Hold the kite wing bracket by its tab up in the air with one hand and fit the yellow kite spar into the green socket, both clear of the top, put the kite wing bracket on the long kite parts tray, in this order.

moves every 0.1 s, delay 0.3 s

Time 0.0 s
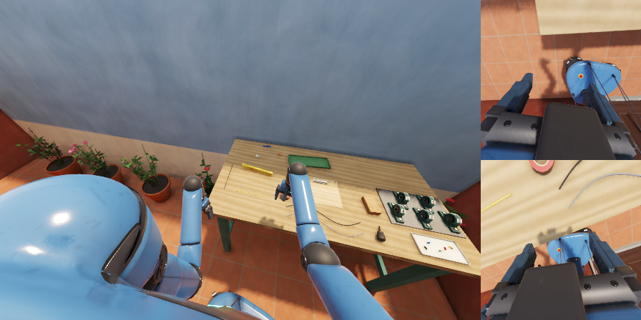C544 R559683361500600500589500455094e557631281 L452692350500600500589500455094e458659274 E527544

hold
E491500
E469501
E437501
E405501
E379502
E364502
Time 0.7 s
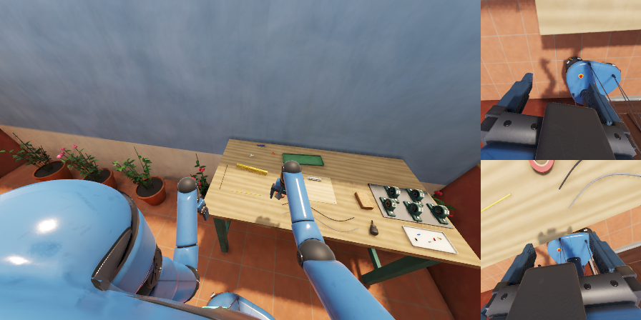C544 R550683364500600500592500461094e553631285 L444692346500600500592500461094e455659271 E523544

E361502
E372502
E394502
E427502
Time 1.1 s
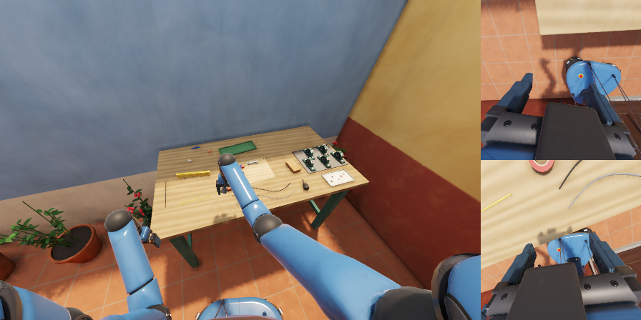C545 R475682370500600500599500513094e518631303 L393692301500600500599500513094e440658242 E493544

hold
hold
hold
hold
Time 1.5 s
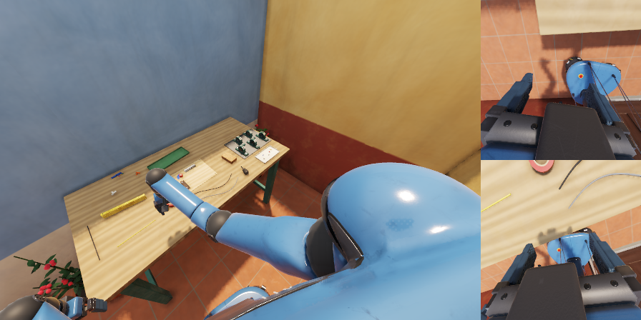C545 R417682345500600500584500554094e484631303 L372692248500600500584500554094e440658214 E468545

hold
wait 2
R505498508500500501461 L498499504500502500461
R511496518500499502500 L495499508501504500500
R519494529500498504500 L492497514501507500500
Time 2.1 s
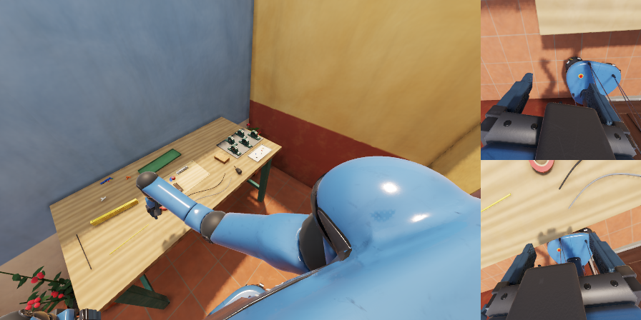C545 R413682342500600500582500557094e482631302 L371691243500600500582500557094e441658212 E466545

R526492538501498506500 L490496519502509500500
R531491542501498506500 L490496521502510499500
R533489541502498506500 L490496521502510499500
R535489539503498505500 L490495521502510500500
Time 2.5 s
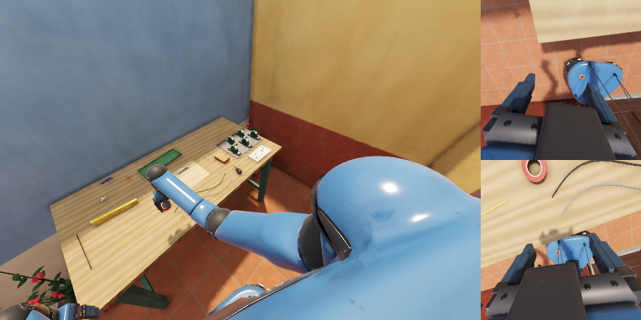C545 R419680352495600500581504559088e485632306 L369691248500600501587499550079e438658214 E466545

R536489536503497505500 L490494520502510500500
R538489535503497505500 L490494521502510500500
R540489533504498505500 L491494522502510500500
R541488531505498505500 L492493522502510500500
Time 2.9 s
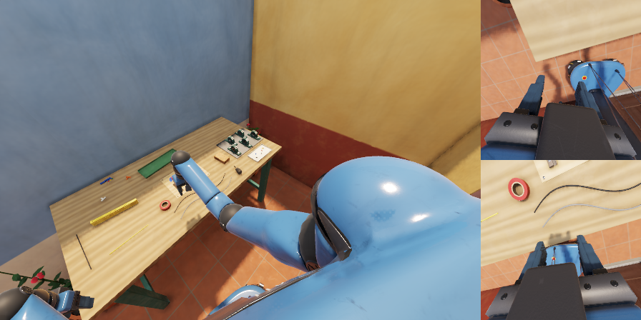C545 R434675370486599503578509562055e495635312 L364689257501600504593497536055e431656218 E466545

R543488529505497504500 L493492522503510500500
R544488527505497503500 L493492522503510500500
R545487525506498503500 L493492522502510500500
R546487522507498503500 L494491522502510499500
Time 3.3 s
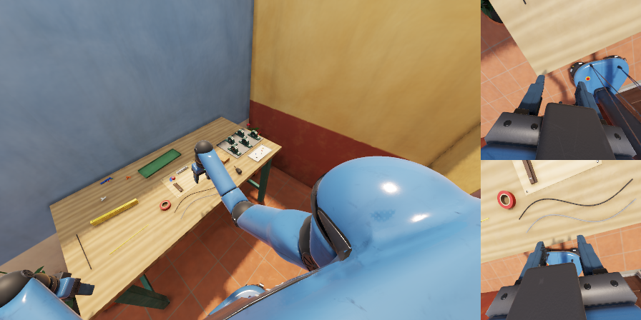C545 R452670385478597508575511565055e506638316 L360686267503600507598496521055e424654223 E466545

R548487520507497503500 L495491522502510499500
R549487517507497502500 L496491523502510500500
R550487515508498501500 L496490523503510500500
R550486512509498501500 L496489523503510500500
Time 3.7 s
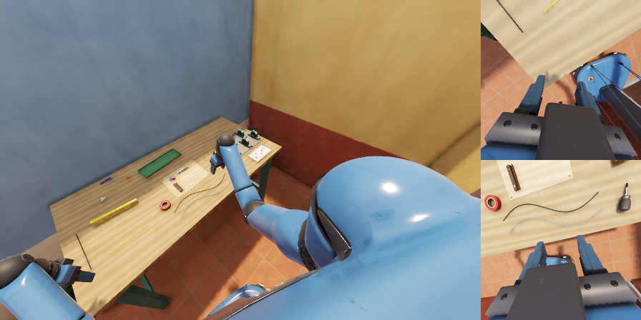C545 R472664395472595517572509569055e516641319 L357683277505599509600495505055e418650229 E466545

R550486509508497500500 L497489523502510500500
R551486507508497499500 L498489522502510500500
R551486505509498499500 L498488522503509500500
R551486501510498499500 L499487523503509500500
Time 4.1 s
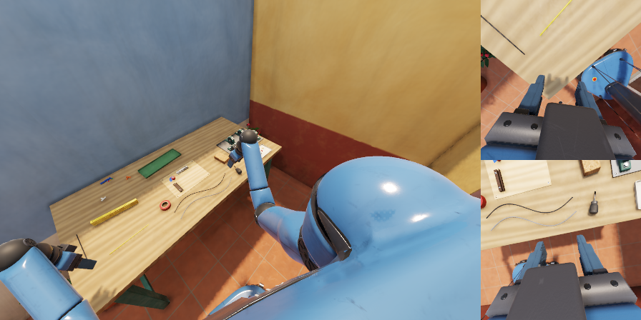C545 R494659402469591527568501573055e526644318 L355678287507599512599495489055e413646235 E466545

R551485498510498498500 L500487523502510500500
R552485495509498496500 L500487523502510500500
R551484493509498496500 L501487523503510500500
R550485490510498495500 L501487522503510500500
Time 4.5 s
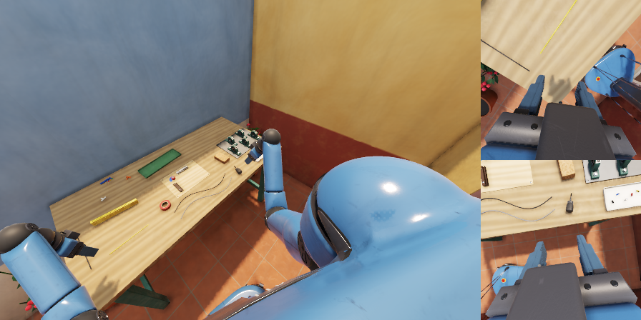C545 R517652403469587539565490575055e536646316 L354673298509599514597495474055e409642241 E466545

R550484487510498494500 L502486522503510500500
R549484484509498493500 L503485522503510500500
R548484482509498492500 L504485522503510500500
R547484479510498492500 L504485522502510500500
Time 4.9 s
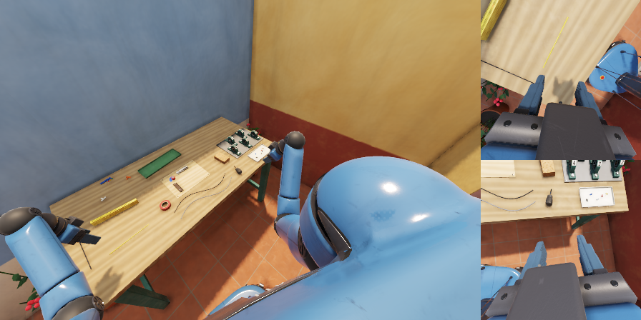C545 R540645400473582551562474574055e545649311 L355667308512598516591496459055e405636247 E466545

R545484476509498491500 L504484522502510500500
R543484473509499489500 L505484521503509500500
R539484472508499489500 L506485520503509500500
R530487477506499491500 L505488515502507500500
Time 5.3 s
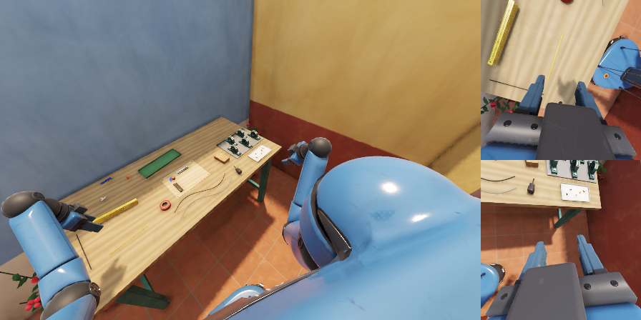C545 R561638391481576562555456571055e552651305 L356661318514597517584497445055e402630254 E466545

R519492484504500494500 L503491510502505500500
R509496492502500497500 L501496505
hold
hold
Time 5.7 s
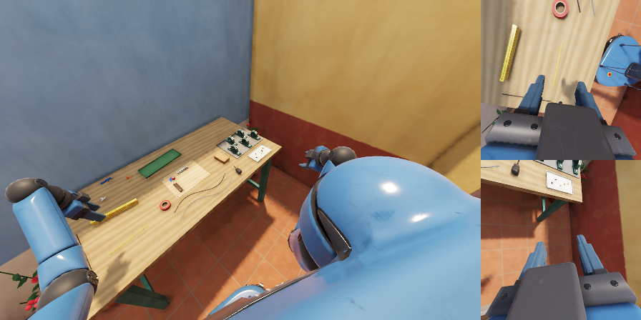C545 R576632380490571570546441566055e556653298 L358655326517597519576500435055e401624260 E466545

L500500500
hold
R501502500 L500502500
R501507500e500507501 L500507500e500507500
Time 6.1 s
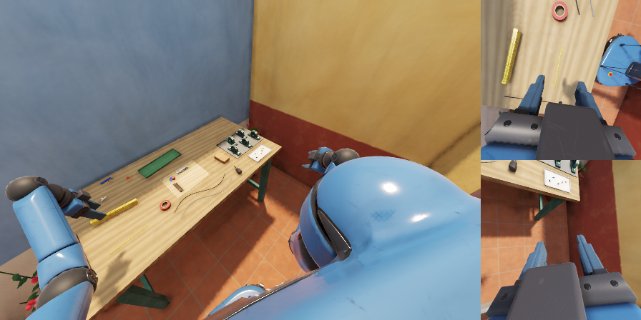C545 R578631379492571570545440566055e556653296 L358654327517597520576500434055e401624260 E466545

R500512500e501514501 L500512499e500514500
R499516500e501518502 L500516500e500519500
R500520500e500520500 L500520500e500520500
R500525500e498522497 L500525500e501522500
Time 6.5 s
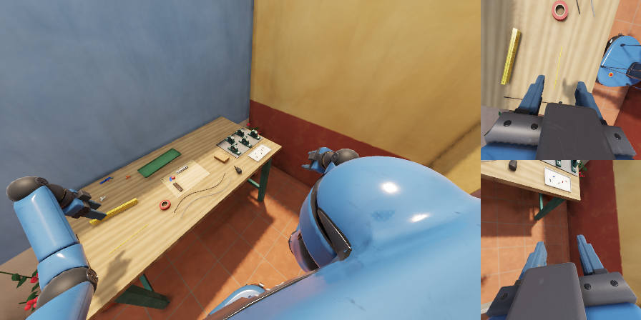C545 R578632379492571570545440566055e556652297 L358655327517597520576500435055e400623260 E466545

R500525500e498522497 L500525500e501522499
R500523499e498521498 L500523500e501522500
R500521499e499521499 L500521499e501521500
R500521500e500520500 L500520499e501521500
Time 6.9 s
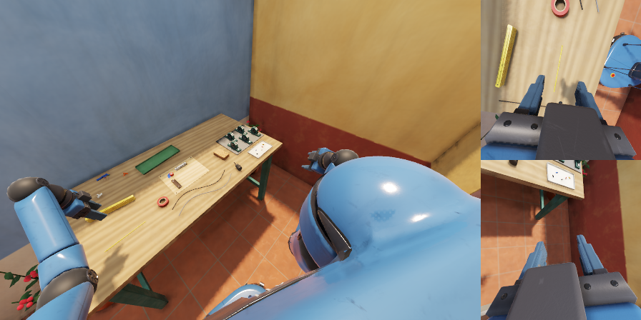C545 R578633379492571570545440566055e556652296 L358656327517597520576500435055e401623260 E466545

R500519500e501520501 L500518500e500520500
R500519500e501520501 L500519500e500520501
R500520500e500520500 L500521500e501521500
R500520500e500520500 L500520500e501520500
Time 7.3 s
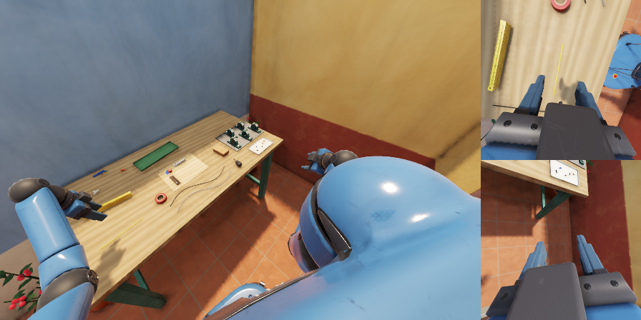C545 R578633379492571570545440566055e555653295 L358656327517597520576500435055e401624260 E466545

R500520499e500520500 L500519500e500520500
R501520499e500520500 L500520500e500521500
R501519500e501520501 L501519500e500520500
R500519500e501519501 L501519500e500520500
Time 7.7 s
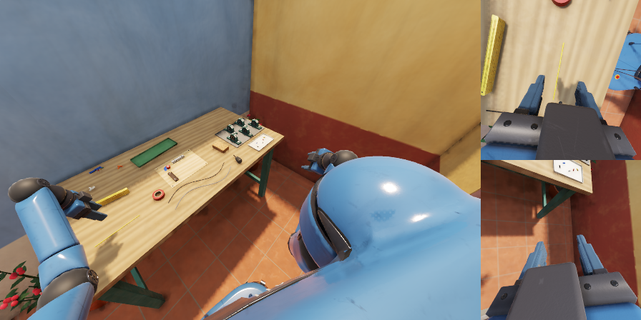C545 R578633379492571570545440566055e556652295 L358656327517597520576500435055e401623260 E466545

R500519500e500520501 L500519500e500520500
R500520500e500520500 L500520499e500520500
R500520500e500520500 L500520499e500520500
R500519499e500520500 L500519500e500520500
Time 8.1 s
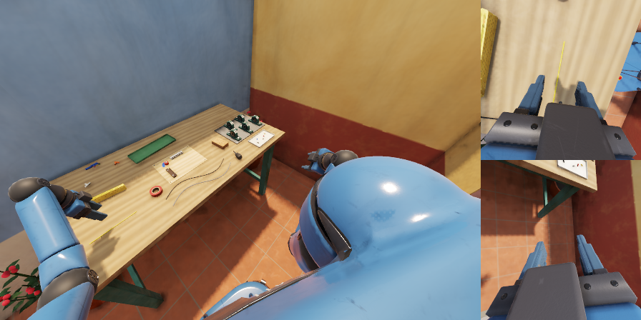C545 R578633379492571570545440566055e556652295 L359656327517597520576500435055e401623260 E466545

R500520499e500520500 L500519500e500520500
R500520500e500520501 L500519500e500520500
R500517500e501519503 L500518500e500520501
R500512500e503517505 L500513500e499517501
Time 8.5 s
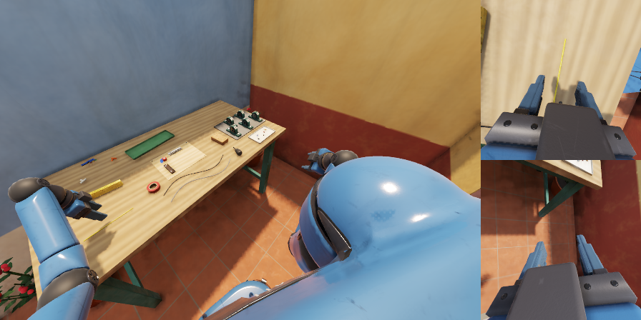C545 R578633379492571570545440566055e556652295 L358656327517597520576500435055e401623260 E466545

R500507500e502511504 L500507500e499511501
R500503500
hold
hold
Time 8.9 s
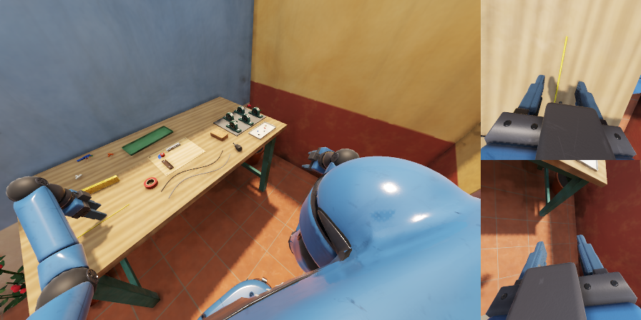C545 R578631379492571570545440566055e556652296 L359654327517597520576500435055e401623260 E466545

hold
hold
L499507499500500500465
L499514499
L499520499
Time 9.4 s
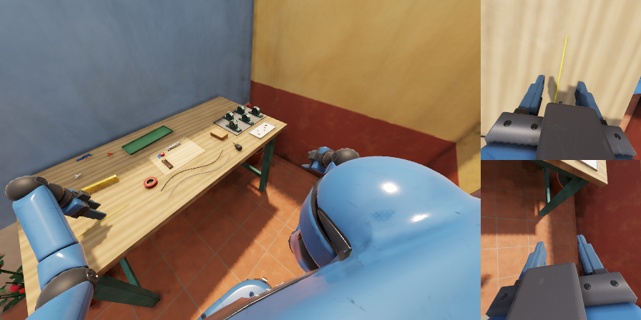C545 R578631379492571570545440566055e556653297 L358654327517597520576500435055e401623260 E466545

L498523499
L499521499
L501515500
L501509501
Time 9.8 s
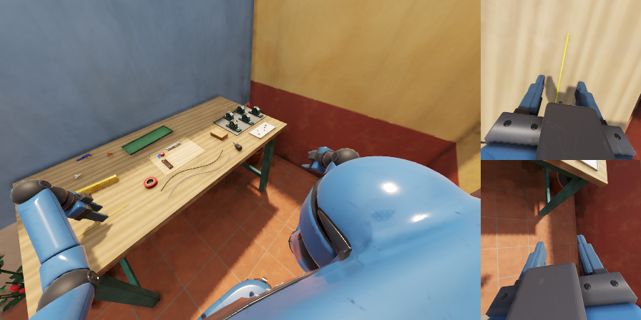C545 R578631379492571570545440566055e556653297 L358660327517597520576500435055e401625259 E466545

L500505501
L500504500
hold
hold
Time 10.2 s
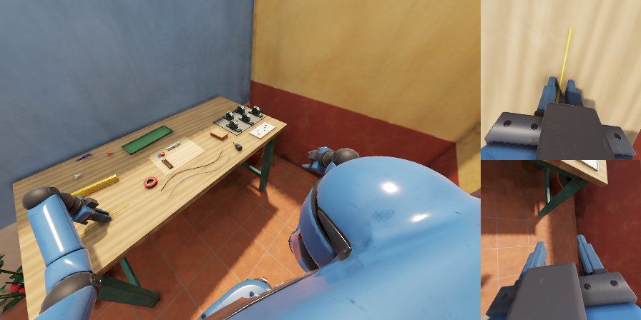C545 R578631379492571570545440566055e556653297 L358666326517597520576500434020e402626258 E466545

L500502501
L500501501500501500480
hold
L500500500500500500500
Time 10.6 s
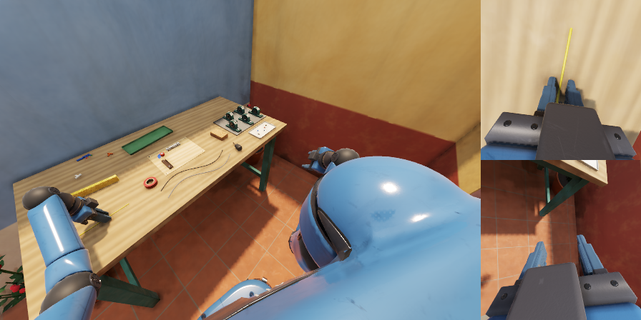C545 R578631379492571570545440566055e556653297 L358667327517597520576500434020e402626259 E466545

hold
hold
hold
L500499500
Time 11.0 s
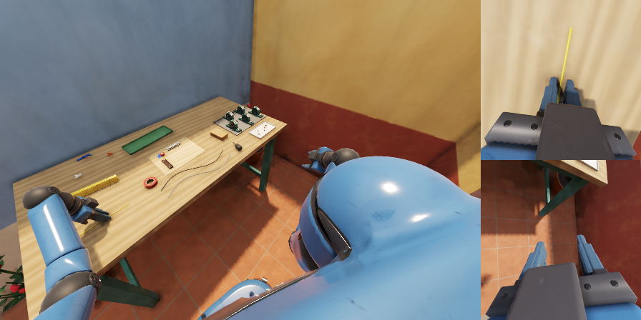C545 R578631379492571570545440566055e556653297 L358666327517597519575500434009e402626259 E466545

L499493500501500501500
L498484501503499502500
L498473500505498504500
L498465500507498505500
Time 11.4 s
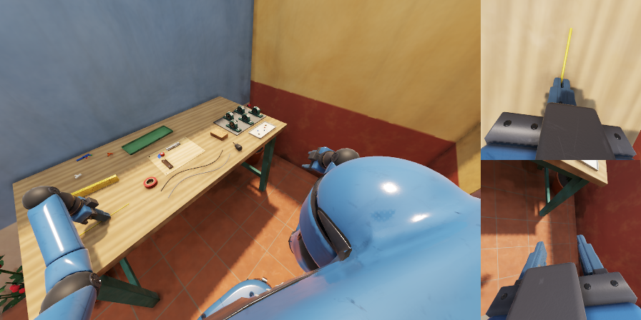C545 R578631379492571570545440566055e556653297 L358666327517597520575500434003e402626259 E466545

L499463499508498505500
L501464498508497505500
L505468494510497506500
L509474490512497507500
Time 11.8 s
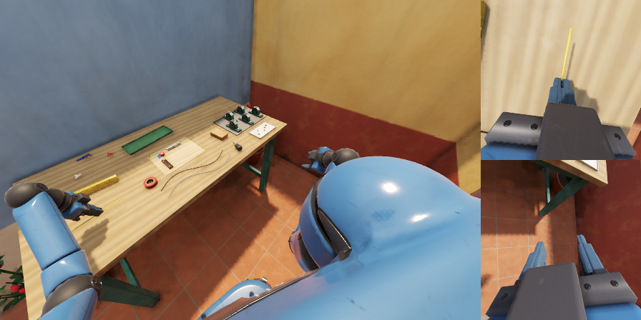C545 R578631379492571570545440566055e556653297 L357653327510595528577511437003e403628257 E466545

L512478488514497507500
L512479488514497507500
L510484490510497506500
L507490494507498504500
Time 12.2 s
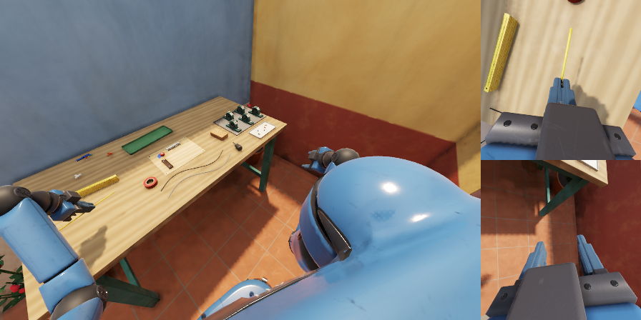C545 R578631379492571570545440566055e556653297 L360640323498590544578529444003e406633253 E466545

L503495498
hold
hold
hold
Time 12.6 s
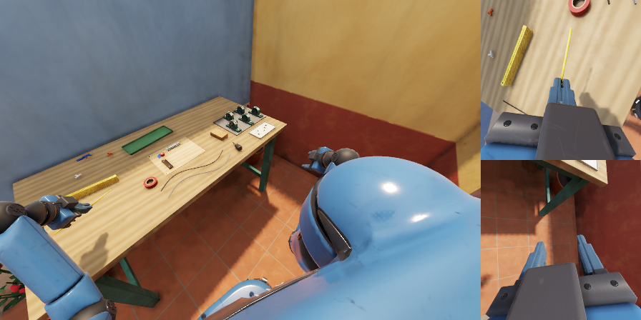C545 R578631379492571570545440566055e556653297 L363634320489582556576543452003e411640247 E466545

R503502508497500500490
R506504519494499500500
R510508533490498501500 L501500500
R513511543487498501500
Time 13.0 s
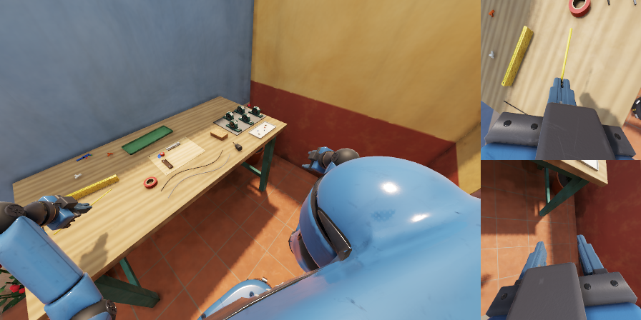C545 R578631380492571570545440566055e556653297 L364634320490582556577543452003e411641246 E466545

R514511547485498500500
R514510545486498500500
R510507535489498500500
R507504523493499500500
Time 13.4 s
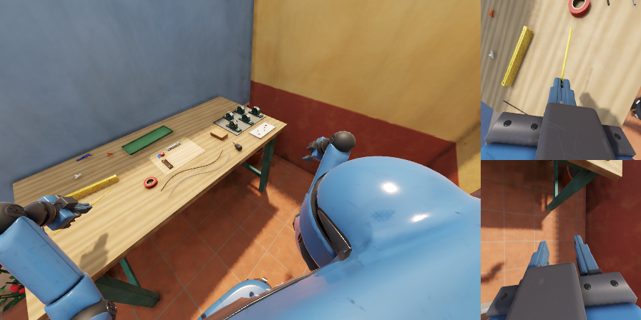C545 R583635395489582557544453577045e562646310 L364634320490582556576543452003e411641246 E466545

R504501511497500500500
hold
R500500500
hold
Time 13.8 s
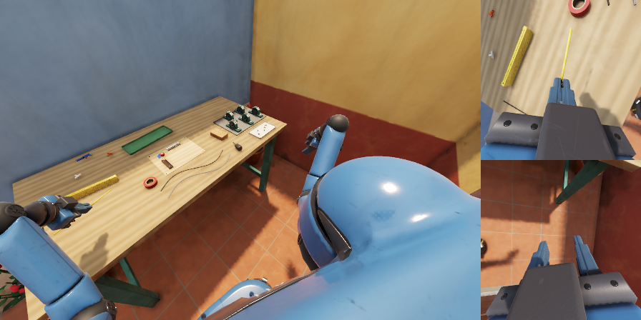C545 R587638409487589543542466584045e566634325 L364634320490582556577543452003e411641246 E466545

hold
B502499505
B507498513
B512497523
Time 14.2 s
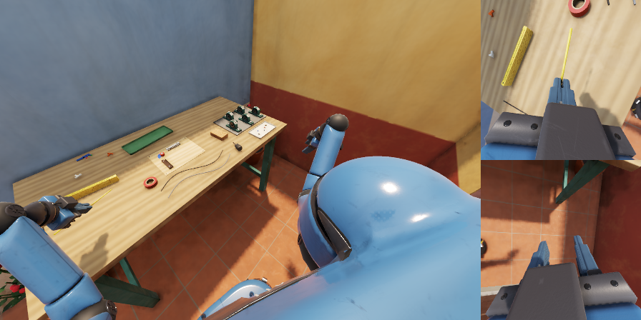C545 R587638410487589543542465584045e566633326 L364634320490582556577543452003e411641246 E466545

B516496532
B520494540
B524493548
B527493555
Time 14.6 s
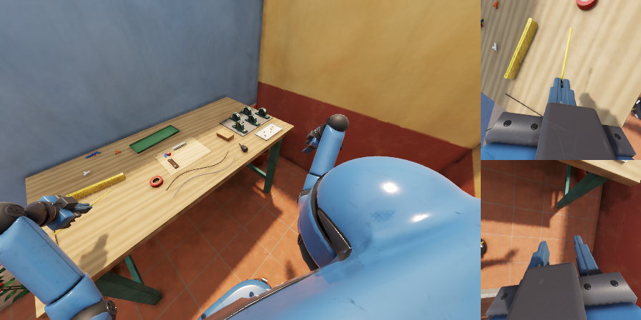C545 R586638410487589543542465584045e567634325 L363633320489582556576543452003e411641247 E466545

B530492561
B532492566
B534491571
B536491574
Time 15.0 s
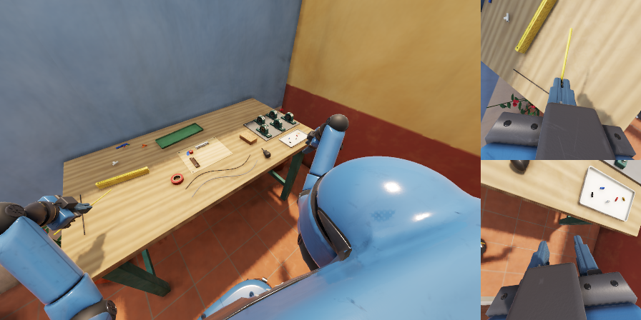C545 R586639410487589543542465584045e569633323 L363633320489582556576543452003e412641247 E466545

B538491575
B538491575
B537491575
R500499499 B536491573
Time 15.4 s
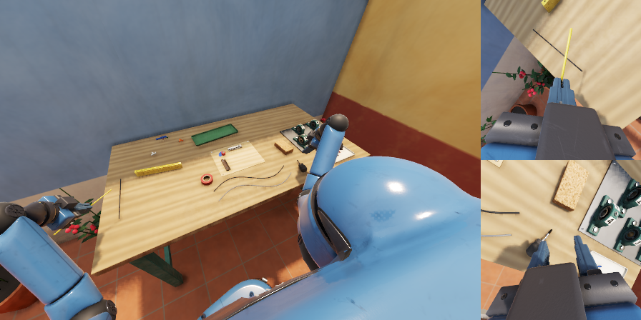C545 R586639410487589543542465584045e570633322 L364633320489582556576543452003e412641247 E466545

B534492570
B532492565
B529492560
B526493554
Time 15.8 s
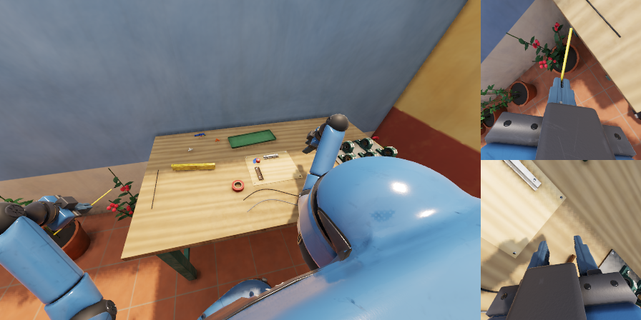C545 R587639409487589543542465584045e570633322 L364634320490582556577543452003e412641247 E466545

B523494547
B519494538
B514495530
R501499499500500500500 B510497521
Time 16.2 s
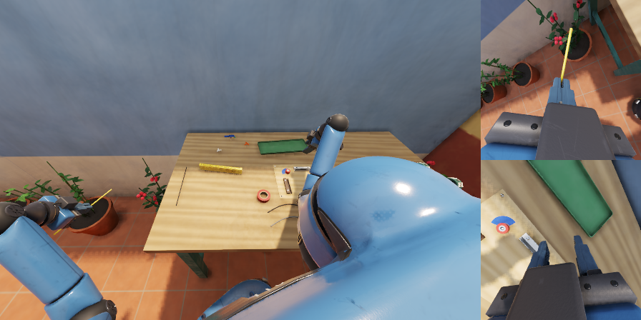C545 R587639409487589543542466584045e569633323 L364634320490582556577543452003e412641246 E466545

B506499511
hold
B500500501
B501499503
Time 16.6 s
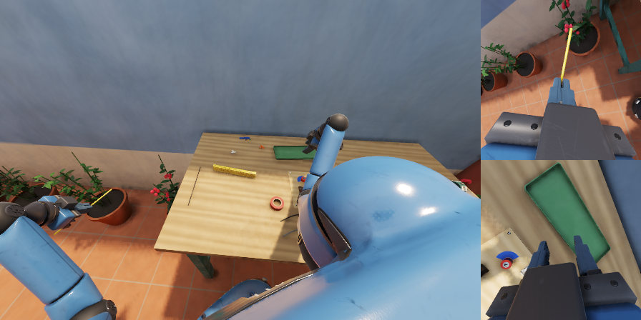C545 R587639409488589543542466584045e567633325 L364634320490582556577543452003e411641246 E466545

B502499504
B503499505
B503499507
B504499509
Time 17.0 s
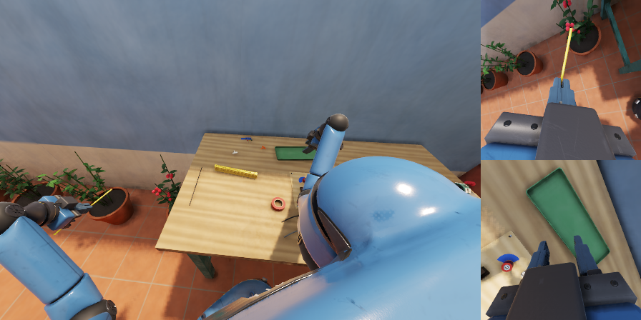C545 R587638410487589543542465584045e566633326 L364633320489582556576543452003e411641247 E466545

B505499510
B506498511
B506498512
B506498513
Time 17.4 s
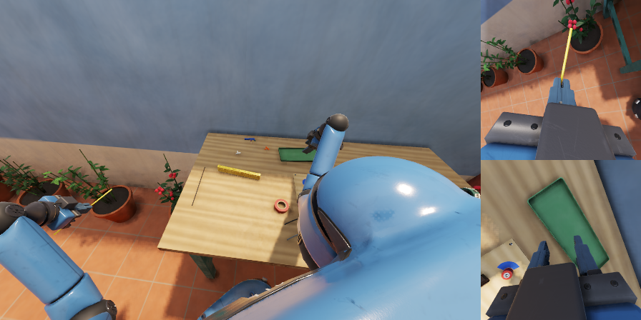C545 R587638410487589543542465584045e567633326 L364634320490582556577543452003e411641246 E466545

B507498514
B507498515
B507498515
B508497516
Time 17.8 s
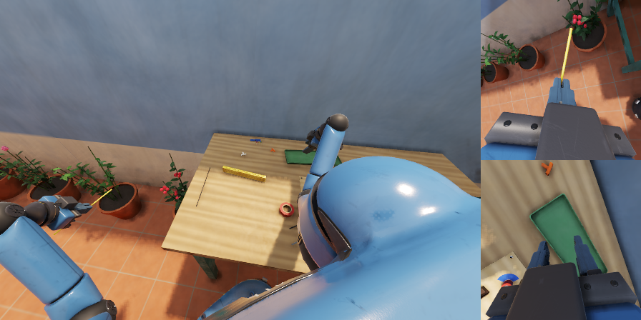C545 R587639409487589543542466584045e567633325 L364634320490582556577543452003e411641246 E466545

B509497517
B508497517
B508498517
B508498517
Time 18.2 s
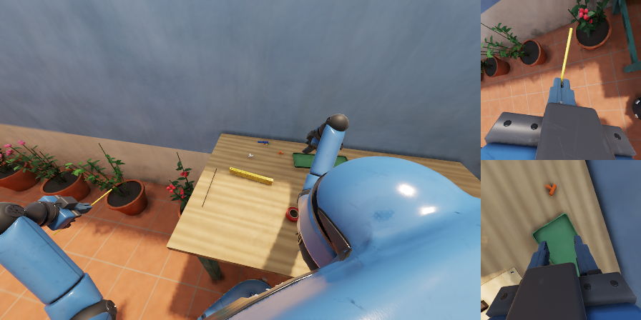C545 R587638410487589543542465584045e567633326 L364634320490582556577543452003e411641247 E466545

B509498517
B508497517
B508497517
B508497516
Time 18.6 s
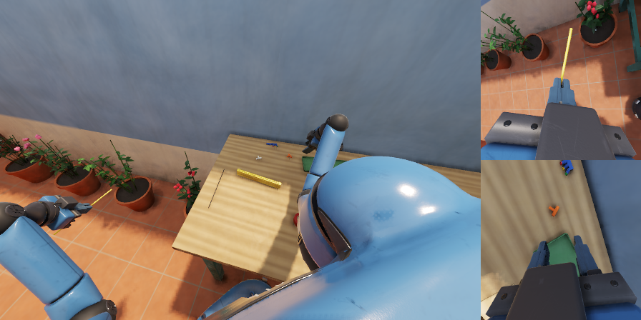C545 R587638410487589543542465584045e567633326 L364634320490582556577543452003e411641246 E466545

B508498516
B507498515
B507498514
B506498513
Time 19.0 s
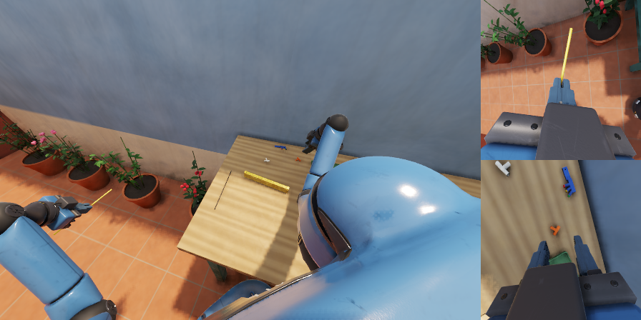C545 R587638409487589543542465584045e567633325 L364634320490582556576543452003e411641246 E466545

B506498512
B505498511
B505499510
B504499508
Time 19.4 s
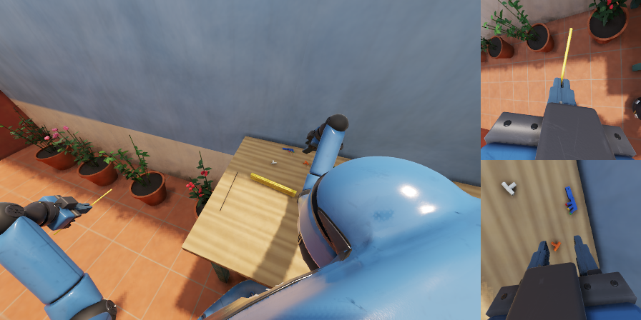C545 R587638409487589543542465584045e567633326 L364634320490582556577543452003e411641246 E466545

B504499507
B503499506
B502499504
B501499502
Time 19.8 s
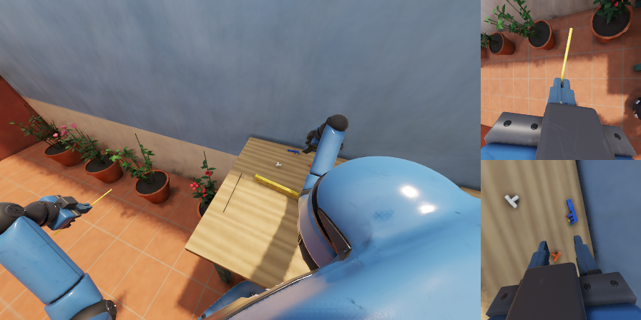C545 R587638409487589543542465584045e567633326 L364634320490582556577543452003e411641246 E466545

hold
hold
hold
hold
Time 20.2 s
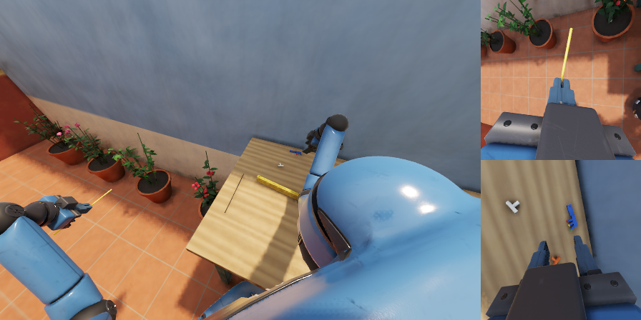C545 R587638409487589543542465584045e566633326 L364634320490582556577543452003e411641246 E466545

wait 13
R498505506498499500487
R496512514495497501500
R493519524492496502500
R491525532491495502500
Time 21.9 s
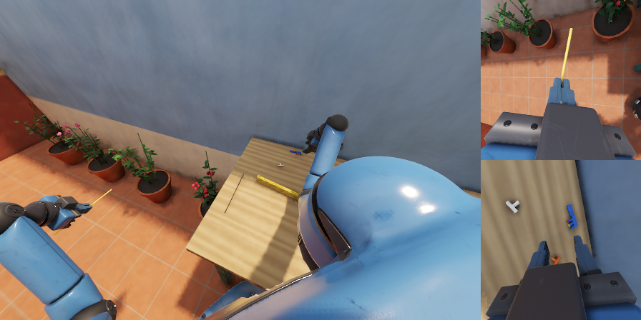C545 R587638409487589543542465584045e566633326 L364634320490582556577543452003e411641246 E466545

R491526533491494502500
R492524530491495502500
R493520525492496501500
R494514519494497500500
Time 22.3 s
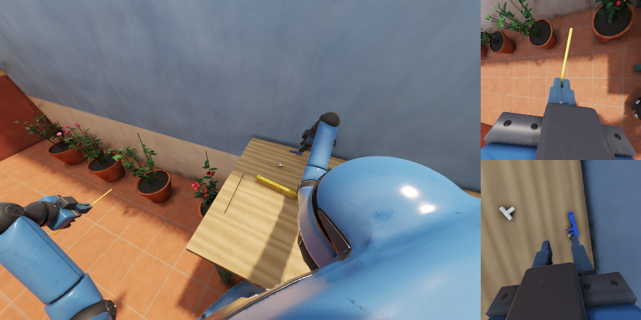C545 R584647420483593532537476590032e566626334 L364634320490582556577543452003e411641246 E466545

R497508511497498500500
hold
R500500501
hold
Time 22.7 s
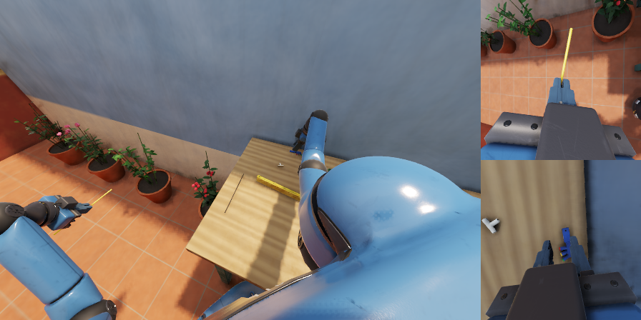C545 R580656431479596518531489594032e566610345 L364634320490582556577543452003e411641246 E466545

R500499500500500500495
R500502501
R500506502
R499511504
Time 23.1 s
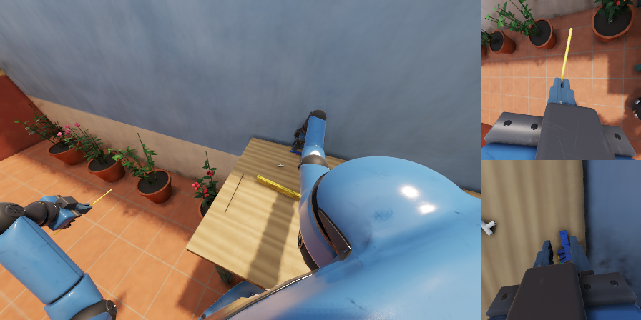C545 R580657432479596518531490595032e566608347 L364634320490582556577543452003e411641246 E466545

R499515506
R499516505
R499513503500500500500
R500509502
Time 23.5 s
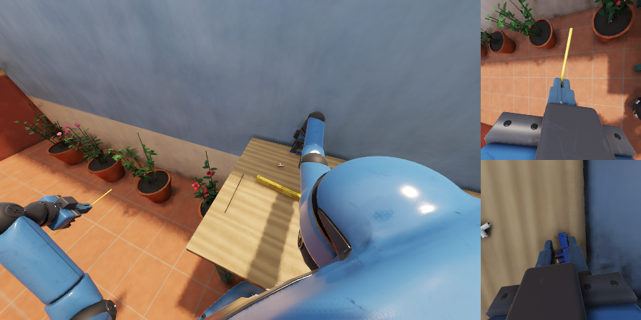C545 R580661433479596517531490595027e566606347 L364634320490582556577543452003e411641246 E466545

R500505501
R500502500
hold
hold
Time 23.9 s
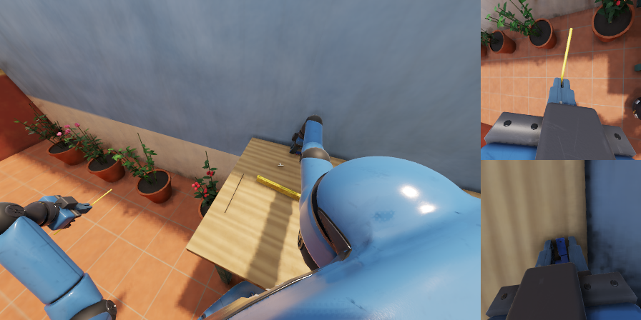C545 R580666435478596517531490595027e566602349 L364634320490582556577543452003e411641246 E466545

R500501500
R500500500500500500473
hold
hold
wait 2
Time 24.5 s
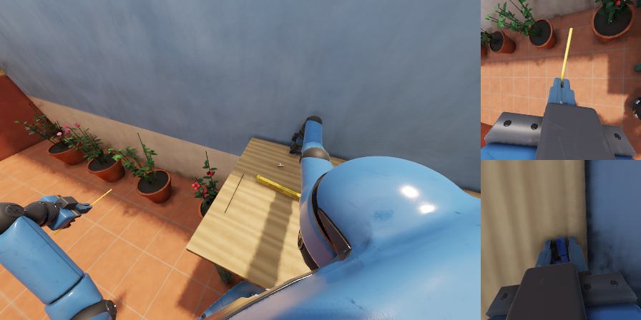C545 R580666435479596517531490595027e566602349 L364634320490582556577543452003e411641246 E466545

hold
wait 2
R500494498 L510499502501500498500
R499487496 L522497505501499494500
R498479493 L537496509501498491500
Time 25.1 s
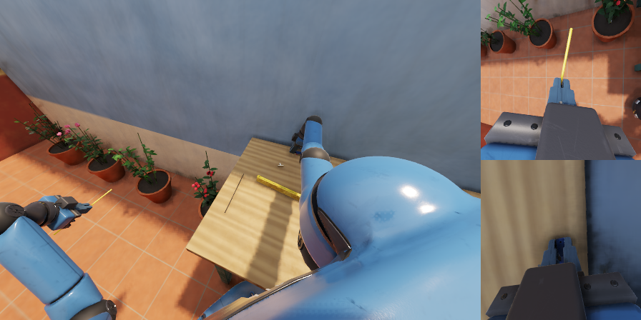C545 R580666435479596517531490595014e566602349 L364634320490582556577543452003e411641246 E466545

R497472491 L549495512502498488500
R497470490 L554494513502498486500
R495470491500500502500 L555493514502498485500
R490474495501501504500 L555494514501498485500
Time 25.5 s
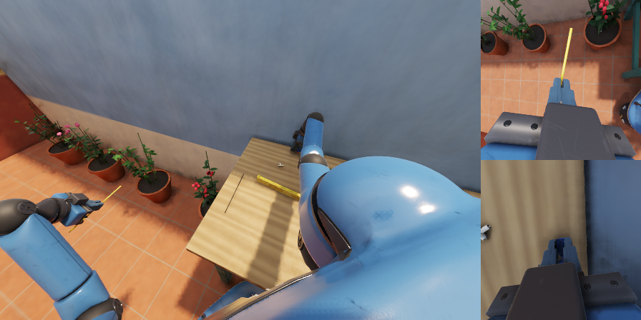C545 R579659432479596518531489595014e566607347 L376633323497582558582536454003e414642247 E466545

R485478500503502507500 L555494513501498486500
R480481503505503510500 L556493513501498486500
R478482505506503511500 L556493514501499485500
R476482505506503512500 L555494514500499485500
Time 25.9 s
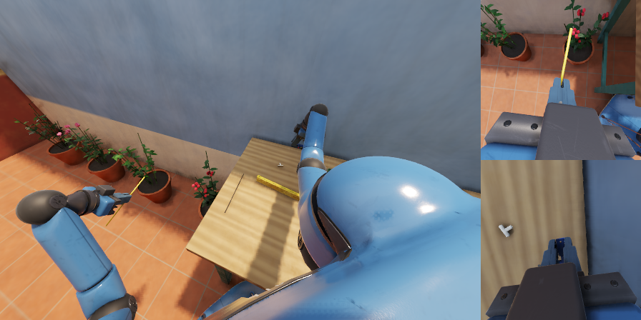C545 R576647430475595520532489594014e565611345 L400630329512579560589518458003e421643250 E466545

R475481503506503513500 L555494513499499486500
R476480501506502513500 L555493513499499486500
R476478500506501513500 L555493513499499485500
R476477498505501513500 L554493513499499485500
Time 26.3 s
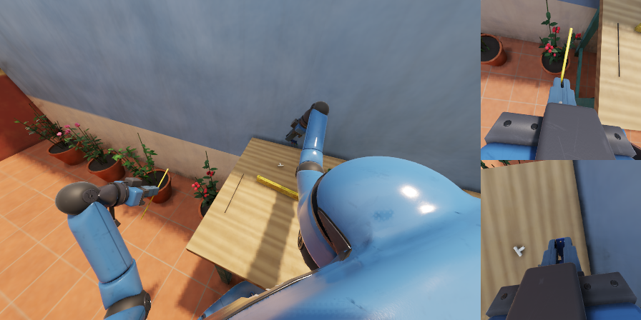C545 R565639432461587529539487591014e564614344 L425627336527575561592498461003e429644253 E466545

R476476496504501513500 L554493513499499486500
R476475493504500513500 L554492513498499486500
R476475491504499514500 L555492513497499486500
R476474489503498514500 L554493513497499486500
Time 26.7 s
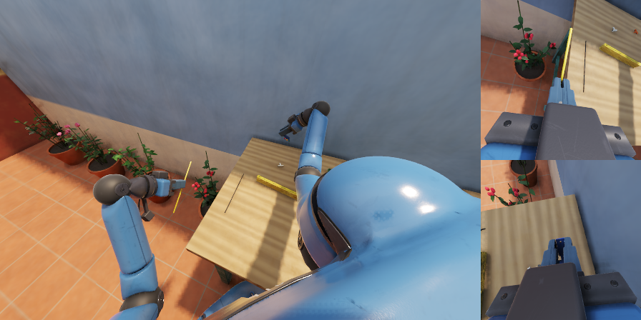C545 R555629431446576537544488589014e563618341 L450624342542568560590477463003e437644255 E466545

R476473487502497513500 L554493512497500486500
R477472484502497513500 L554492512497500486500
R477473482502496513500 L554492513497500486500
R478473479502495513500 L554492513497500486500
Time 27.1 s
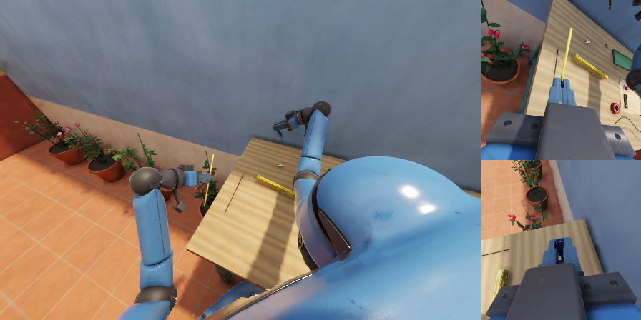C545 R544618427431561539545492589014e562622339 L474621348555561557584457466003e445643258 E466545

R478472477501495513500 L554492513496501486500
R479473474501494513500 L554492513496501486500
R480473472500493512500 L553492513495501487500
R482475470500492512500 L551492514495501487500
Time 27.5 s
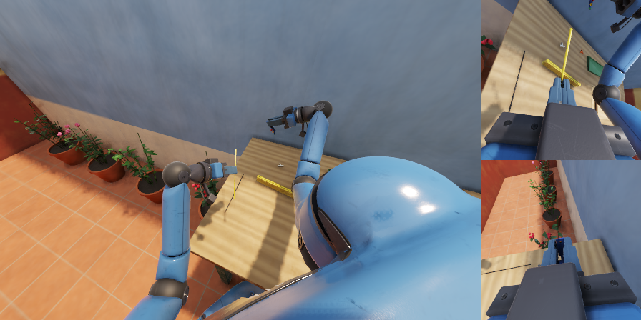C545 R534605418419545537540498591014e561626336 L499618353567551554572438469003e453641261 E466545

R483477471500492511500 L547492516496501488500
R487482476500494508500 L534491520497501492500
R492488483499496505500 L518489523498500495500
R496494492 L506491520
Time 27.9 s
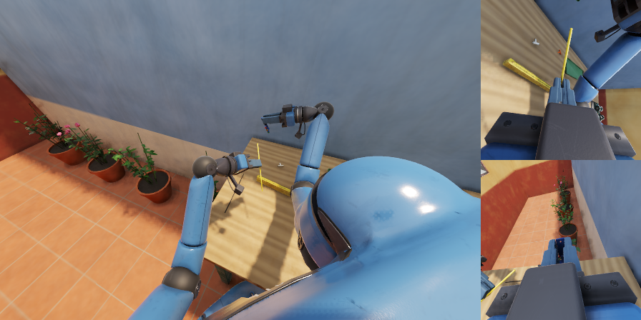C545 R526595407410531529532504595014e560629333 L519615359576542549560425472003e462637266 E466545

R498498498500499501500 L500494514
L498497507
R500500500
hold
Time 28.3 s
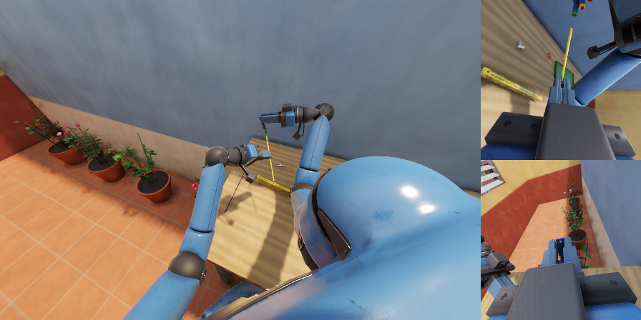C545 R522589400406524523526507596014e559631331 L530611368580537547552418475003e466630273 E466545

hold
L499499502
L499498504
L500498505
L500498504
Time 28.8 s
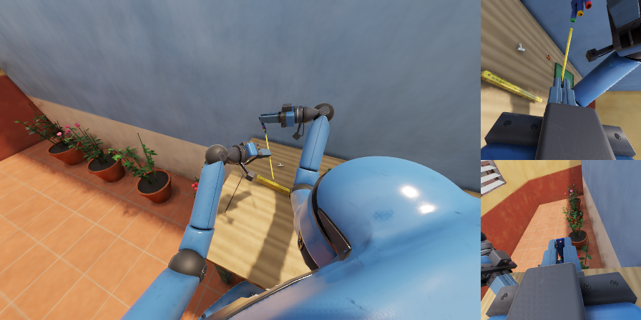C545 R522590400406523523525507597014e559631332 L529611369580537547552419475003e466629274 E466545

hold
L500499501
L500499502
L499498503
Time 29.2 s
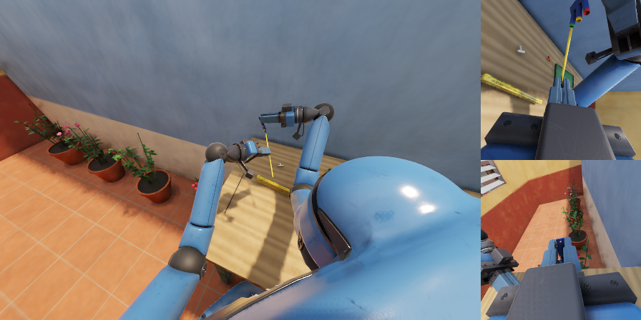C545 R522590400406523523525507596014e559631331 L529610371580537547552419475003e466627275 E466545

hold
hold
hold
L500499500501499499500
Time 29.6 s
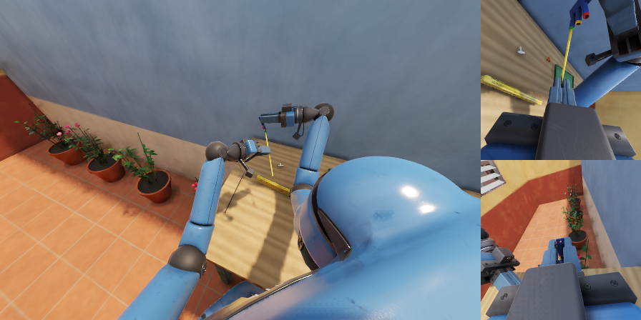C545 R522590400406523523525507597014e559631331 L529610372580537547552419475003e466626276 E466545

hold
L500500502501499500500
L500500504502499500500
L500500505502499500500
L499499506502499500500
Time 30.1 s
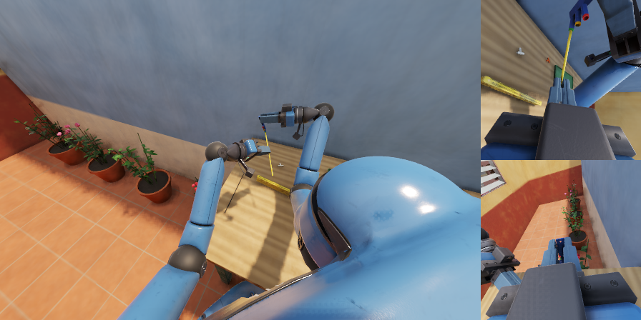C545 R522589400406523523525507596014e559631331 L529610372580536548552418475003e466627276 E466545

L499499505502499500500
L499499505502499500500
L500499505
L500498504501499499500
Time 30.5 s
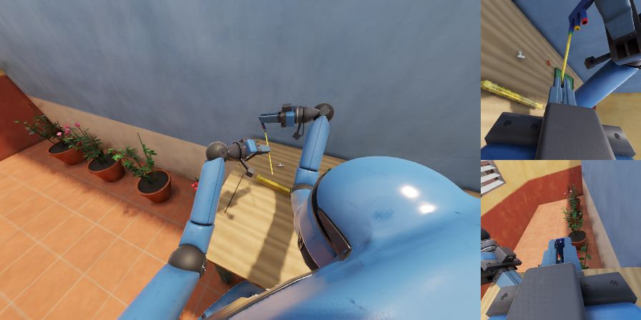C545 R522589400406523523525506596014e559631331 L529610374580535549552419473003e466626276 E466545

L499498504502499499500
L499498504502499500500
L499497504
L500497503500499500500
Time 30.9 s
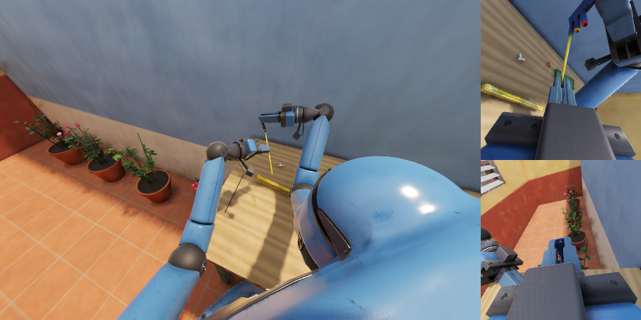C545 R522589400406523524526506597014e559631332 L529610375579534550552420472003e466626276 E466545

hold
L499498501499499500500
L499498499498500500500
L499497497498501500500
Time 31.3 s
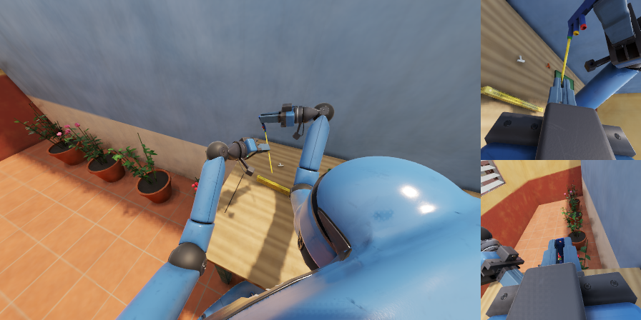C545 R522589400406523524526506597014e559631332 L529610376579534551553420471003e466625277 E466545

L500497496497501500500
L500497496497501500500
hold
hold
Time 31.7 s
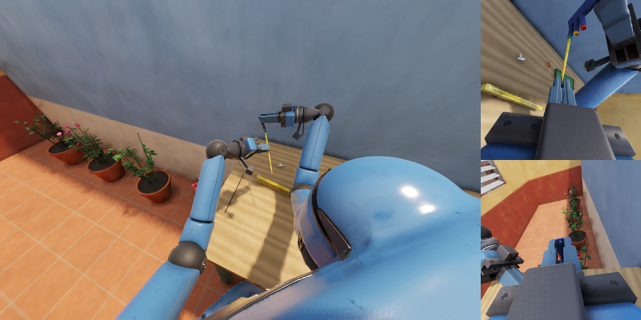C545 R522589400406523523525507596014e559631331 L529609375580536549553419473003e466625277 E466545

L500500499
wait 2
L500501500501500499500
L499501502502500499529
hold
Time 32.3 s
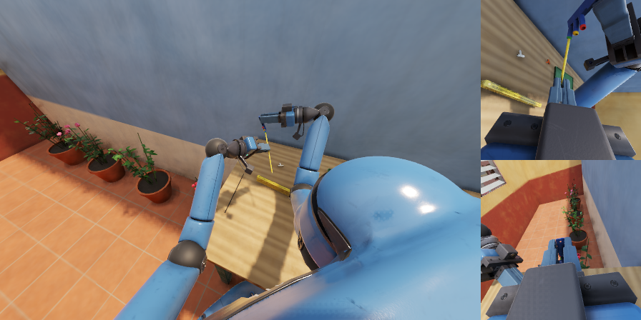C545 R522590400406524523525507596014e559631331 L529609375580537548553419475003e466624278 E466545

L499500501501500500500
hold
hold
hold
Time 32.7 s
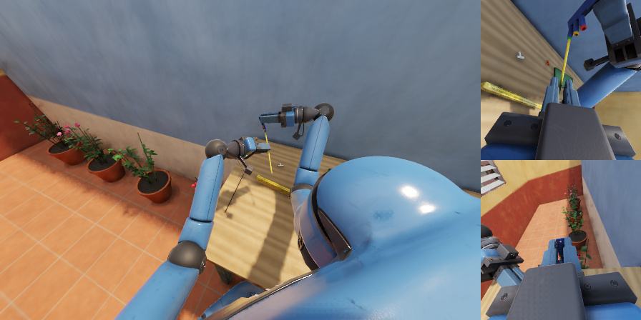C545 R522590400406523523525507597014e559631331 L529609375580535548552419473012e466625277 E466545

L499499499
L496498497
R501500500 L491496494500500500540
R506502505498503499500 L484493490500500500540
R513506510496506498500 L478491487500500500540
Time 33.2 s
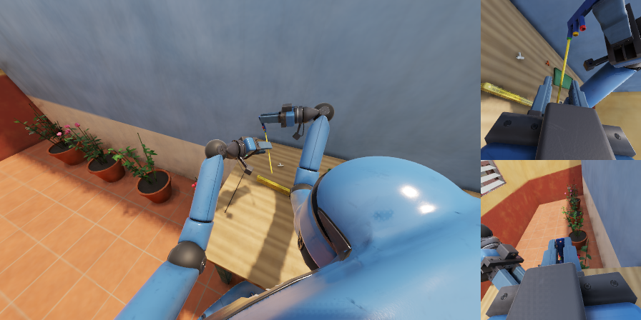C545 R522590400406523523525507597014e559631331 L528609375580535548552419473032e466625277 E466545

R524510517494510497500 L475491484500500500540
R532514523492514496500 L474493483500501500540
R537517524491515496500 L474494483500501500534
R539518523491516496500 L474495484
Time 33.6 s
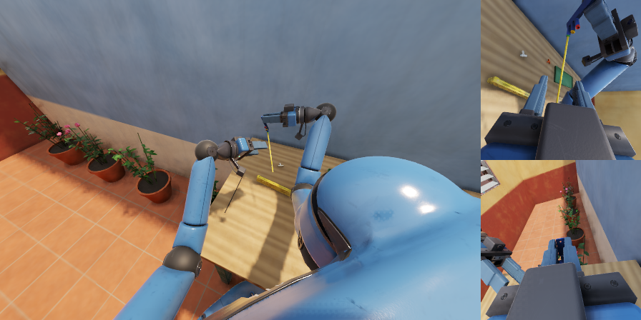C545 R526592403408526528531511594014e561631332 L520606370580535549552419473053e463628276 E466545

R541518521491516496500 L480496487
R542517518491516496500 L487497491
R544518516491516496500 L493498495
R545519514490516496500
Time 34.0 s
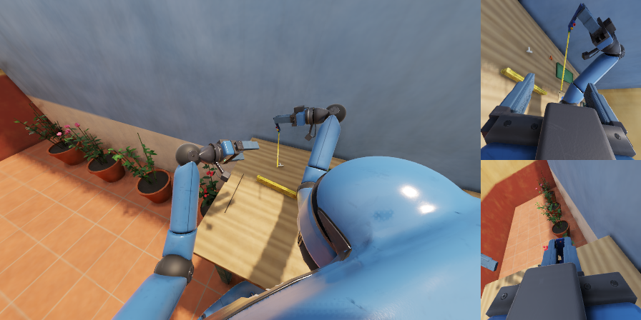C545 R543599414418536544553520582014e566629331 L509603363580535548552419472094e457632272 E466545

R547519511490516496500
R547519508491516496500
R547519505491515496500
R548519503490515496500
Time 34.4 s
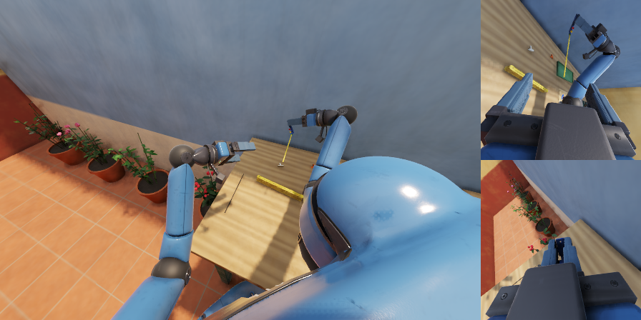C545 R563608421432548555572528564014e571626331 L506603361580535548552419473094e455633271 E466545

R549518500490516496500
R549518498491516496500
R549519495491516496500
R549519492490516496500
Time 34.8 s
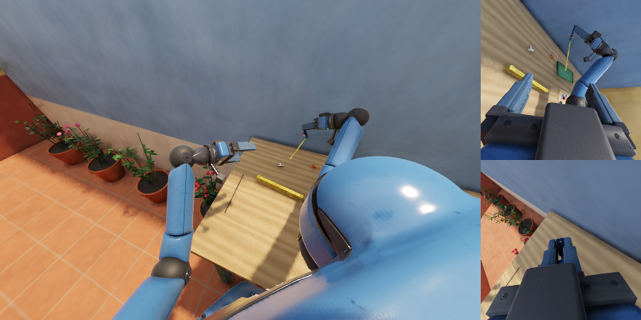C545 R584616423449560561586531541014e577624330 L506603361580535548552419472094e455633271 E466545

R550518488490516497500
R549517486490515497500
R549517483490515496500
R549517481490515496500
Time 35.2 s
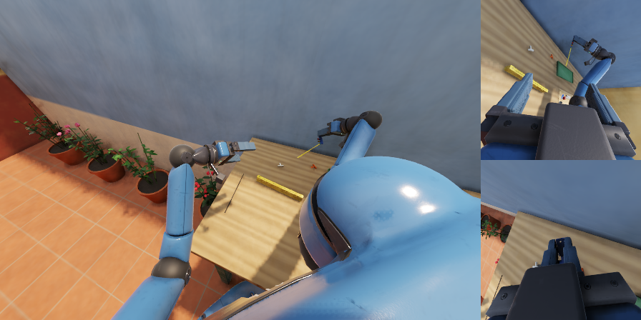C545 R606625420468572562594530514014e582622328 L506603361580535548552419472094e455633271 E466545

R548516478490516496500
R548515475490516496500
R547515472490515496500
R545514470490515496500
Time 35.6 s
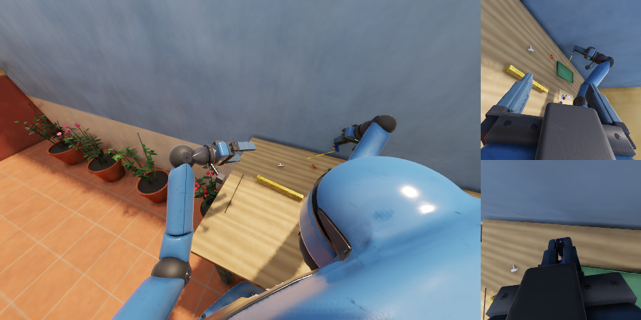C545 R628633413485582555596526488014e588619326 L506603361580535548552419472094e455633271 E466545

R544512468490515496500
R543512465490515496500
R542511462490515496500
R540510461490515496500
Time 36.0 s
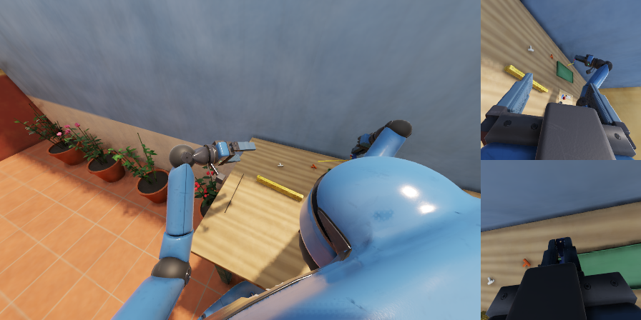C545 R649640400502590544591516462014e594616323 L506603361580535548552419472094e455633271 E466545

R538509459489514496500
R536509459489514496500
R530512463491512496500
R523517470493509497500
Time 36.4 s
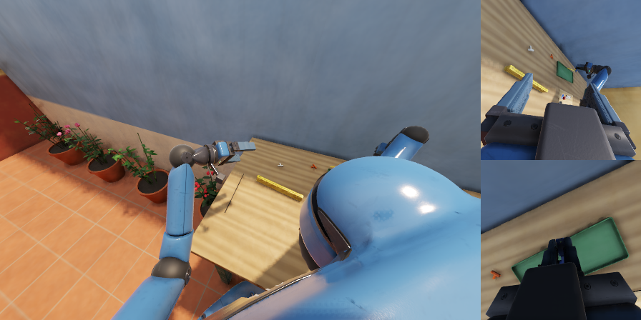C545 R668645383516595527580504441014e599614320 L506603361580535548552419472094e455633271 E466545

R513519481496505498500
R505516493498502499500
R501510499
hold
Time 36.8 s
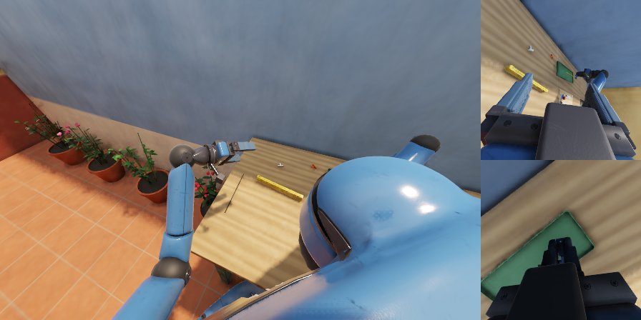C545 R680651369523596512570492429014e603612316 L506603361580535548552419472094e455633271 E466545

hold
hold
hold
R498507500501501500500
R496515500
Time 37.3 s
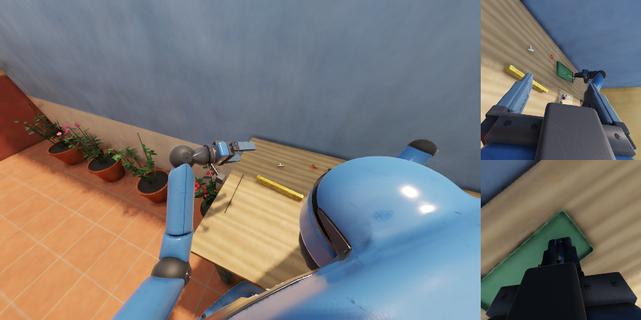C545 R681655368524596511569491428014e603613315 L506603361580535548552419472094e455633271 E466545

R497521501
R498521501
R499515500
R500507500
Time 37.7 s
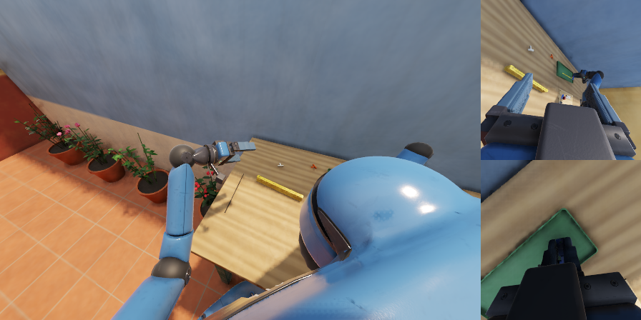C545 R680659368524596511568491428014e602615315 L506603361580535548552419472094e455633271 E466545

R500502500
hold
hold
R500500499500501500511
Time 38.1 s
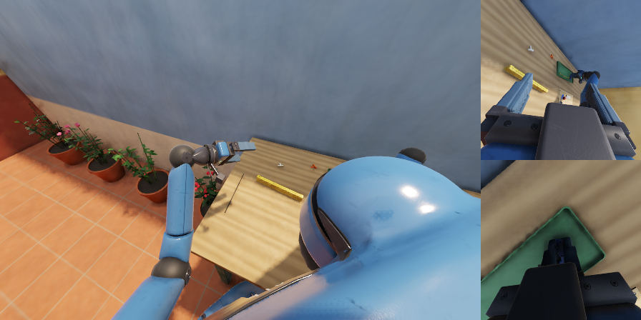C545 R680665368524596511568491428014e601616315 L506603361580535548552419472094e455633271 E466545

hold
R500499500500500500500
hold
hold
hold
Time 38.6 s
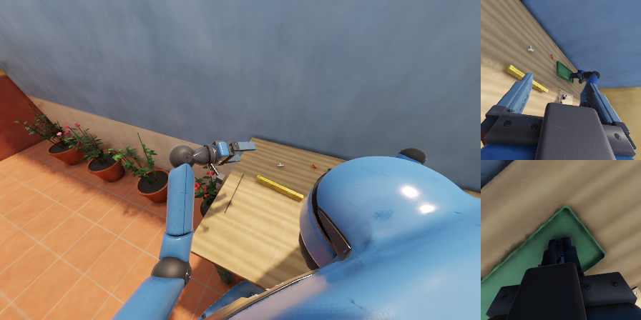C545 R680665368524596511568491427017e601617315 L506603361580535548552419472094e455633271 E466545

R500496500
R500489500
R499478499500500500540
R497466498500500500540
R495457497500500500540
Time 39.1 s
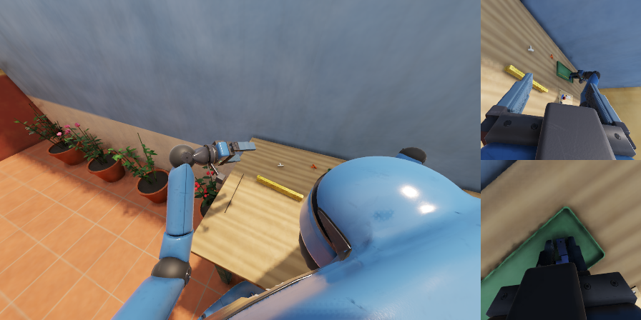C545 R680664368524596511568491427025e601616315 L506603361580535548552419472094e455633271 E466545

R493452497500500500540
R493456497500500500540
R494467497500500500540
R496481498
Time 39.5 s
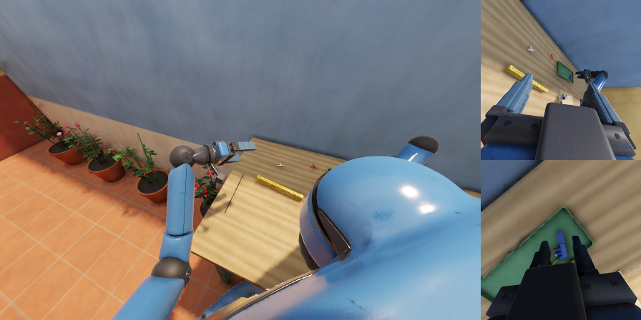C545 R678651367524596512568491427040e602615315 L506603361580535548552419472094e455633271 E466545

hold
R500498500
hold
hold
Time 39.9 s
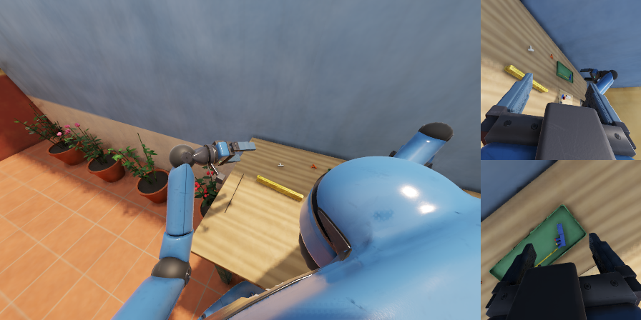C545 R676636366525596512568491427094e603613316 L506603361580535548552419472094e455633271 E466545

R500500500
hold
hold
hold
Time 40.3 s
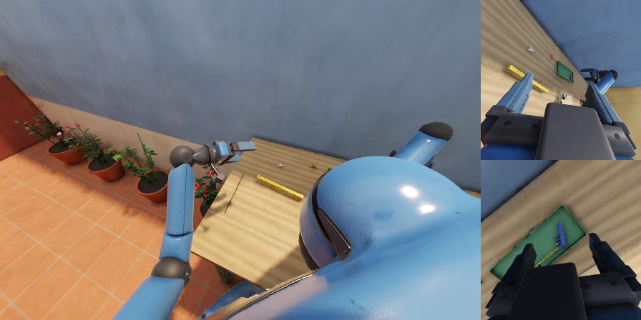C545 R676636366525596512568491427094e603612316 L506603361580535548552419472094e455633271 E466545

hold
hold
hold
hold
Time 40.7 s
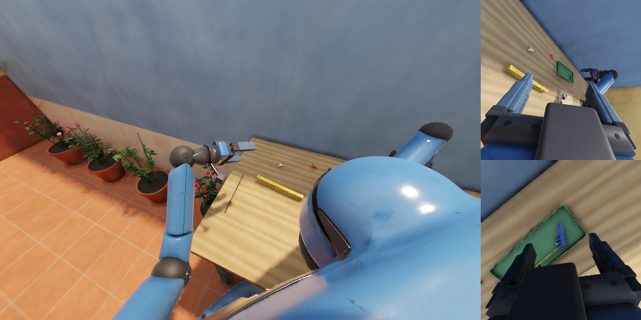C545 R676636366525596512568491427094e603612316 L506603361580535548552419472094e455633271 E466545

done
